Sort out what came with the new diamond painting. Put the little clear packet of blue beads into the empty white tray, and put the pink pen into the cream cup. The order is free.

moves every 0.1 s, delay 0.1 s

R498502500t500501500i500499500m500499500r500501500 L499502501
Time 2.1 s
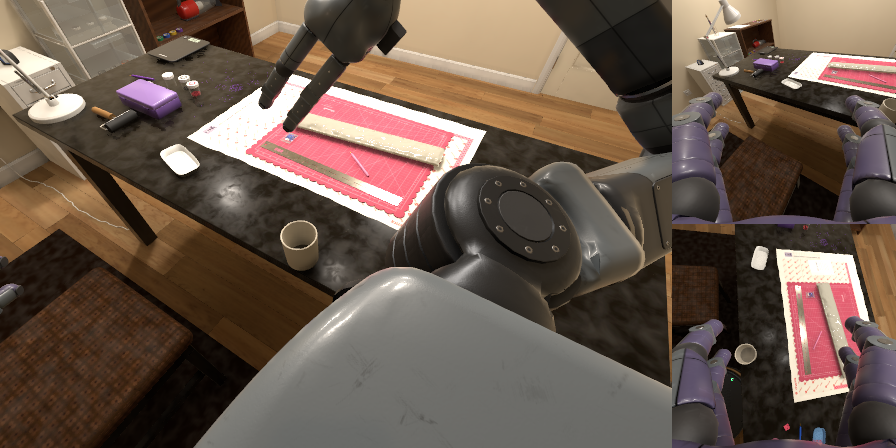C551 R495554366461578549559480579151t522413676i522587676m478587676r478413676e605560319 L382575295498533594599512498151t522588676i522412676m478412676r478588676e416619158

R497501503t500509500i500491500m500491500r500509500
R496503508500501500500t500512500i500488500m500488500r500512500
R494506515500503500500t500511500i500489500m500489500r500511500
R491509523500505501500t500508499i500490499m500490499r500510499
R487512531499508501500t500505500i500489500m500489500r500511500
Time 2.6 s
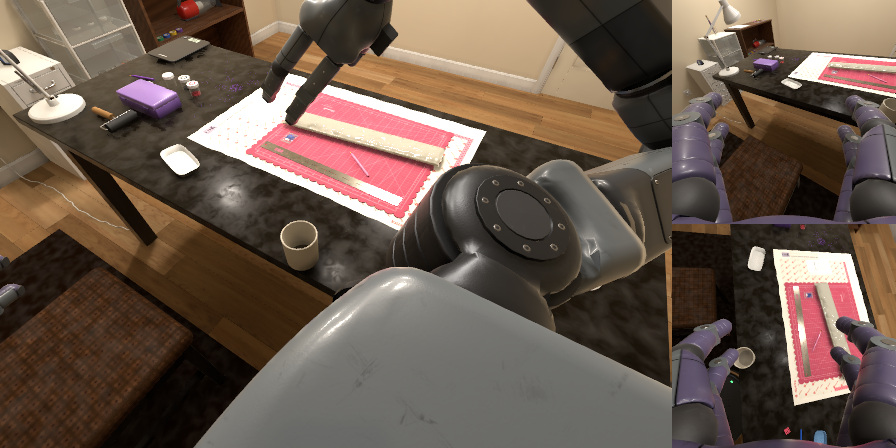C551 R493556372462578550562481576127t522427676i522573676m478573676r478427676e605557322 L382575295497533594599512498151t522588676i522412676m478412676r478588676e416619158

R485516538499511501500t500505500i500489500m500489500r500511500
R484518541500513502500t500506500i500488500m500488500r500512500e495493509
R484520541500514502500t500508500i500489500m500489500r500511500e495496511
R485521540500514502500t500508500i500489500m500489500r500511500e493496511
R485522538501515502500t500508500i500488500m500488500r500512500
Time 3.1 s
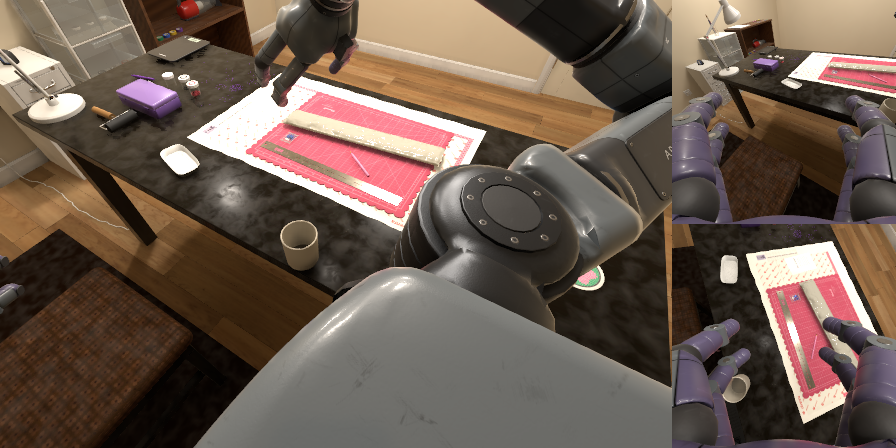C551 R486566393473578556579485560099t522437676i522556676m478556676r478444676e597550335 L383575295497533594599512498151t522588676i522412676m478412676r478588676e416619158

R485522537501516503500t500509500i500488500m500488500r500512500
R486523536500516503500t500509500i500488500m500488500r500512500
R487523535500516502500t500509500i500488500m500488500r500512500
R487524534501516502500t500509500i500495500m500495500r500505500
R487525533501516503500t500512500i500495500m500495500r500505500
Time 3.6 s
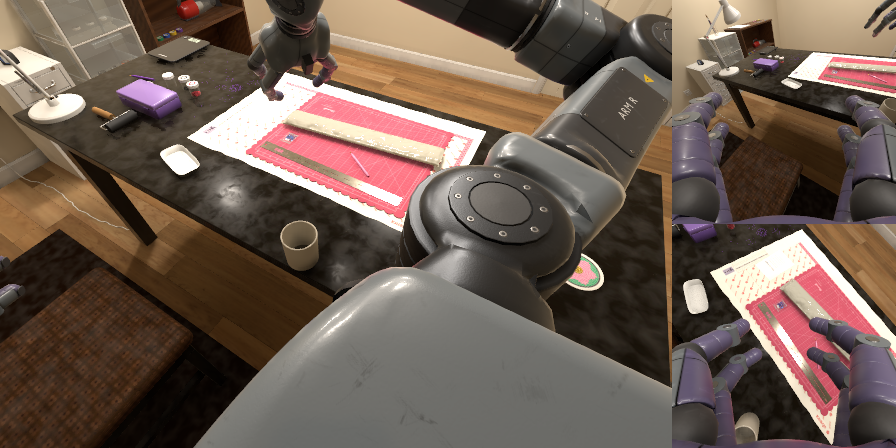C551 R479579413487578562593488534069t522451676i522539676m478539676r478461676e586547349 L382575295497533594599513498151t522588676i522412676m478412676r478588676e416619157

R488525533501516503500t500512500
R488526532501516502500t500502500i500494499m500494499r500506499
R488527532501517502500t500509498i500482496m500482496r500518496
R488528532502517502500t500503499i500496499m500496499r500504499
R488529531502516503500t500512498i500490498m500490498r500510498
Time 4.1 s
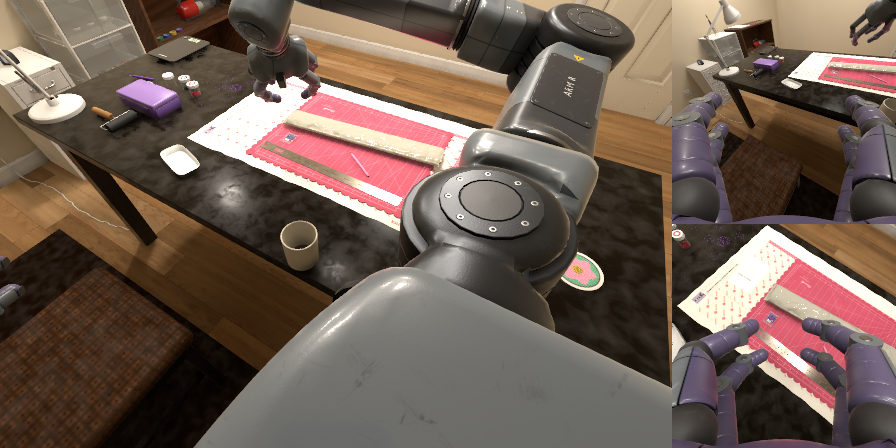C551 R474593430504577564600492503043t522464675i522527674m478527674r478473674e570548361 L383575295497533594599513498151t522588676i522412676m478412676r478588676e416619157

R488530530502516503500t500500501i500510502m500510502r500490502
R489531530501516502500t500498501
R489533530501515502500i500509502m500509502r500491502
R489536530502515502500
R490537530502514502500
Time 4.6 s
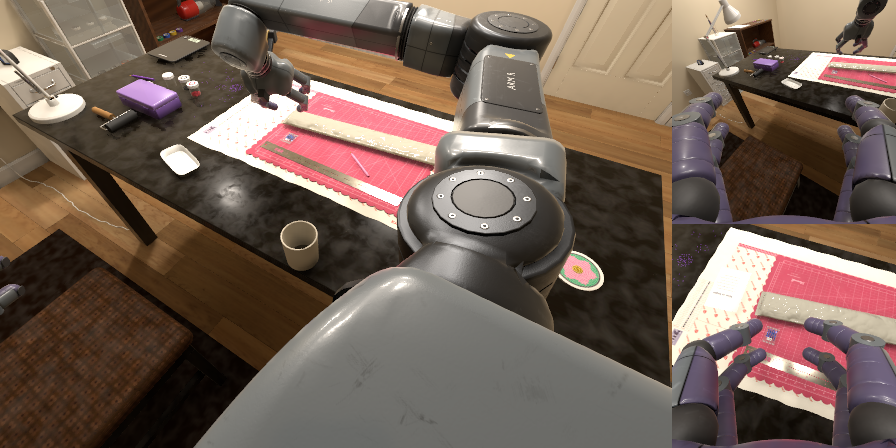C551 R469610446520576562596497473052t522464676i522536676m478536676r478464676e552553370 L383575295497533594599512498151t522588676i522412676m478412676r478588676e416619157

R490539529502513502500
R491538527502510502500e484505504
R493536523501507502500e487502503
R495530518501504501500
R496525513
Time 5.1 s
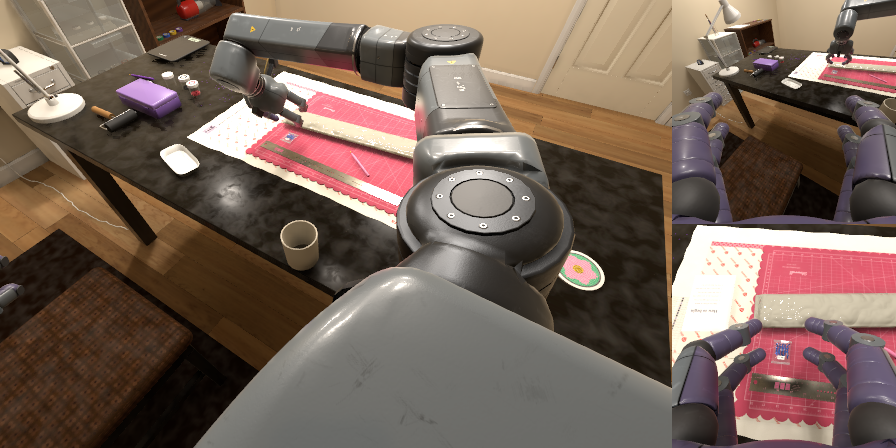C551 R466628458529576559590499457053t522464676i522536676m478536676r478464676e536557373 L383575295497533594599512498151t522588676i522412676m478412676r478588676e416619158

R497519510
R498512507
R499507504
hold
hold
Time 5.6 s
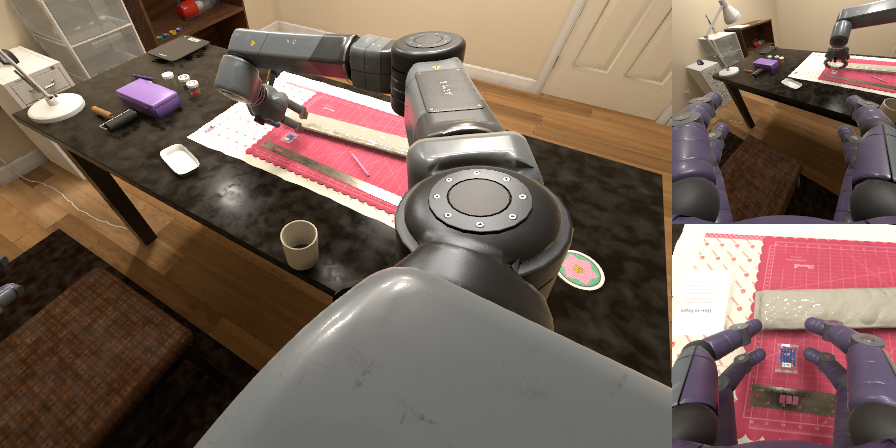C551 R465634461528575559590500457053t522464676i522536676m478536676r478464676e533559373 L383575295497533594599512498151t522588676i522412676m478412676r478588676e416619158

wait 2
R498502502
R498503502
R498503502
R498503502
hold
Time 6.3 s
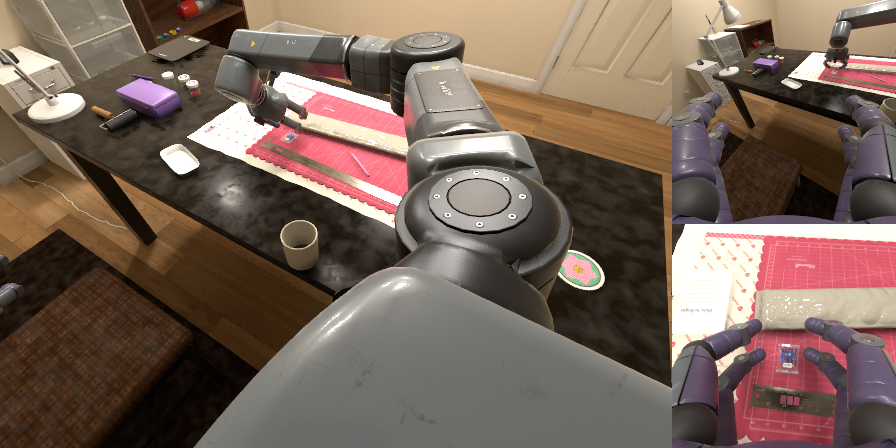C551 R465634462528575559590500457053t522464676i522536676m478536676r478464676e532559373 L383575295498533594599512498151t522588676i522412676m478412676r478588676e416619158

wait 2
R499503501500501500500
R499506500500502500500
R499507500
R500507500500501500500
R500507500500502500500
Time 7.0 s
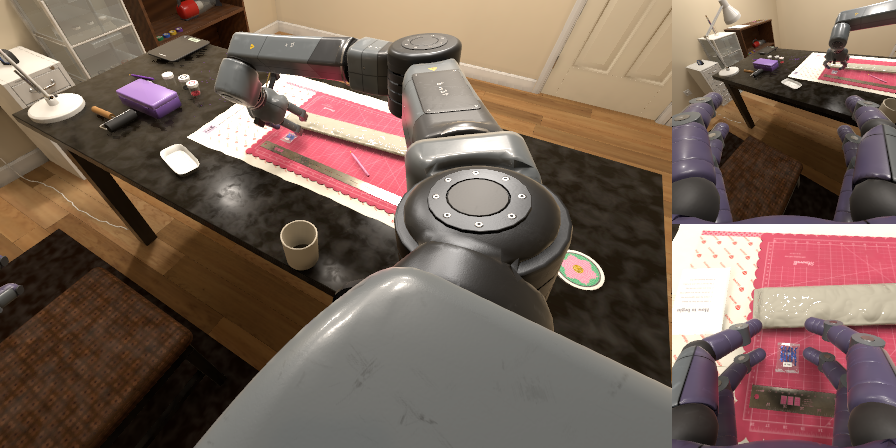C551 R465636461529575559590500456053t522464676i522536676m478536676r478464676e532560373 L383575295497533594599512498151t522588676i522412676m478412676r478588676e416619158

R499507500
R499507501
R499507501
R499506501
R499506501
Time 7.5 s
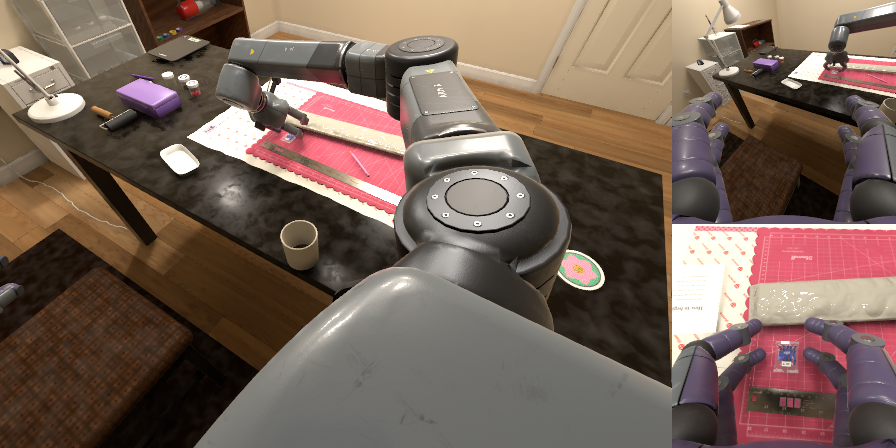C551 R466639461530575558589500454053t522464676i522536676m478536676r478464676e531561373 L383575295497533594599512498151t522588676i522412676m478412676r478588676e416619158

R499506502
R499506502
R499502501 L499502501
hold
hold
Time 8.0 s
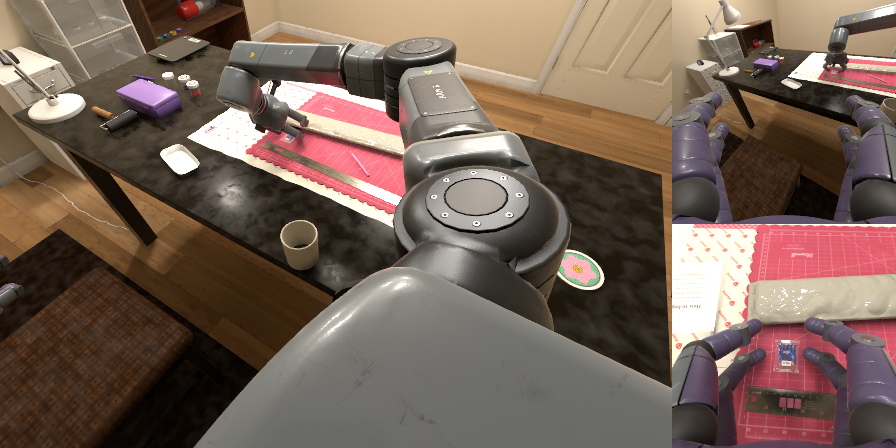C551 R466640461530575558589500454053t522464676i522536676m478536676r478464676e531561373 L383575295497533594599512498151t522588676i522412676m478412676r478588676e416619158

hold
hold
hold
Rt500503500i500497500m500497500r500503500
Ri500495499m500495499r500505499
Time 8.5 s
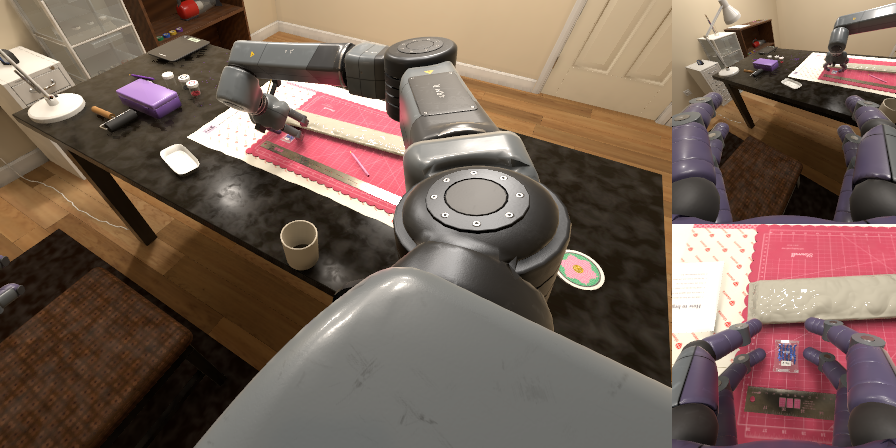C551 R466640461530575558589500454052t522464676i522536676m478536676r478464676e531561373 L383575295497533594599512498151t522588676i522412676m478412676r478588676e416619158

R499503502t500505499i500491498m500491498r500509498
Rt500505499i500491498m500491498r500509498
Rt500504501i500497501m500497501r500503501
Rt500510501i500492501m500492501r500508501
Rt500510500i500492501m500492501r500508501
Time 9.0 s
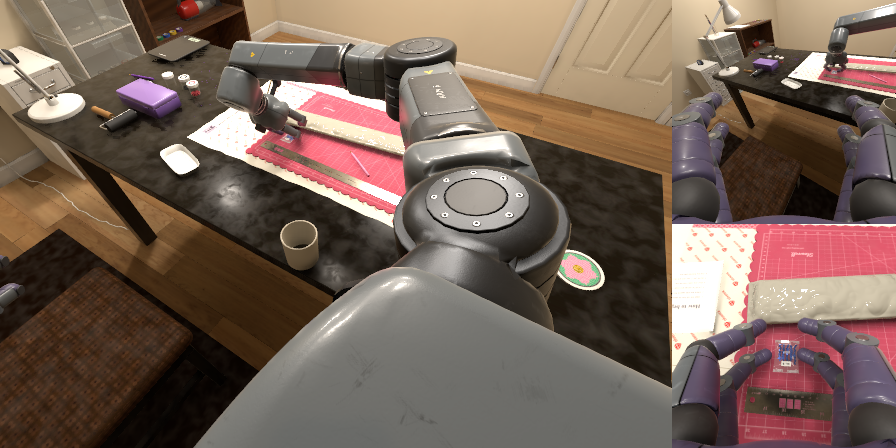C551 R466640461530575558589500454037t522471676i522527675m478527675r478473675e531561373 L383575295497533594599512498151t522588676i522412676m478412676r478588676e416619158

Rt500502500i500498500m500498500r500502500
Rt500504498i500493498m500493498r500507498
Rt500505499i500492498m500492498r500507498
Ri500492498m500492498r500508498
hold
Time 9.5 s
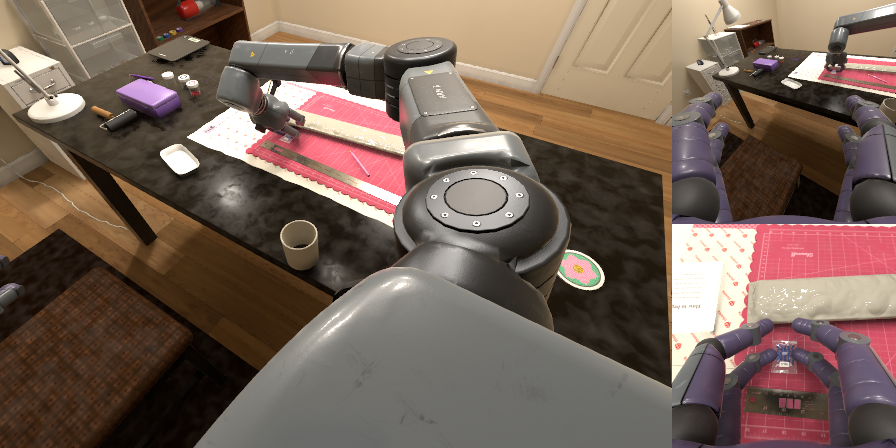C551 R466640461530575558589500454015t522481675i522516674m478516674r478483674e531561373 L383575295497533594599512498151t522588676i522412676m478412676r478588676e416619158

Rt500498501i500503502m500503502r500497502
Rt500501500i500499500m500499500r500501500
Rt500502501i500500502m500501502r500499502
Rt500503501i500498501m500498501r500502501
Rt500503501i500498501m500498501r500502501
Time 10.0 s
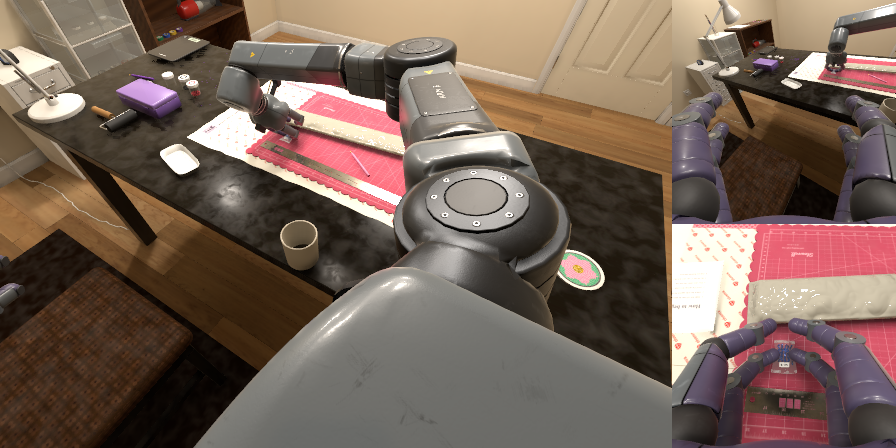C551 R466640461530575558589500454011t522484675i522515675m478515675r478485675e531561373 L383575295497533594599512498151t522588676i522412676m478412676r478588676e416619158

Rt500504500i500496500m500496500r500504500
Rt500505500i500495500m500496500r500504500
Rt500505500m500496500r500504500
Rt500505500i500496500m500496500r500504500
Rt500505500i500495500m500496500r500505500
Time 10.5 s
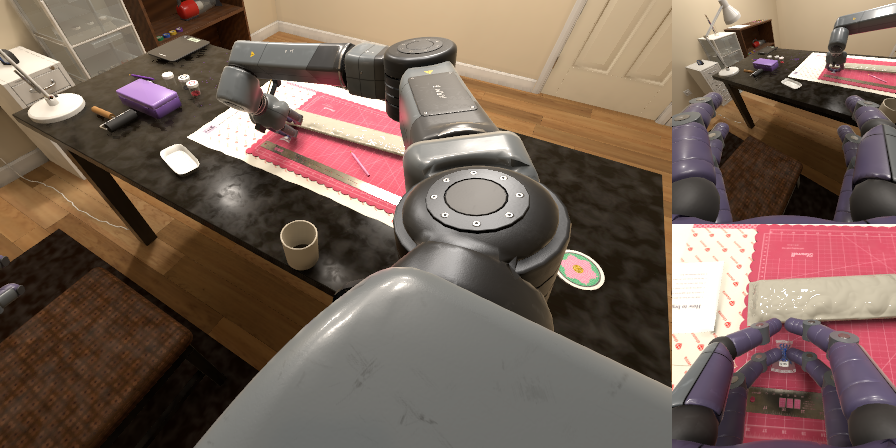C551 R466640461530575558589500454000t522490676i522510676m478511676r478489676e531561373 L383575295497533594599512498151t522588676i522412676m478412676r478588676e416619158

R499501502t500505500i500495500m500495500r500505500
R499499502t500506500i500494500r500505500
R499495502t500506499i500493499m500493499r500507499
R498492501m500492499r500508499
R498489501i500493497m500494498r500506498
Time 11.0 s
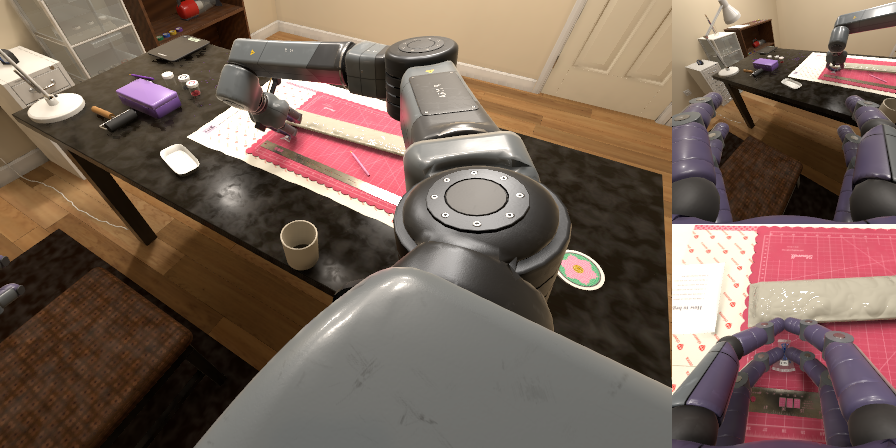C551 R466638461530575558589500454000t522493678i522509678m478510678r478490678e531560373 L383575295498533594599512498151t522588676i522412676m478412676r478588676e416619157

R498487501t500509496i500488495m500488495r500512495
R499485501t500510496i500486494m500487494r500513494
R499486501
R499489502t500510496
R498495502
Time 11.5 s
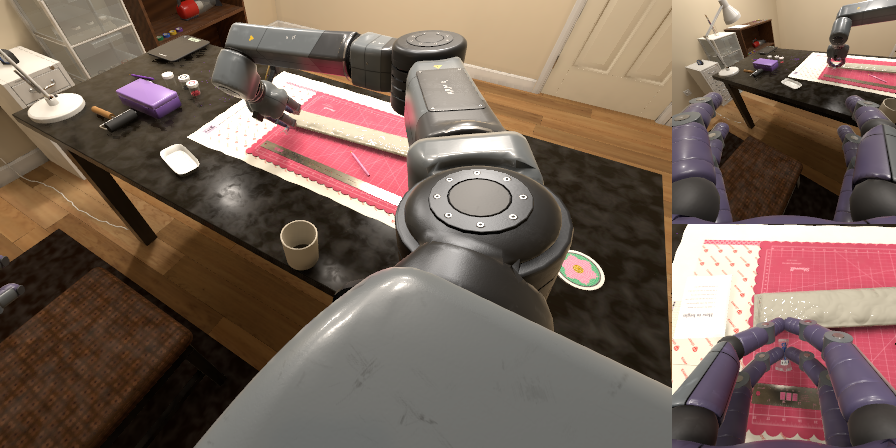C551 R466630461530575558589500454000t522494678i522508678m478510678r478490678e533558373 L383575295498533594599512498151t522588676i522412676m478412676r478588676e416619158

hold
hold
hold
hold
hold
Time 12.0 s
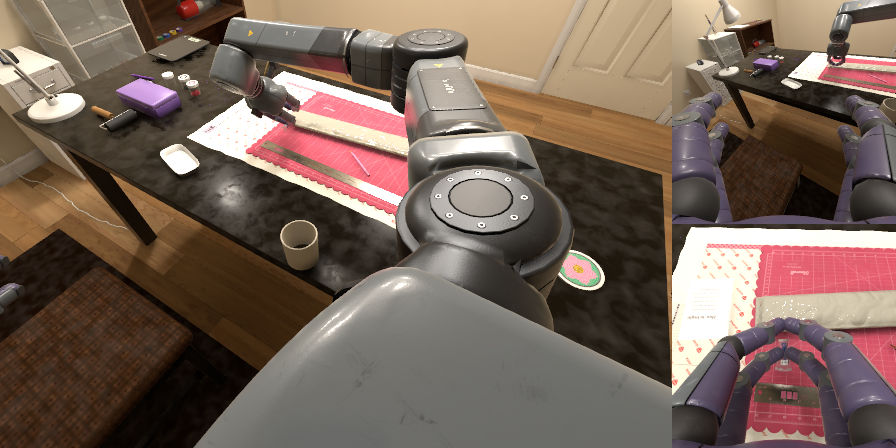C551 R466629461530575558589500454000t522494678i522508678m478510678r478490678e533558373 L383575295497533594599512498151t522588676i522412676m478412676r478588676e416619158

hold
hold
hold
hold
hold
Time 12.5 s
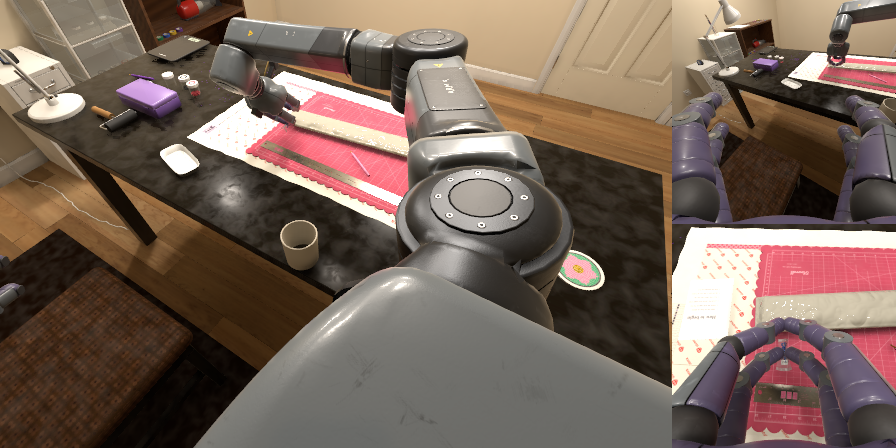C551 R466629461530575558589500454000t522494678i522508678m478510678r478490678e533558373 L383575295497533594599512498151t522588676i522412676m478412676r478588676e416619158

hold
hold
hold
hold
hold
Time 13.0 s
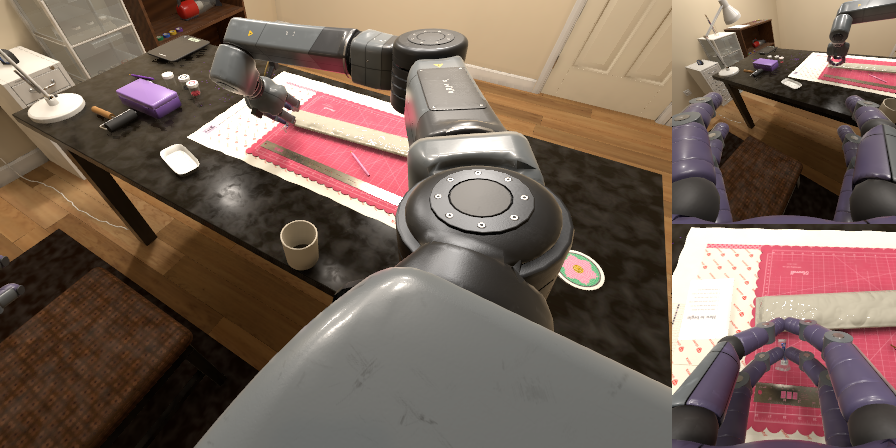C551 R466629461530575558589500454000t522494678i522508678m478510678r478491678e533558373 L383575295497533594599512498151t522588676i522412676m478412676r478588676e416619158

hold
hold
hold
hold
hold
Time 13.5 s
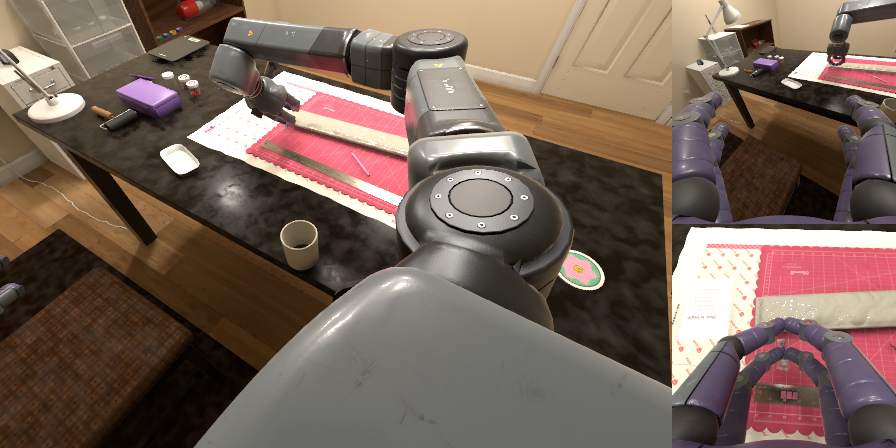C551 R466629461530575558589500454000t522494678i522508678m478509678r478491678e533558373 L383575295497533594599512498151t522588676i522412676m478412676r478588676e416619158

hold
hold
hold
hold
hold
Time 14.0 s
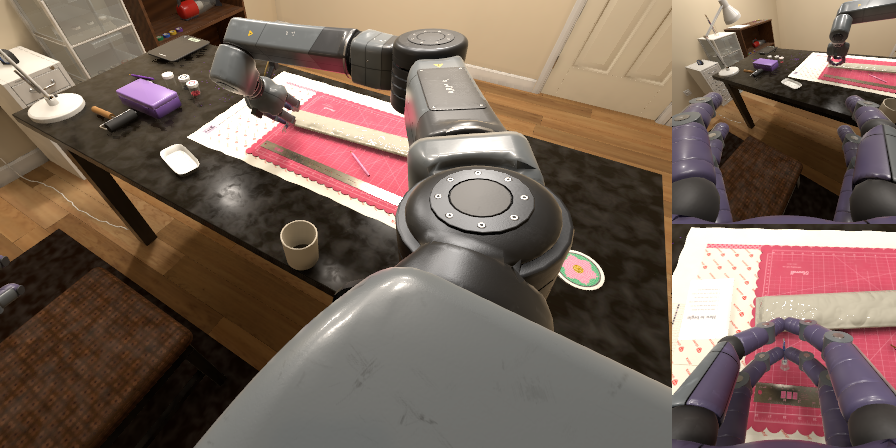C551 R466629461530575558589500454000t522494678i522508678m478509678r478490678e533558373 L383575295497533594599512498151t522588676i522412676m478412676r478588676e416619158

hold
hold
hold
hold
hold
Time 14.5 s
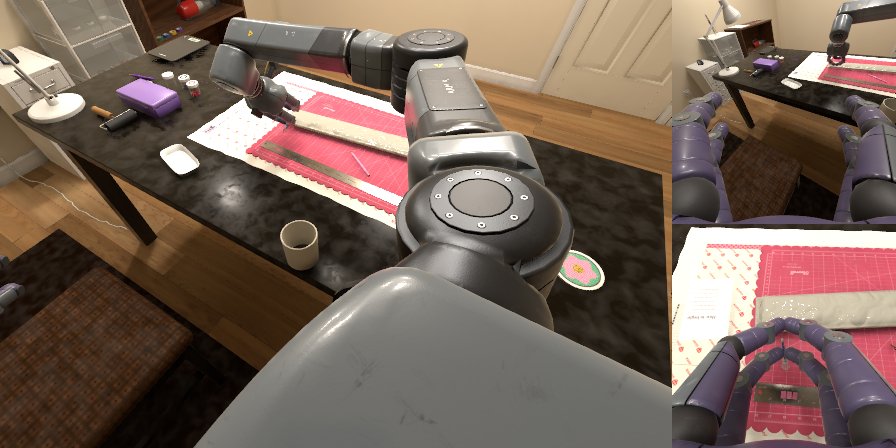C551 R466629461530575558589500454000t522494678i522508678m478509677r478490678e533558373 L383575295497533594599512498151t522588676i522412676m478412676r478588676e416619158

hold
hold
hold
hold
hold
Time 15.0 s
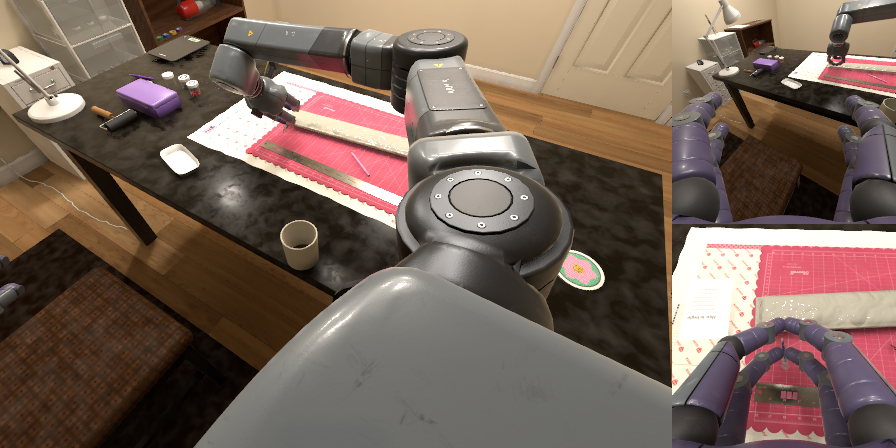C551 R466629461530575558589500454000t522494678i522508678m478509677r478490678e533558373 L383575295497533594599512498151t522588676i522412676m478412676r478588676e416619158

hold
hold
hold
hold
hold
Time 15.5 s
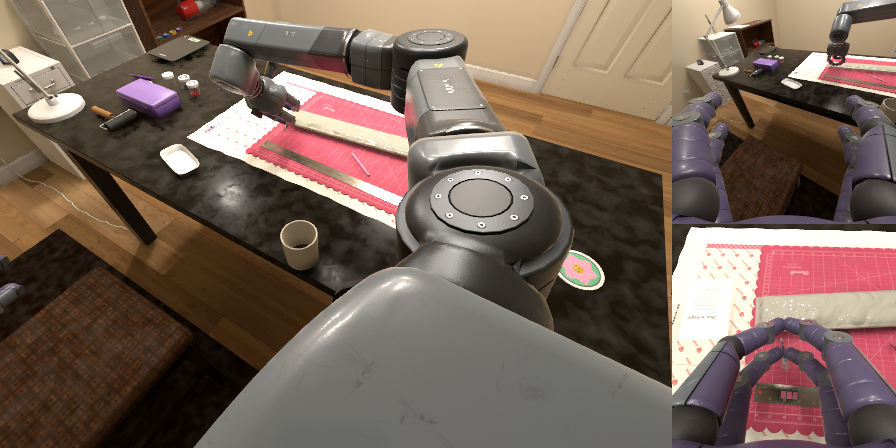C551 R466629461530575558589500454000t522494678i522508678m478509677r478490678e533558373 L383575295497533594599512498151t522588676i522412676m478412676r478588676e416619158

hold
hold
hold
hold
hold
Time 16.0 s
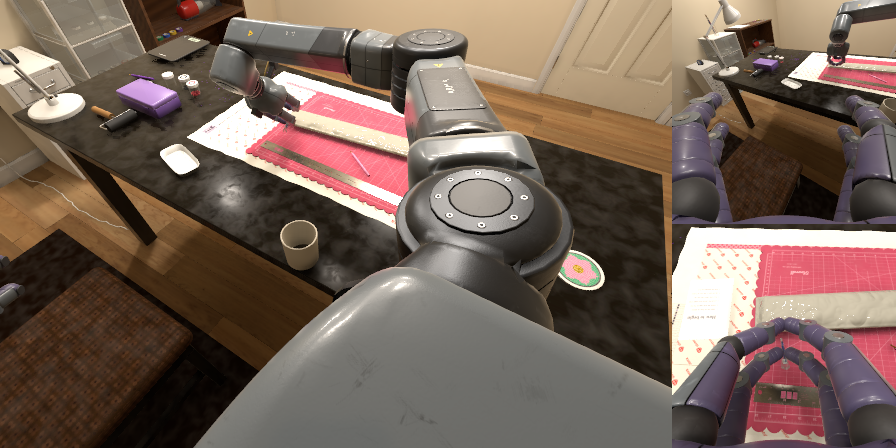C551 R466629461530575558589500454000t522494678i522508678m478509677r478490678e533558373 L383575295497533594599512498151t522588676i522412676m478412676r478588676e416619158

hold
hold
hold
hold
hold
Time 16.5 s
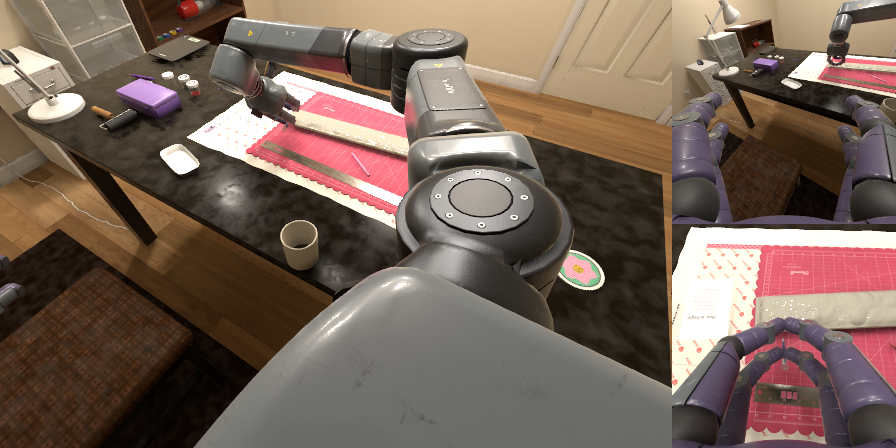C551 R466629461530575558589500454000t522494678i522508678m478509677r478490678e533558373 L383575295497533594599512498151t522588676i522412676m478412676r478588676e416619158

hold
hold
hold
R495498500500499500500
R490493498500497500500
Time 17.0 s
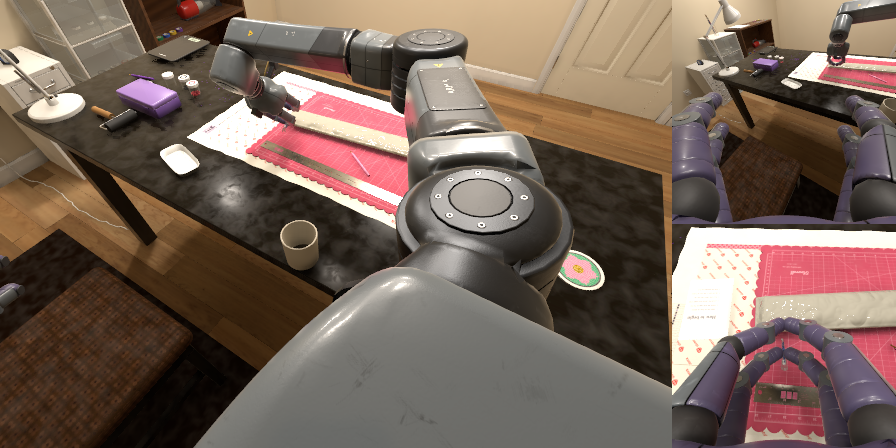C551 R466629461530575558589500454000t522494678i522508678m478508677r478489679e533558373 L383575295497533594599512498151t522588676i522412676m478412676r478588676e416619158

R481488495500493500500
R474485492500489500500
R466486489500486500500
R462488488501484500500
R461491487501483500500
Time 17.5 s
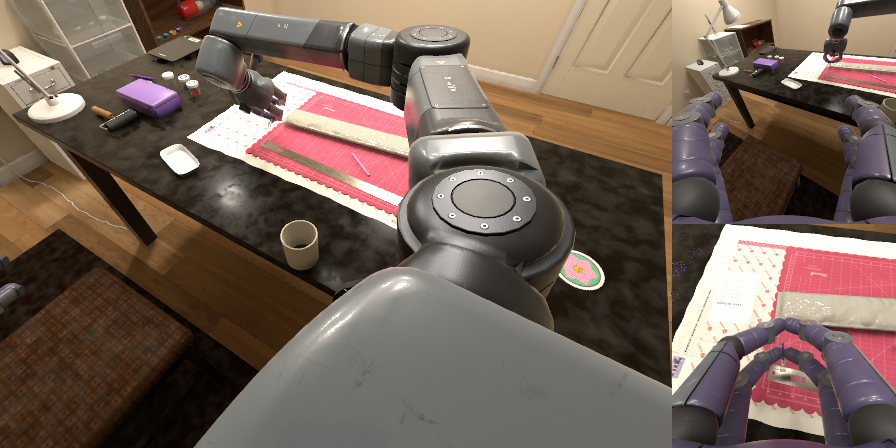C551 R452621456518575563596500472000t522494678i522508678m478508677r478489679e532557374 L383575295497533594599513498151t522588676i522412676m478412676r478588676e416619158

R461494487500483500500
R461496488500482500500
R462498488500482500500
R463499488501482500500
R463501488501482500500
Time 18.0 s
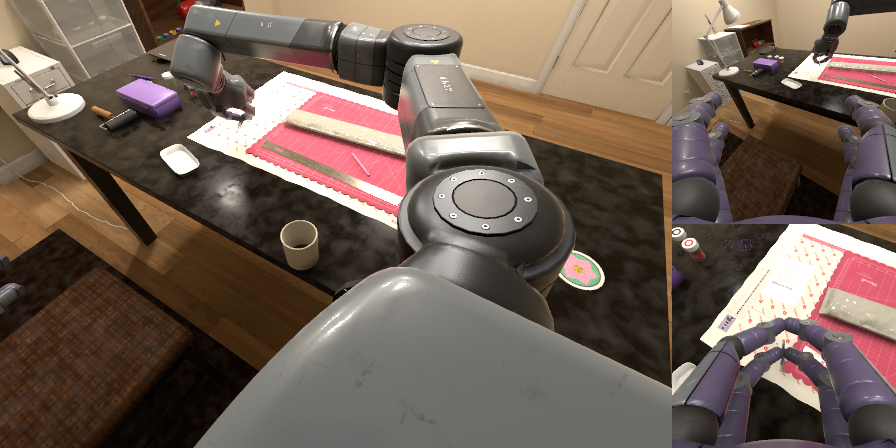C551 R431617449497575566600500505000t522494678i522508678m478508677r478489679e529557374 L383575295497533594599512498151t522588676i522412676m478412676r478588676e416619158

R463503487500482501500
R463504488500482501500
R463506488500482501500e507496500
R463509488500482501500e506496500
R462511488500482501500
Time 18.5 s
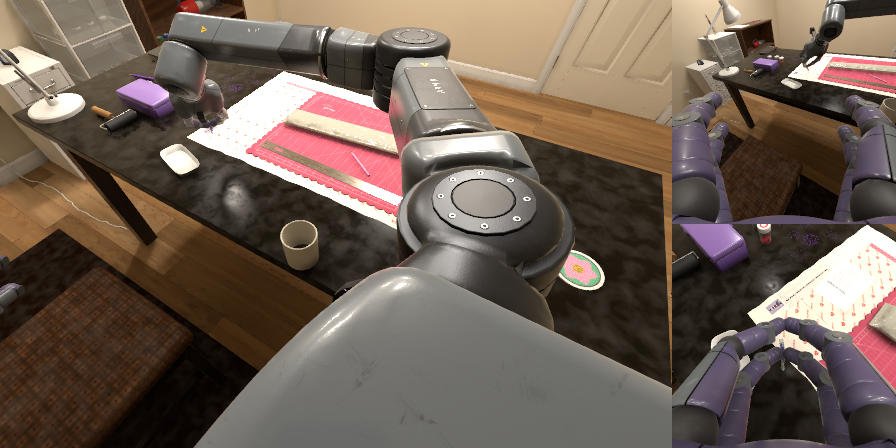C551 R410619441475574562593500538000t522494678i522508678m478507677r478490678e524558374 L383575295497533594599512498151t522588676i522412676m478412676r478588676e416619158

R463514488500482500500
R464517488501483500500
R467520490501485501500
R473522492500488501500
R480520494500491501500
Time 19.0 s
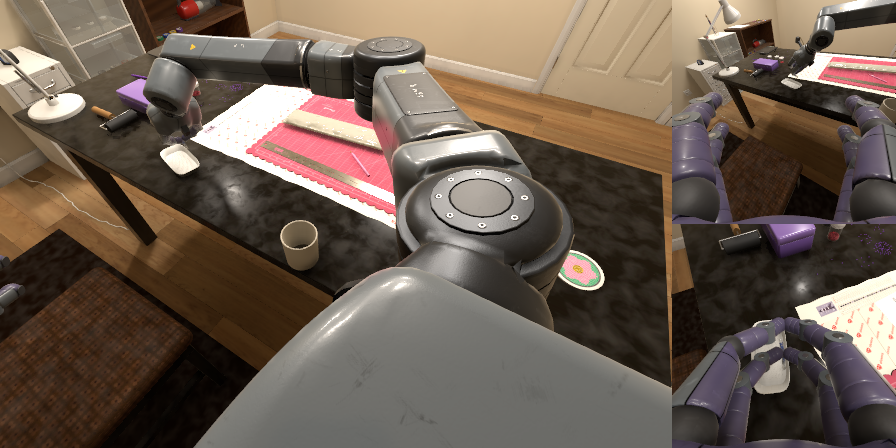C551 R391626434457573553577499564000t522494678i522508678m478507677r478490678e516562373 L383575295497533594599512498151t522588676i522412676m478412676r478588676e416619158

R487516497500494501500
R492511499
R496507501500499500500
R498504501
hold
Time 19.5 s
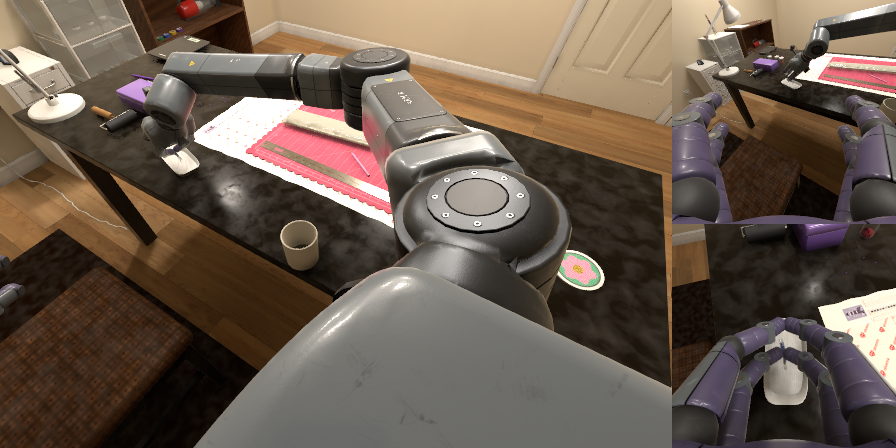C551 R386632432453573549572500570000t522494678i522508678m478507677r478490678e514564372 L383575295497533594599512498151t522588676i522412676m478412676r478588676e416619158

hold
hold
hold
hold
hold
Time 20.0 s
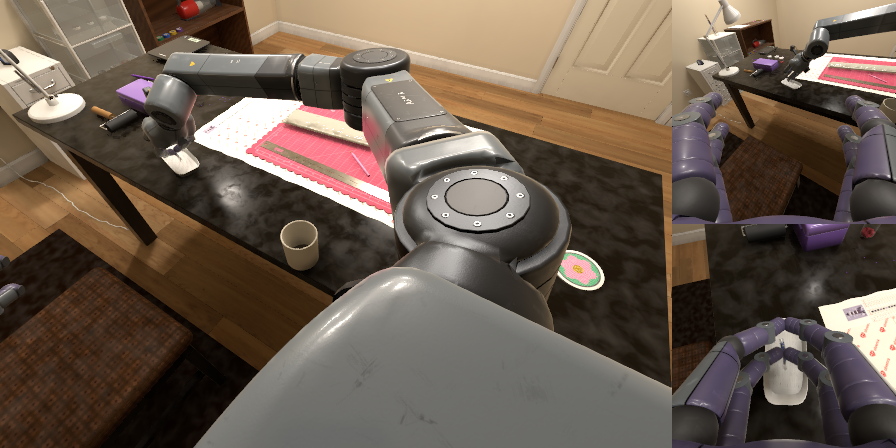C551 R386632432453573549572500570000t522494678i522508678m478507677r478490678e514564372 L383575295497533594599512498151t522588676i522412676m478412676r478588676e416619158

hold
hold
hold
hold
hold
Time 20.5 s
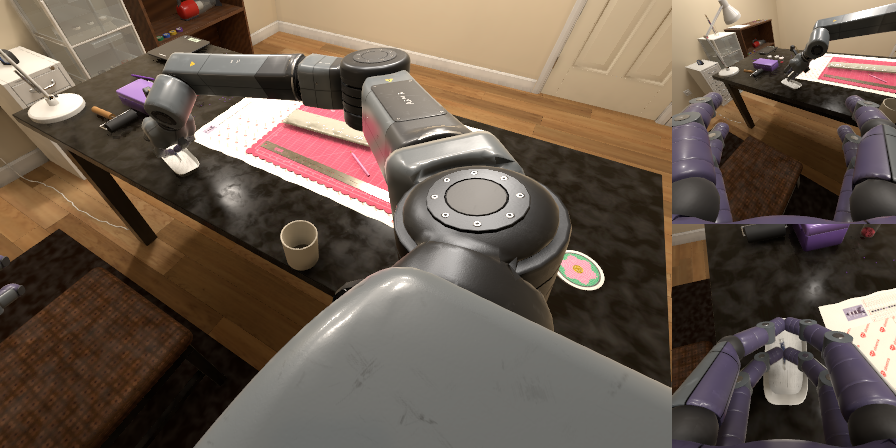C551 R386632432453573549572500570000t522494678i522508678m478507677r478490678e514564372 L383575295497533594599512498151t522588676i522412676m478412676r478588676e416619158

hold
hold
hold
hold
hold
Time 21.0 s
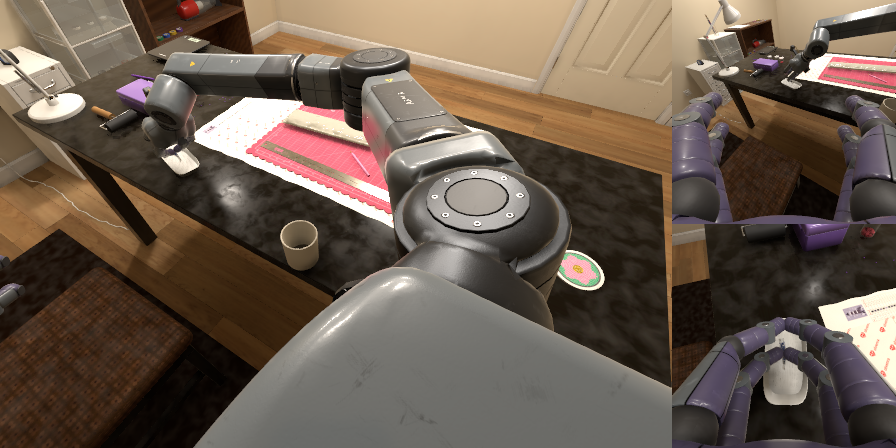C551 R386632432453573549572500570000t522494678i522508678m478507677r478490678e514564372 L383575295497533594599512498151t522588676i522412676m478412676r478588676e416619158

hold
hold
hold
hold
hold
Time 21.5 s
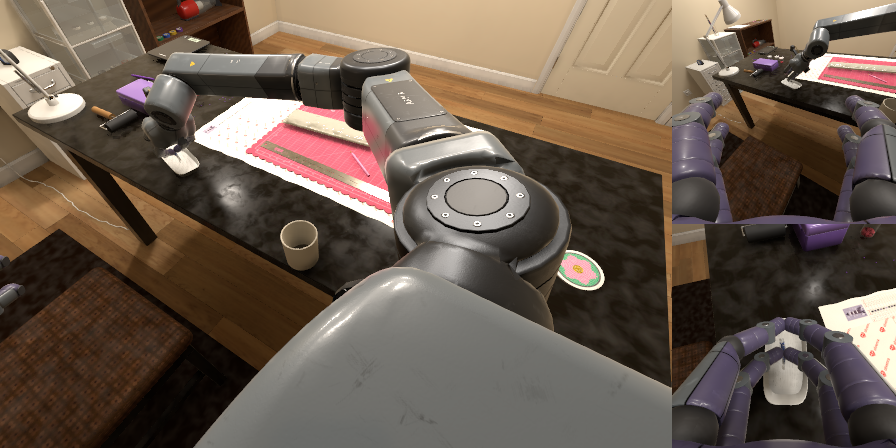C551 R386632432453573549572500570000t522494678i522508678m478507677r478490678e514564372 L383575295497533594599512498151t522588676i522412676m478412676r478588676e416619158

hold
hold
hold
hold
hold
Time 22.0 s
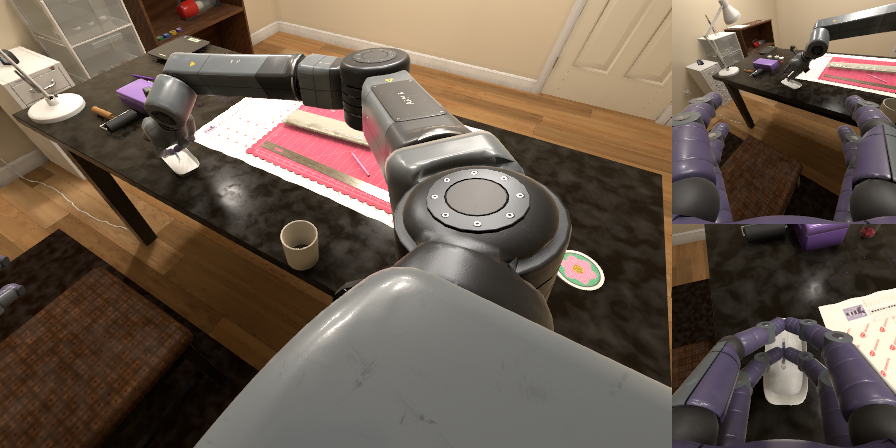C551 R386632432453573549572500570000t522494678i522508678m478508677r478490678e514564372 L383575295497533594599512498151t522588676i522412676m478412676r478588676e416619158

hold
hold
hold
hold
hold
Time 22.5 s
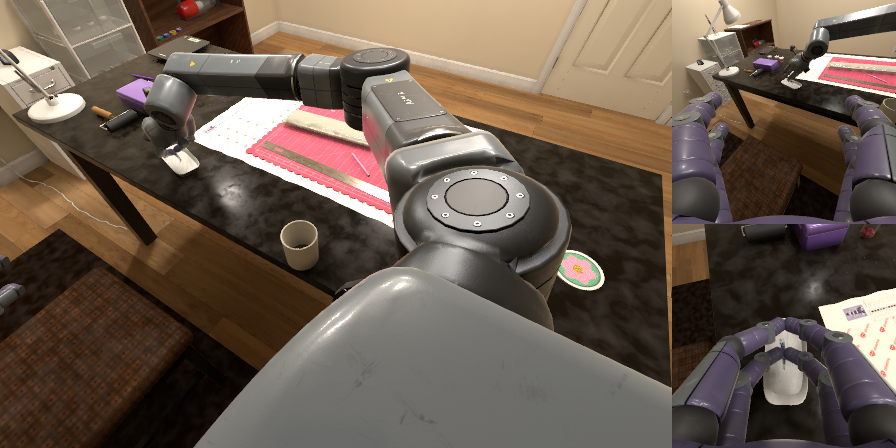C551 R386632432453573549572500570000t522494678i522508678m478508677r478490678e514564372 L383575295497533594599512498151t522588676i522412676m478412676r478588676e416619158

hold
hold
hold
R498506501
R498510501
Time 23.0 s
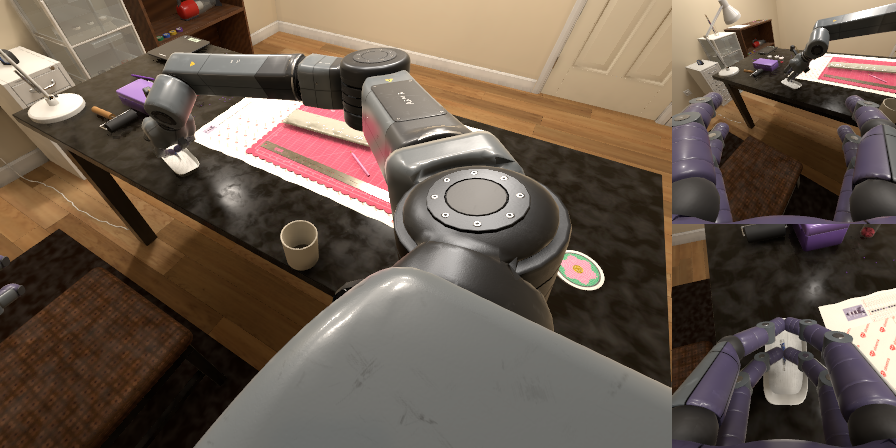C551 R386632432453573549572500570000t522494678i522508678m478508677r478490678e514564372 L383575295497533594599512498151t522588676i522412676m478412676r478588676e416619158

R499512502
R499511502
R498508501
R498506501i500487494
Rt500504497i500492496m500495497r500508495
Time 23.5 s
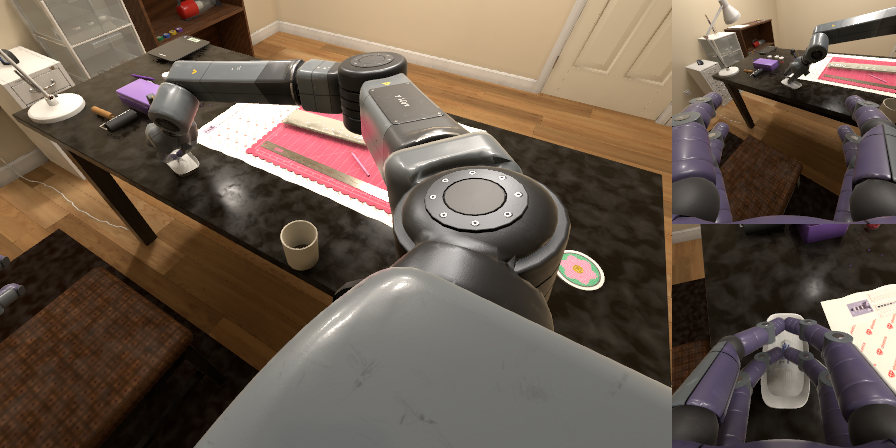C551 R386637432453573549572500570000t522494678i522508678m478508677r478490678e513566372 L383575295497533594599512498151t522588676i522412676m478412676r478588676e416619157

Rt500495498i500502497m500504498r500499497
Rt500489498i500509498m500510499r500494497
Rt500489499i500510499m500511500r500493498
hold
hold
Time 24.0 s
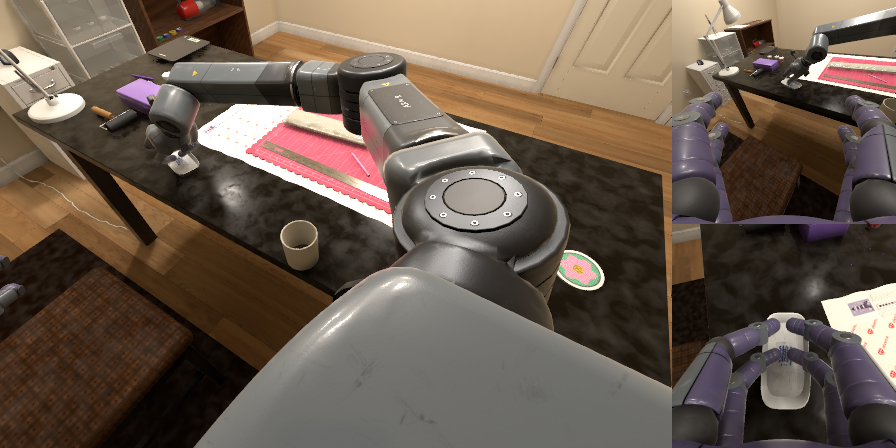C551 R386637432453573549572500570013t522483676i522516676m478516675r478484675e513566372 L383575295497533594599512498151t522588676i522412676m478412676r478588676e416619158

Rm500501500
Ri500501500m500501500
R498499501
R498496501t500497500i500503500m500503500r500497500
R499489501
R501483499t500496500i500504500m500504500r500495500
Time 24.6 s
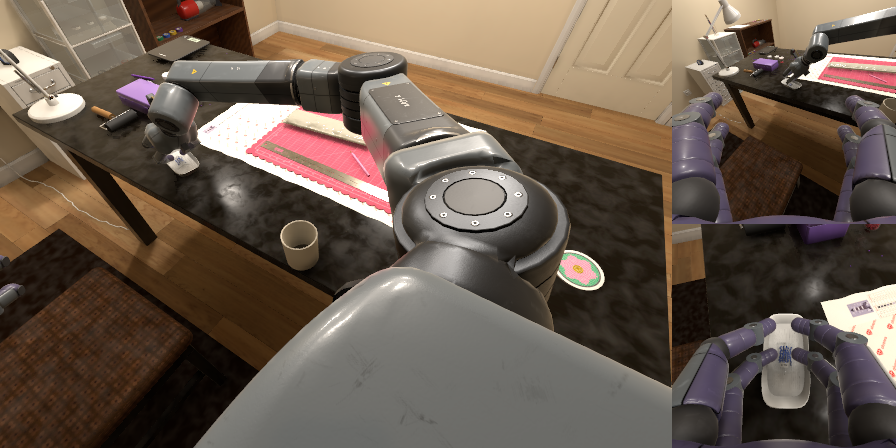C551 R386635432453573549572500570020t522480676i522520676m478520676r478480676e514565372 L383575295498533594599512498151t522588676i522412676m478412676r478588676e416619158

R504477496t500495500i500505500m500505500r500495500
R506475494
R508477492t500494500i500507500m500506500r500494500
R509481491i500505500
R508488492
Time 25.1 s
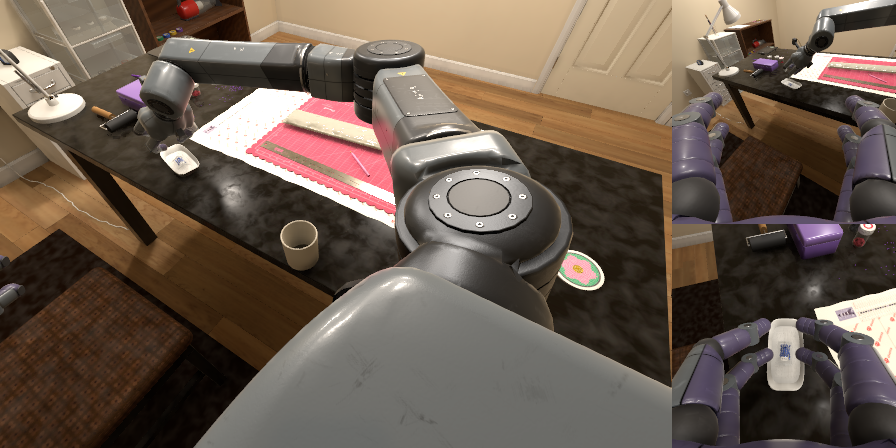C551 R390622428452573549572500570035t522473676i522527676m478527676r478474676e521561374 L383575295498533594599512498151t522588676i522412676m478412676r478588676e416619158

R506493494
hold
hold
R498502501
hold
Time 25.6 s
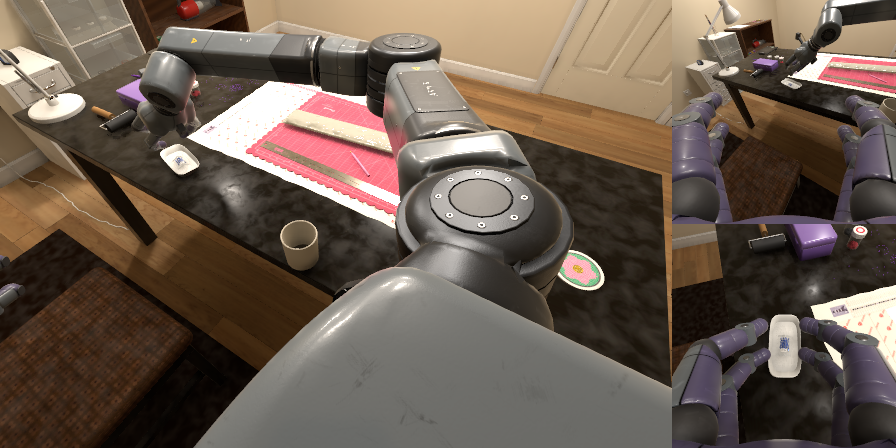C551 R392619426453573549572500570039t522471676i522529676m478529676r478471676e524560374 L383575295498533594599512498151t522588676i522412676m478412676r478588676e416619158

Rm500501500r500499500
Rt500491503i500509503m500509503r500491503
Rt500477505i500527505m500527505r500473505
Rt500454503i500545503m500543503r500457503
Rt500454498i500548497m500544498r500456498
Ri500534495m500534495r500466495
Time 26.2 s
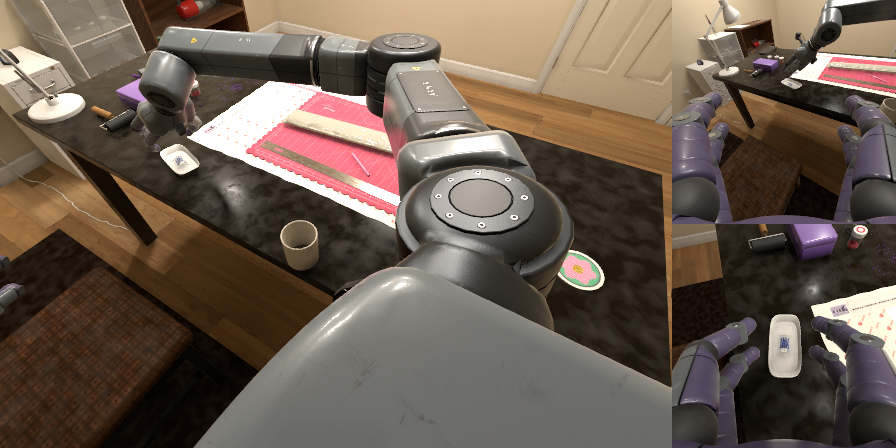C551 R392619426453573549572500570107t522436681i522563681m478562681r478438681e524560374 L383575295498533594599512498151t522588676i522412676m478412676r478588676e416619158

Rt500484496
Rt500492498i500506498
hold
Rt500498499
R499502501t500508500i500496500m500496500r500504500
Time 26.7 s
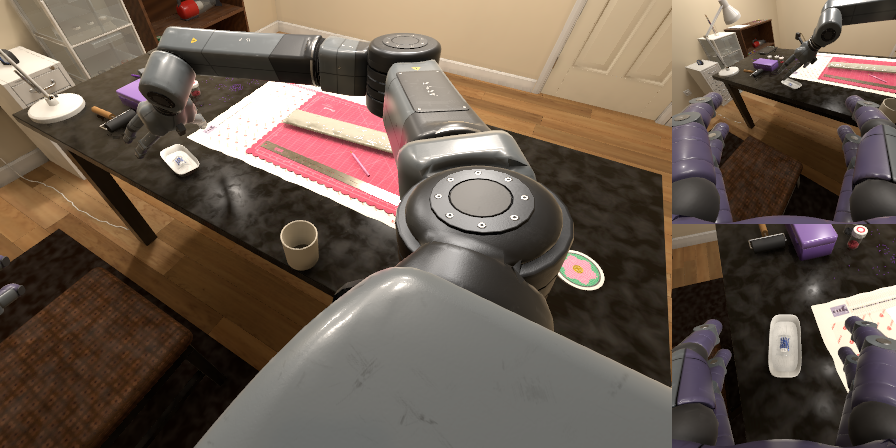C551 R392619426453573549572500570151t522411676i522587676m478587676r478413676e524560374 L383575295498533594599512498151t522588676i522412676m478412676r478588676e416619158

R504501501t500514500i500488500m500488500r500512500
R511501501
R522500500499501500500t500509499i500490499m500489499r500511499
R533499500499502500500t500506500i500490500m500489500r500511500
R542499499499502499500t500505500i500489500m500489500r500511500
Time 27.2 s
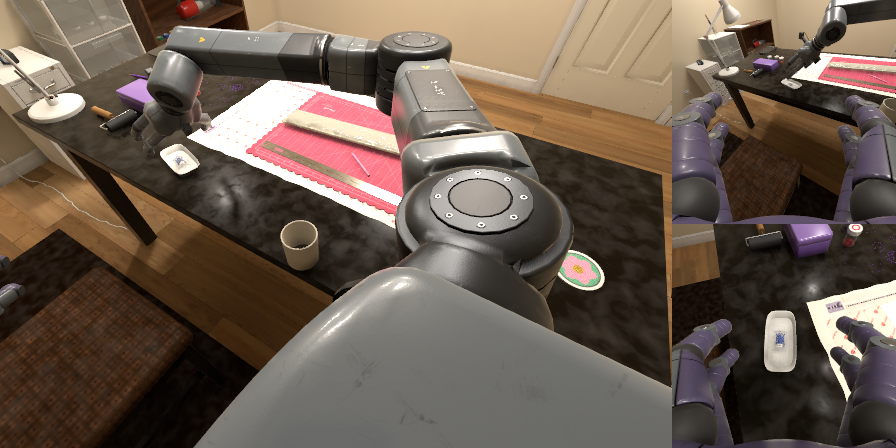C551 R400618425453573549573500569128t522426676i522573676m478572676r478428676e533558373 L383575295498533594599512498151t522588676i522412676m478412676r478588676e416619158

R548500499499503499500t500505500i500489500m500488500r500512500
R551501499499503499500t500507500i500489500m500488500r500512500
R552501499498504499500t500508500i500489500m500488500r500512500
R552502499498504499500t500509500i500489500m500488500r500512500
R551503499498504498500t500509500i500489500m500488498r500512498
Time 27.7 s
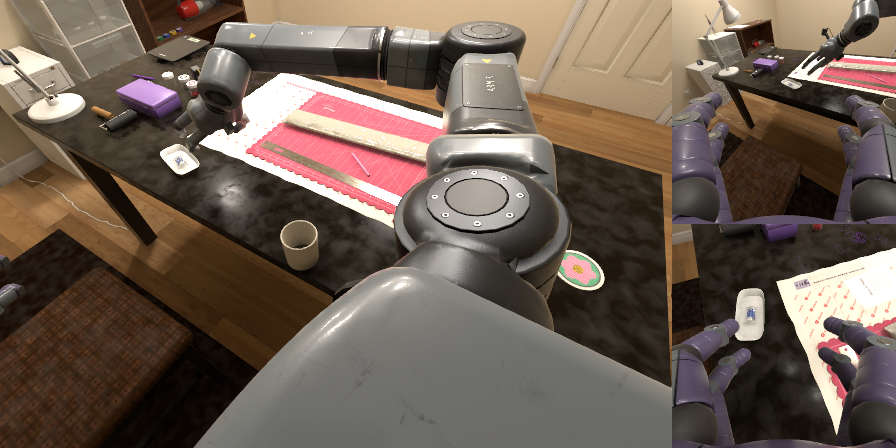C551 R428617424457574551577501564100t522437676i522557676m478554676r478446676e557553368 L383575295498533594599512498151t522588676i522412676m478412676r478588676e416619158

R551504499498504498500t500509500i500488496m500488492r500512492
R551504499498504499500t500509500i500488491m500488486r500512486e551486472
R551505499499505499500t500509500i500488484m500488483r500512483e551488467
R551506499499505499500t500511494i500489484m500489488r500511488
R552508498498504498500t500512488i500490489m500490494r500510494
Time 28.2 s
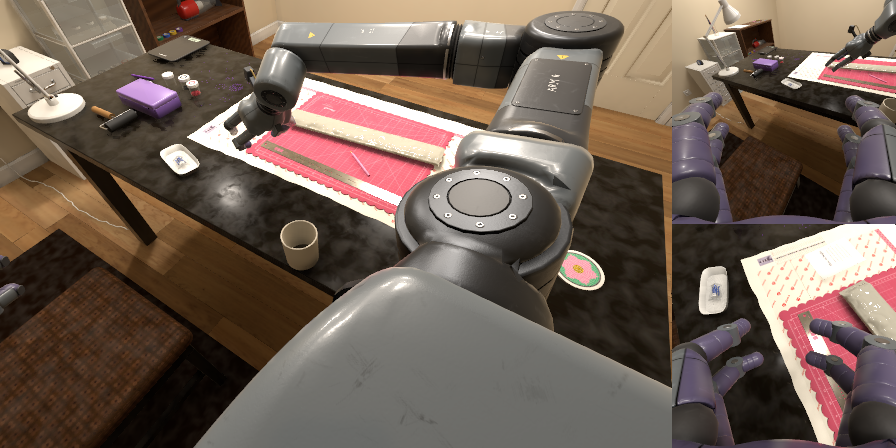C551 R456618423462576553582500558066t522451676i522537664m478534660r478466660e578547355 L383575295498533594599512498151t522588676i522412676m478412676r478588676e416619158

R551508499498504498500t500512484i500490495m500491498r500509498
R551509499498505499500t500512486i500491498
R550511499498505499500t500510491i500494499m500494499r500506499e537487457
R550513499498504499500t500507496i500495499e534489456
R549515499498504499500t500505499i500497500
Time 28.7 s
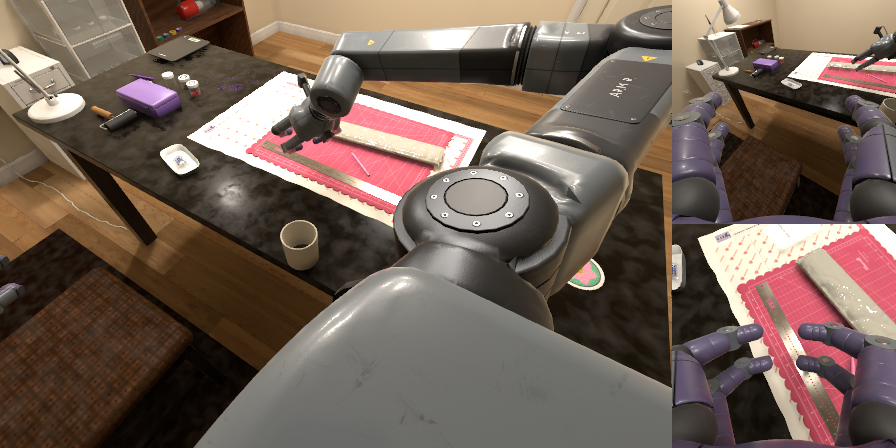C551 R485623422468578554586500551034t522471656i522524656m478523656r478477656e594541339 L383575295498533594599512498151t522588676i522412676m478412676r478588676e416619158

R549517499499504499500t500505500
R547519499499504499500t500503500i500500501
R542521499499504499500t500503499i500498499m500497499r500503499e517490465
R535523499499503499500t500503500i500499500m500499500r500501500e514493471
R526522500499502500500t500502499i500497498m500498499r500502499e511494476
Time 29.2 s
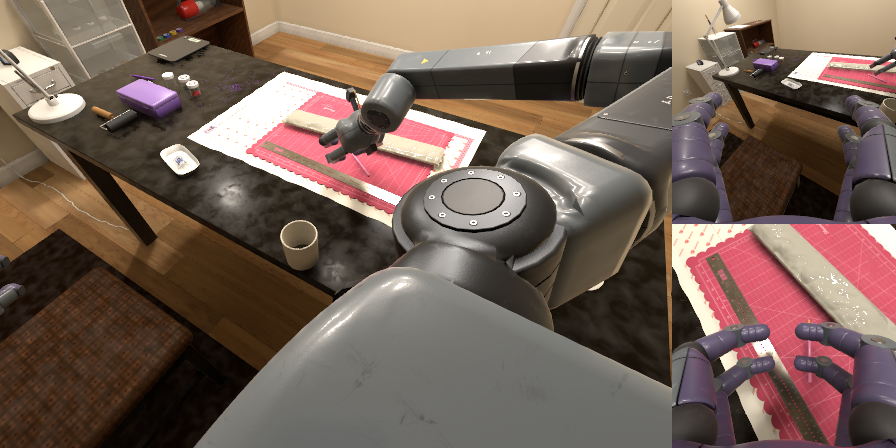C551 R511632421473579555590500544025t522477655i522521656m478520655r478480655e601536326 L383575295498533594599512498151t522588676i522412676m478412676r478588676e416619158

R519519500499502500500t500502501i500500501m500501501r500499501e508494481
R511515500
R506509500i500501501
R502505500m500501500r500499500
hold
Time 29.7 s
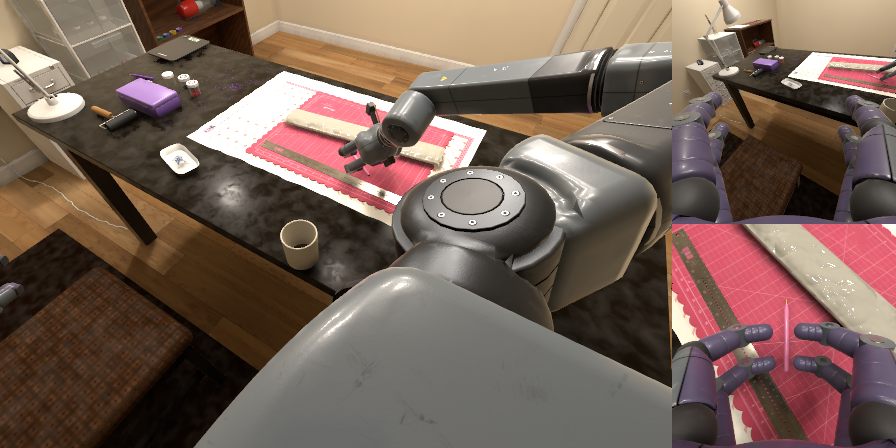C551 R519639421474580554591500542022t522479656i522521656m478520656r478480656e602536325 L383575295498533594599512498151t522588676i522412676m478412676r478588676e416619158

hold
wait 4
R499503500
R499506500500501500500
R499507500500502500500
R499507499
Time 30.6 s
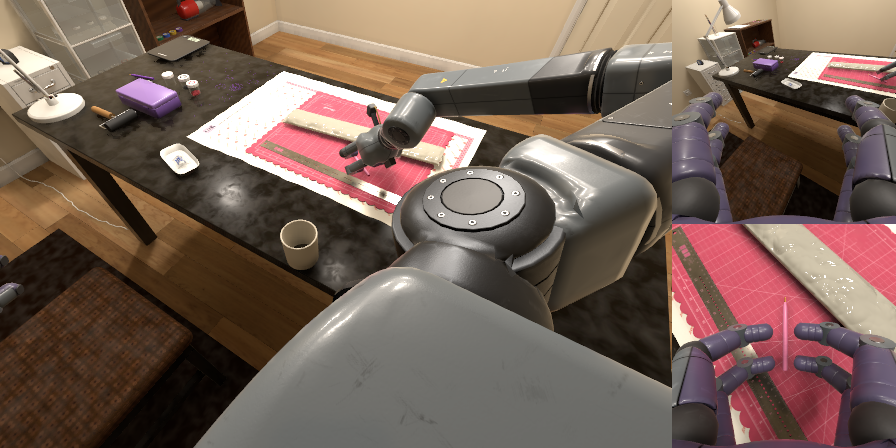C551 R519640421475580555591500542022t522479656i522521656m478521656r478479656e602536325 L383575295497533594599512498151t522588676i522412676m478412676r478588676e416619158

R499507499500501499500
R499506500
R498505501
R499505500
R499505500
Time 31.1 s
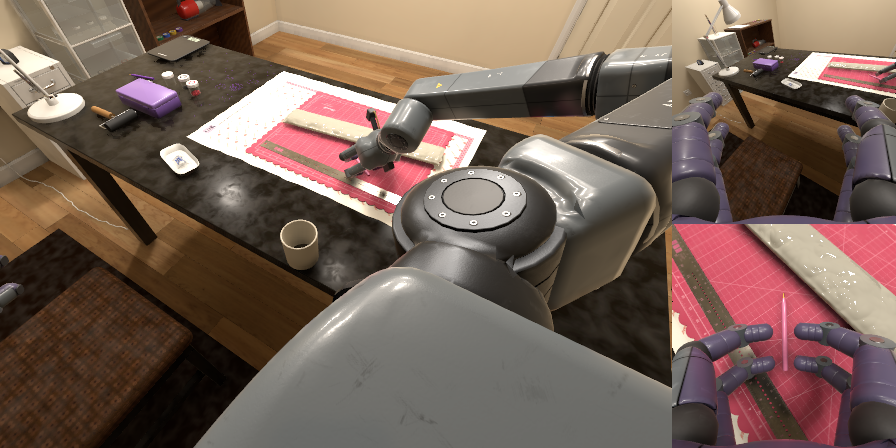C551 R519642420476580555592500540022t522479656i522521656m478521656r478479656e602537326 L383575295497533594599512498151t522588676i522412676m478412676r478588676e416619158

R499505500
R499505500
R499505500
R499504501
R499504501
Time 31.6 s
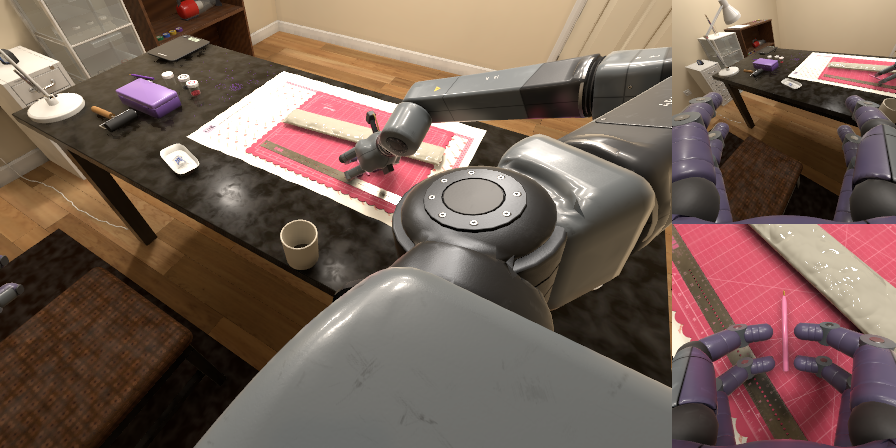C551 R519644420476580555592500540022t522479656i522521656m478521656r478479656e601538327 L383575295497533594599512498151t522588676i522412676m478412676r478588676e416619158

R499505500
R499506500
R499502501 L499502501
R499501501
hold
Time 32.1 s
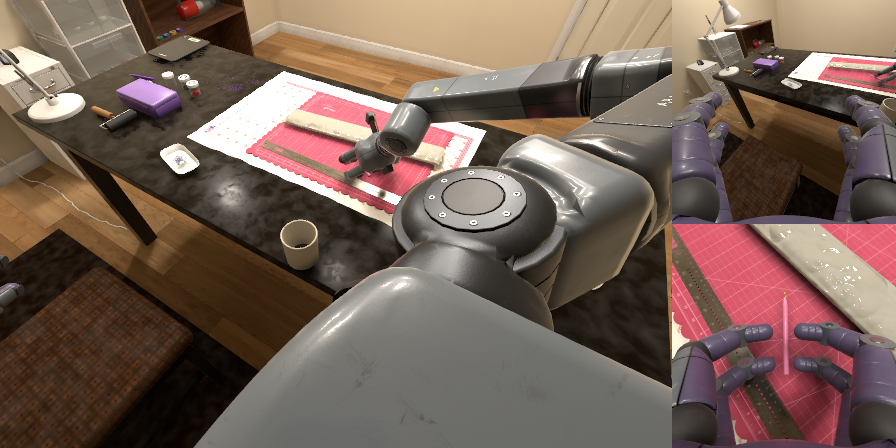C551 R519644421476580555592500540022t522479656i522521656m478521655r478479655e601537327 L383575295498533594599512498151t522588676i522412676m478412676r478588676e416619158

R499502500
hold
hold
R499502500t500505499i500495499m500495500r500505500
Ri500495499
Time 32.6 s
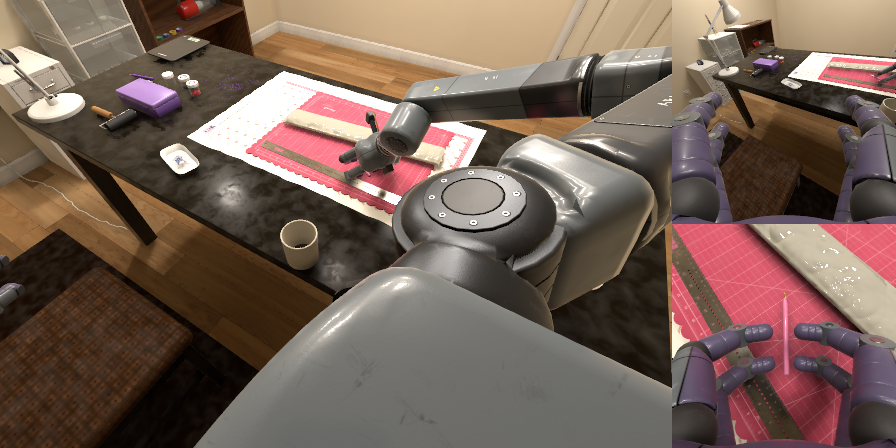C551 R519644421476580555592500540022t522479656i522521656m478521656r478479656e601537327 L383575295497533594599512498151t522588676i522412676m478412676r478588676e416619158

Rt500505500i500495500m500495500
Rt500503500i500495500m500495500r500505500
Rt500503500i500496500m500495500r500505500
Rt500503500i500495500m500495500
Rt500503500i500495500m500495500r500505500
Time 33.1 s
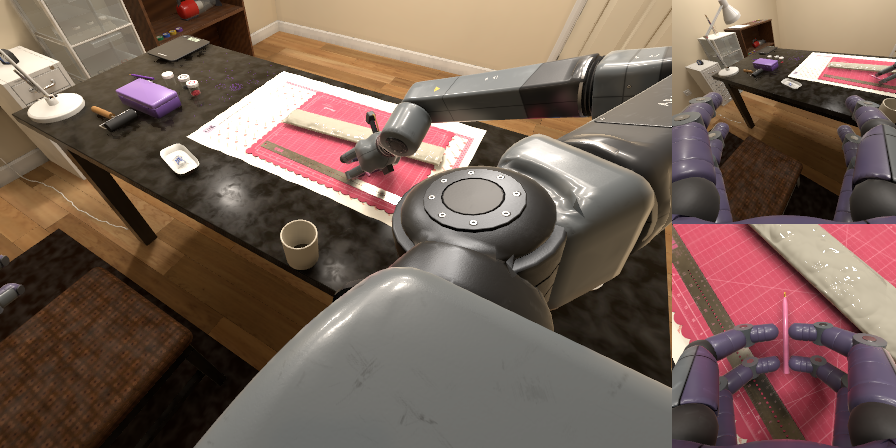C551 R519644420476580555592500540008t522486656i522513656m478513656r478487656e601537327 L383575295497533594599512498151t522588676i522412676m478412676r478588676e416619158

Rt500504500i500495500m500495500r500505500
Rt500504500i500495500m500499500r500501500
Rt500504500i500496500m500500499r500499499
R499502500t500504500m500500499r500499499
R499498500t500500498i500498498m500496498r500504498
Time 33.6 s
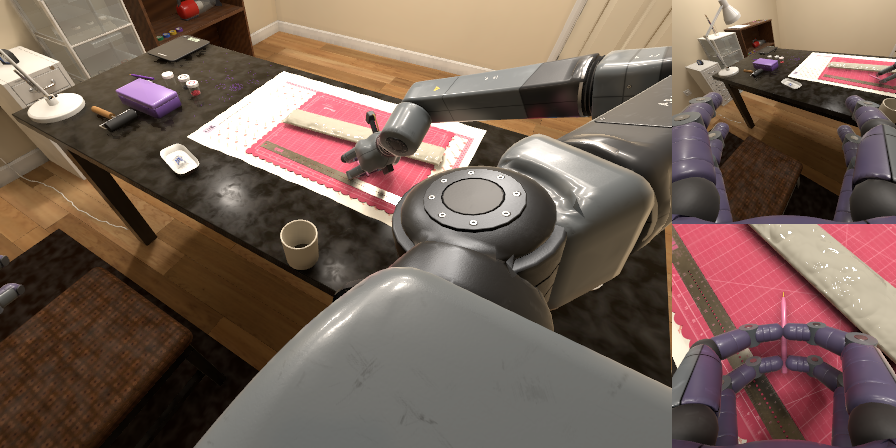C551 R519644420476580555592500540000t522491656i522508656m478511656r478488656e601537327 L383575295497533594599512498151t522588676i522412676m478412676r478588676e416619158

R499494501
R499492501t500501499i500497498m500495499r500505499
R499492500
R499490500t500502500r500505498
R498487500
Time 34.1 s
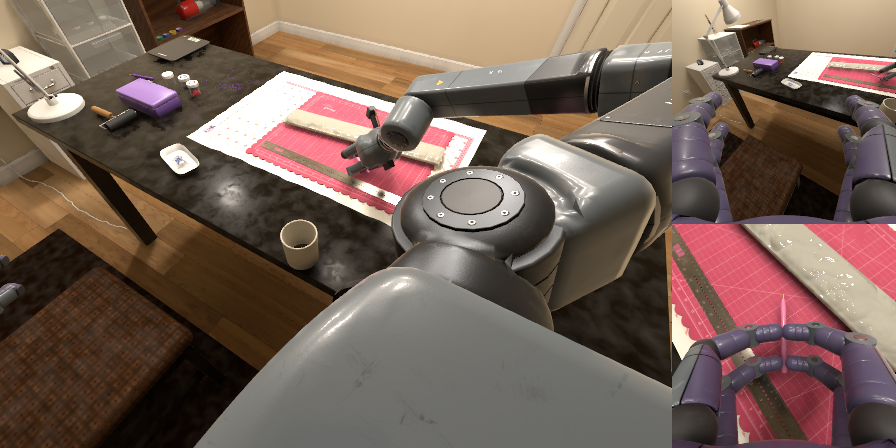C551 R520640420476580555592500540000t522491656i522507656m478510657r478489657e602535325 L383575295497533594599512498151t522588676i522412676m478412676r478588676e416619158

R498485500
R499487500
R499493501e507496482
hold
hold
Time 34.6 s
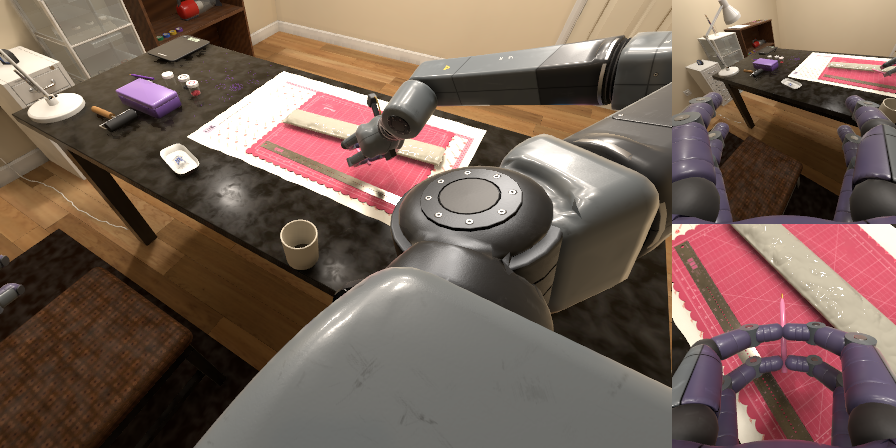C551 R519633420476580555592500540000t522491656i522507656m478510657r478489657e603534323 L383575295498533594599512498151t522588676i522412676m478412676r478588676e416619158

hold
hold
R497497499499500502500
R495492499498501504500
R493486496497503508500
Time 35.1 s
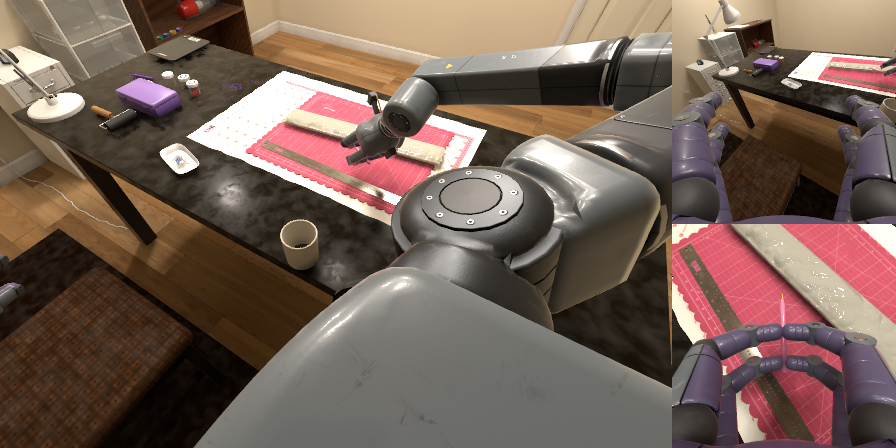C551 R519631420474580554592503539000t522491656i522507656m478510657r478489657e603533321 L383575295498533594599512498151t522588676i522412676m478412676r478588676e416619158

R489480492495504512500
R487476488492505517500e515506463
R485475485489506520500e517516459
R486477483486506521500
R486480482483506521500
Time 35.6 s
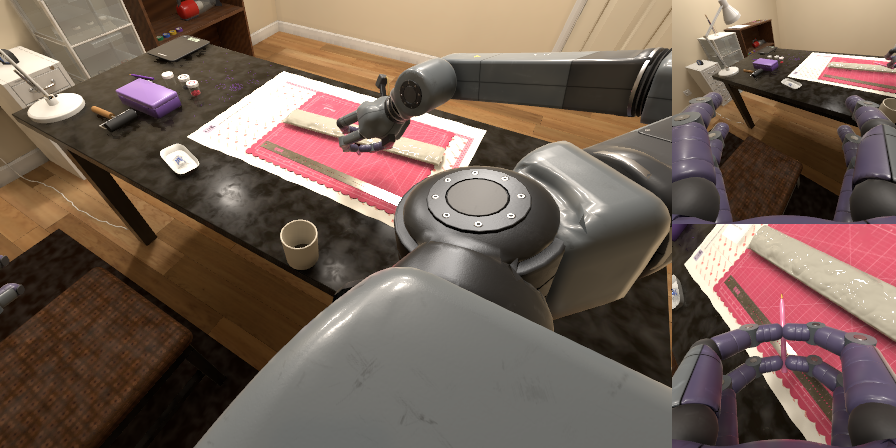C551 R512617413455577545589537526000t522491656i522507656m478510657r478489657e608537311 L383574295498533594599512498151t522588676i522412676m478412676r478588676e416619158

R486482482481506520500 L498501501
R486485481479505518500
R486487481478505515500
R486489480476504513500e504514487
R486491479475504511500e503511490
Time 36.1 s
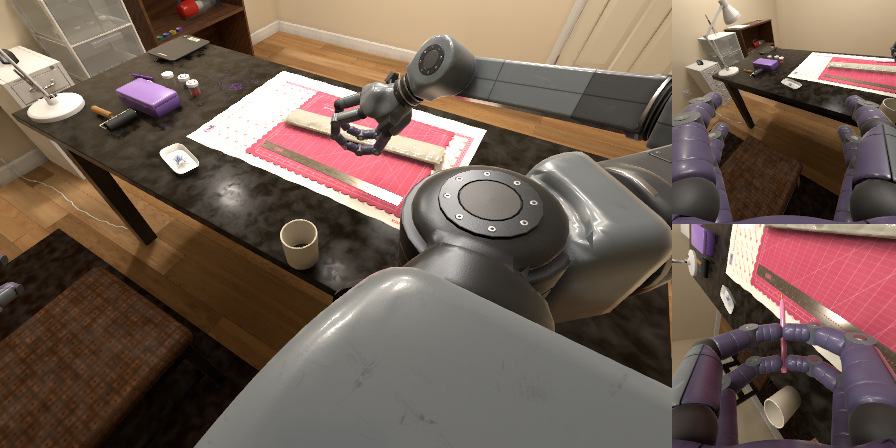C551 R504608401435573521574567495000t522491656i522507656m478510657r478489657e610545307 L383575295498533594599512498151t522588676i522412676m478412676r478588676e416619158

R487492478474504509500
R487493477473503507500
R487494476473503504500
R486495475473503501500
R487495473473502499500
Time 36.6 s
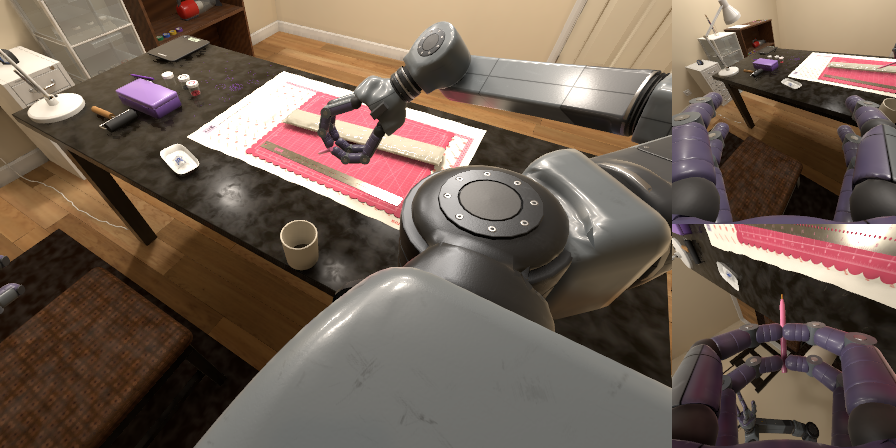C551 R497604386428568491565562456000t522491656i522507656m478510657r478489657e608542313 L383575295497533594599512498151t522588676i522412676m478412676r478588676e416619158

R487496472473502497500
R487497471473502495500e498489502
R488498469474501492500e497489503
R488499468476500491500t500501499e497489503
R489502467479500490500
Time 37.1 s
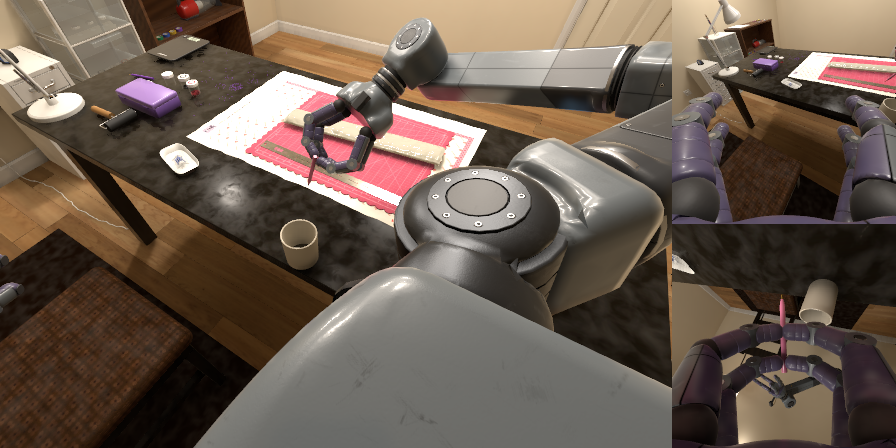C551 R491601368434564460567526431000t522491656i522507656m478510657r478489657e604536322 L383575295497533594599513498151t522588676i522412676m478412676r478588676e416619158

R490504468482500490500
R492505473486500491500
R494506477490500493500t500501499
R496505485495500497500i500498499
R497504491
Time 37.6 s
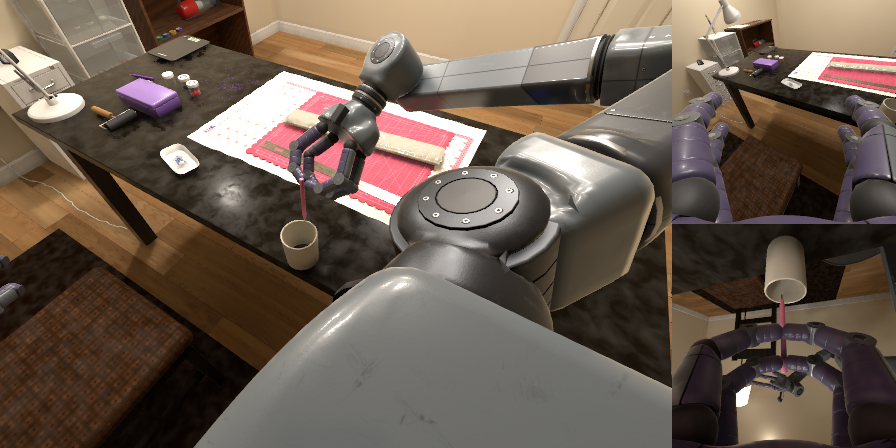C551 R488603353443562446569500427000t522491656i522507656m478510657r478489657e601532326 L383575295497533594599512498151t522588676i522412676m478412676r478588676e416619158

R499503496
hold
hold
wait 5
R500505502
R500511503
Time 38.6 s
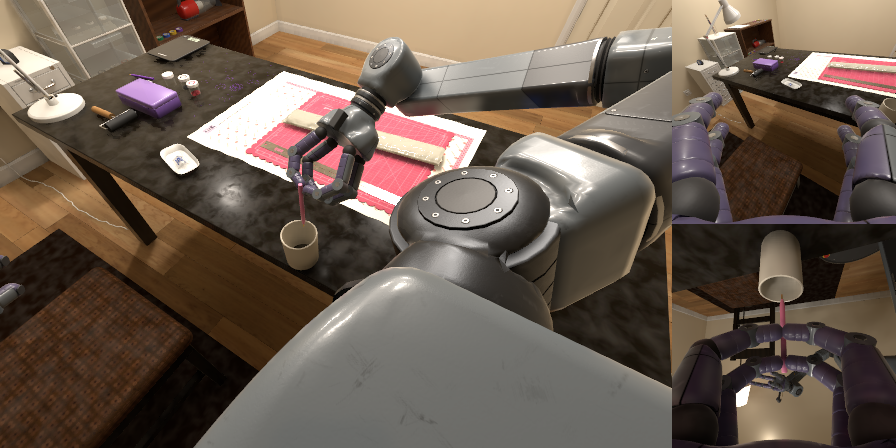C551 R488604352442561446569501427000t522491656i522507656m478510657r478489657e601532326 L383575295497533594599512498151t522588676i522412676m478412676r478588676e416619158

R500517503
R500522503
R500525503e504503493
R500526502e504503493
R500525501e504501493
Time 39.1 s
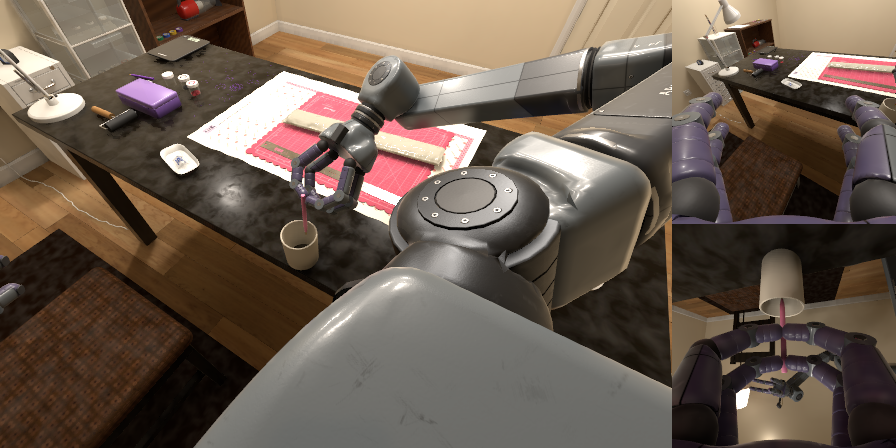C551 R489614353442561446569500428000t522491656i522507656m478510657r478489657e600535329 L383575295498533594599512498151t522588676i522412676m478412676r478588676e416619158

R499523501e504500493
R499518501
R499515500
R500512500
R500510501
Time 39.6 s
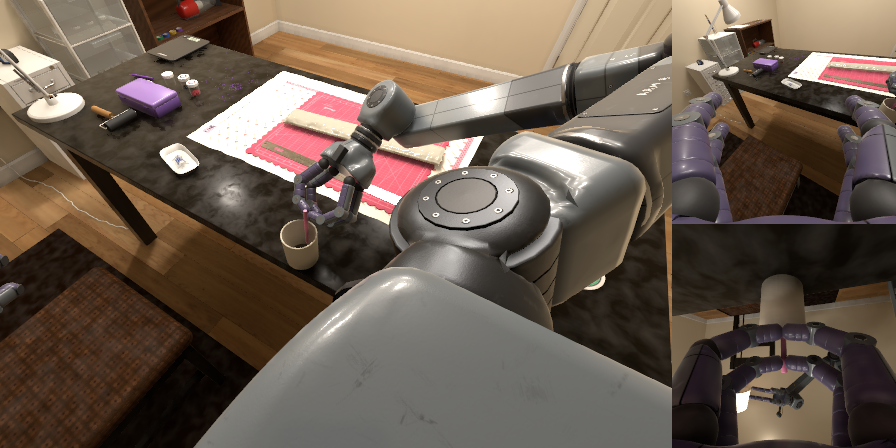C551 R488624353442561446569500427000t522491656i522507656m478510657r478489657e598536332 L383575295497533594599512498151t522588676i522412676m478412676r478588676e416619158

R499507502
R499505501
hold
hold
hold
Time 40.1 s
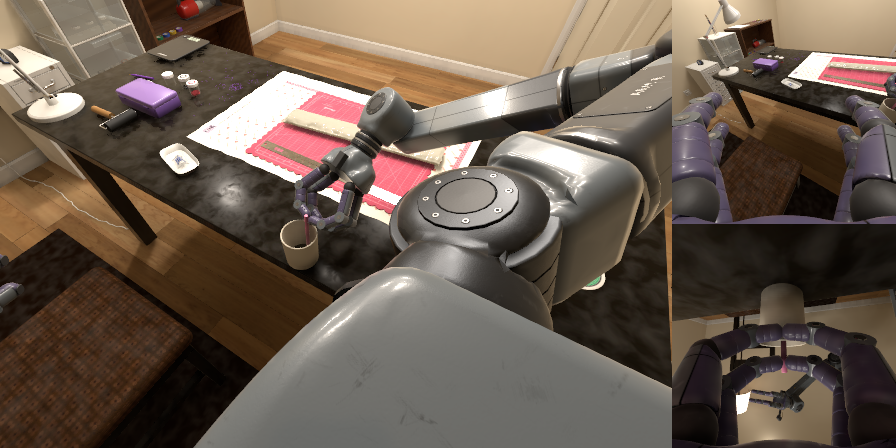C551 R489626353442561446569501427000t522491656i522507656m478510657r478489657e598537333 L383575295497533594599512498151t522588676i522412676m478412676r478588676e416619158

Rt500500499i500499499m500497498r500503498
Rt500493501i500507500m500504498r500496499
Rt500487501i500515500m500512499r500489499
Rt500485502i500517501m500515500r500486500
hold
Rt500496500m500506500
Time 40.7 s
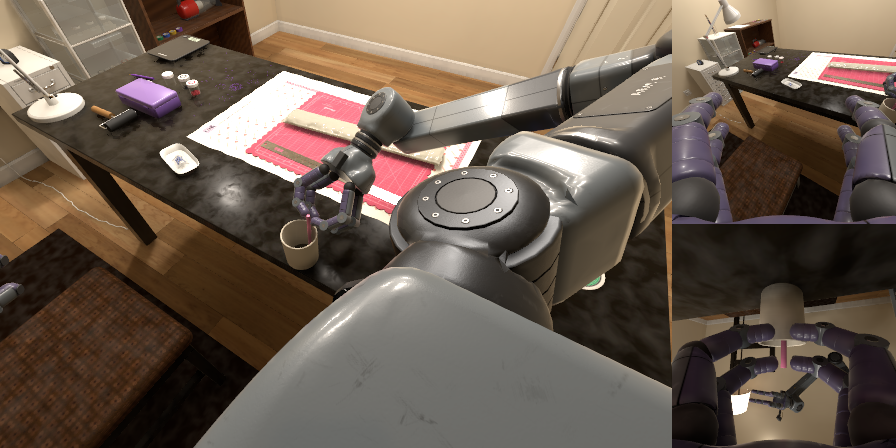C551 R489626353442561446569501427025t522477657i522521656m478522656r478478656e598537333 L383575295497533594599512498151t522588676i522412676m478412676r478588676e416619158

Rt500499499
hold
hold
hold
R500500502t500497500i500504500m500503500r500497500
R501497503
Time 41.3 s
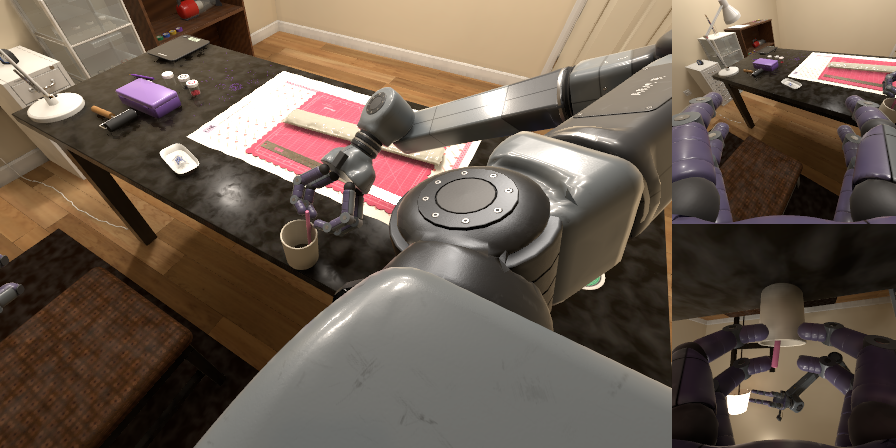C551 R489626354442561446569501427032t522474656i522525656m478526656r478474656e598537333 L383575295497533594599512498151t522588676i522412676m478412676r478588676e416619158

R504492505t500495500i500506500m500506500r500494500
R507487508
R510482511t500496500i500504500m500505500r500495500
R513477514
R515473516e511494477
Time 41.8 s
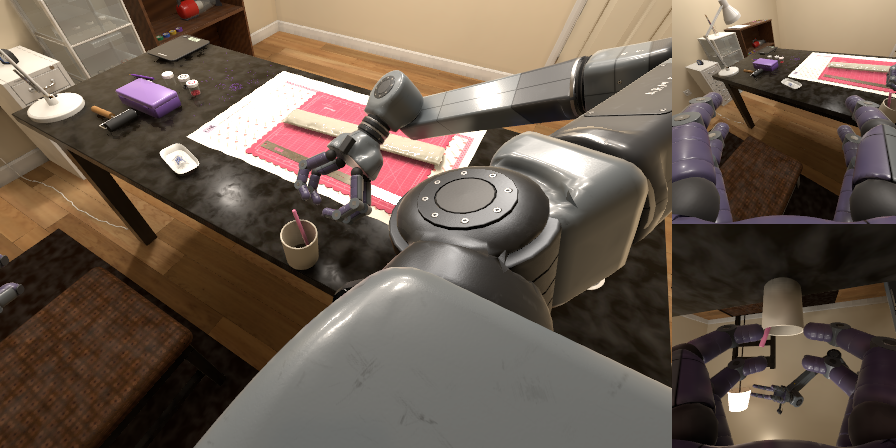C551 R494617358442562446569501427045t522468656i522532656m478533656r478468656e600534329 L383575295498533594599512498151t522588676i522412676m478412676r478588676e416619158

R516471517
R515471516
R514474514
R511478513
R509482511
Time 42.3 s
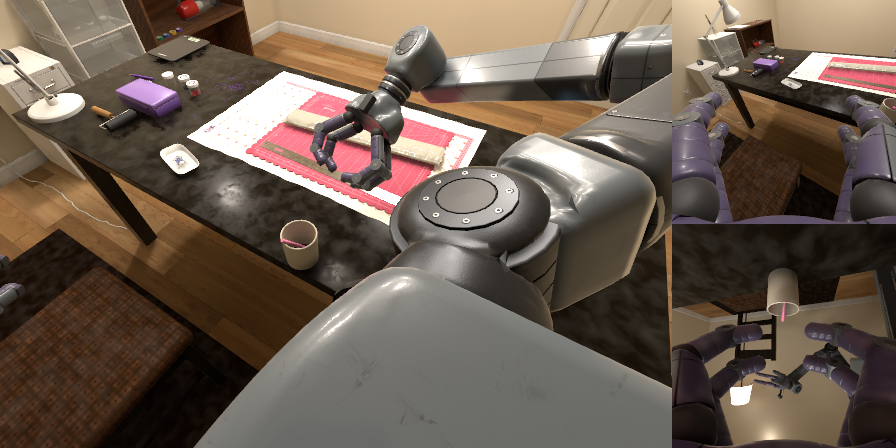C551 R502601366442562447568501427046t522467656i522533657m478533656r478467656e602532324 L383575295498533594599512498151t522588676i522412676m478412676r478588676e416619158

R506488508
R503493505
R501497503
hold
hold
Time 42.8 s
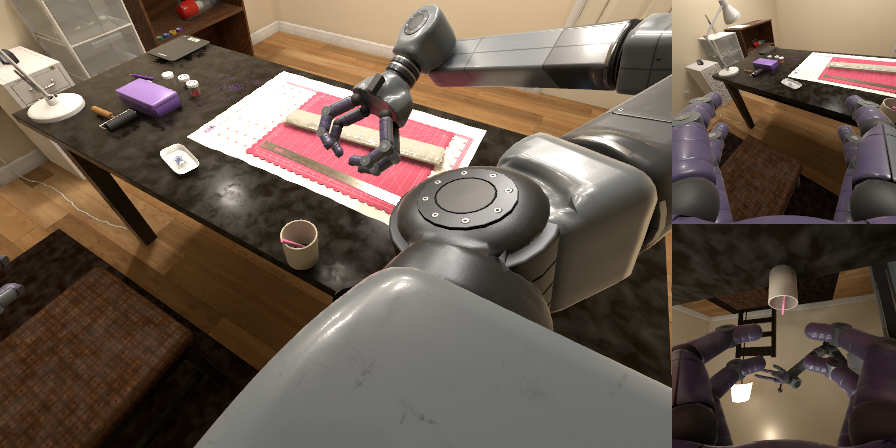C551 R504597368442562446569501427046t522467656i522533657m478533656r478467656e602531324 L383575295498533594599512498151t522588676i522412676m478412676r478588676e416619158

hold
hold
hold
hold
hold
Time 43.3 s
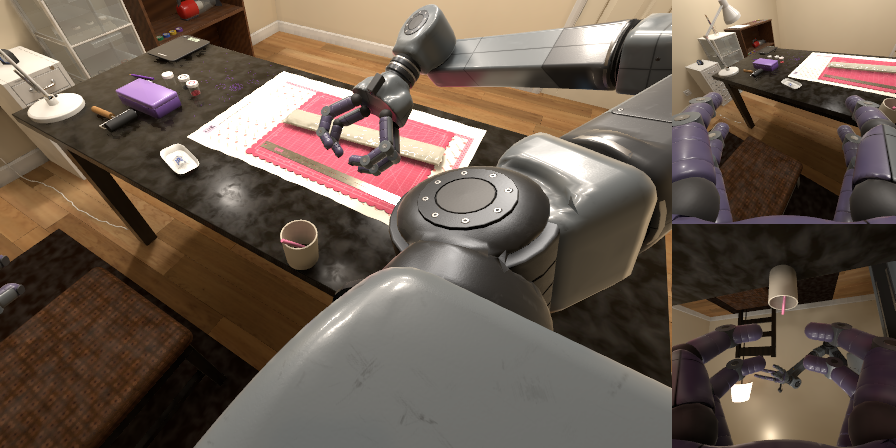C551 R504597368442561446569501427046t522467656i522533657m478533656r478467656e602531324 L383575295497533594599512498151t522588676i522412676m478412676r478588676e416619158

hold
hold
hold
hold
hold
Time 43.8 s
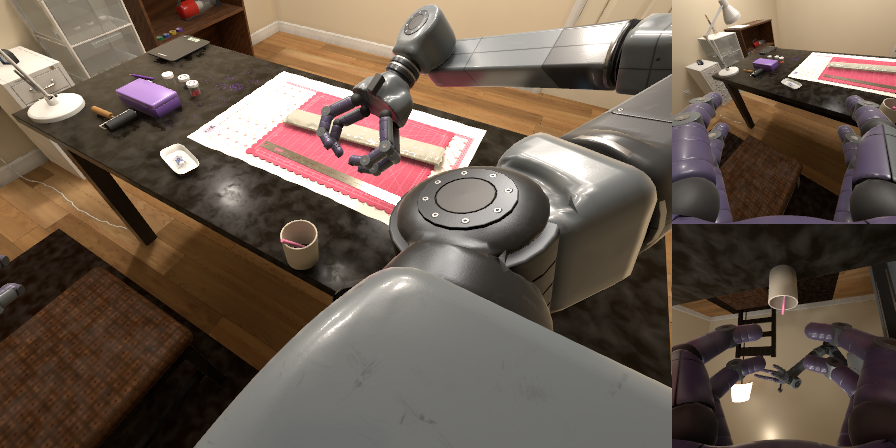C551 R504597368442561446569501427046t522467656i522533657m478533656r478467656e602531324 L383575295497533594599512498151t522588676i522412676m478412676r478588676e416619158

done
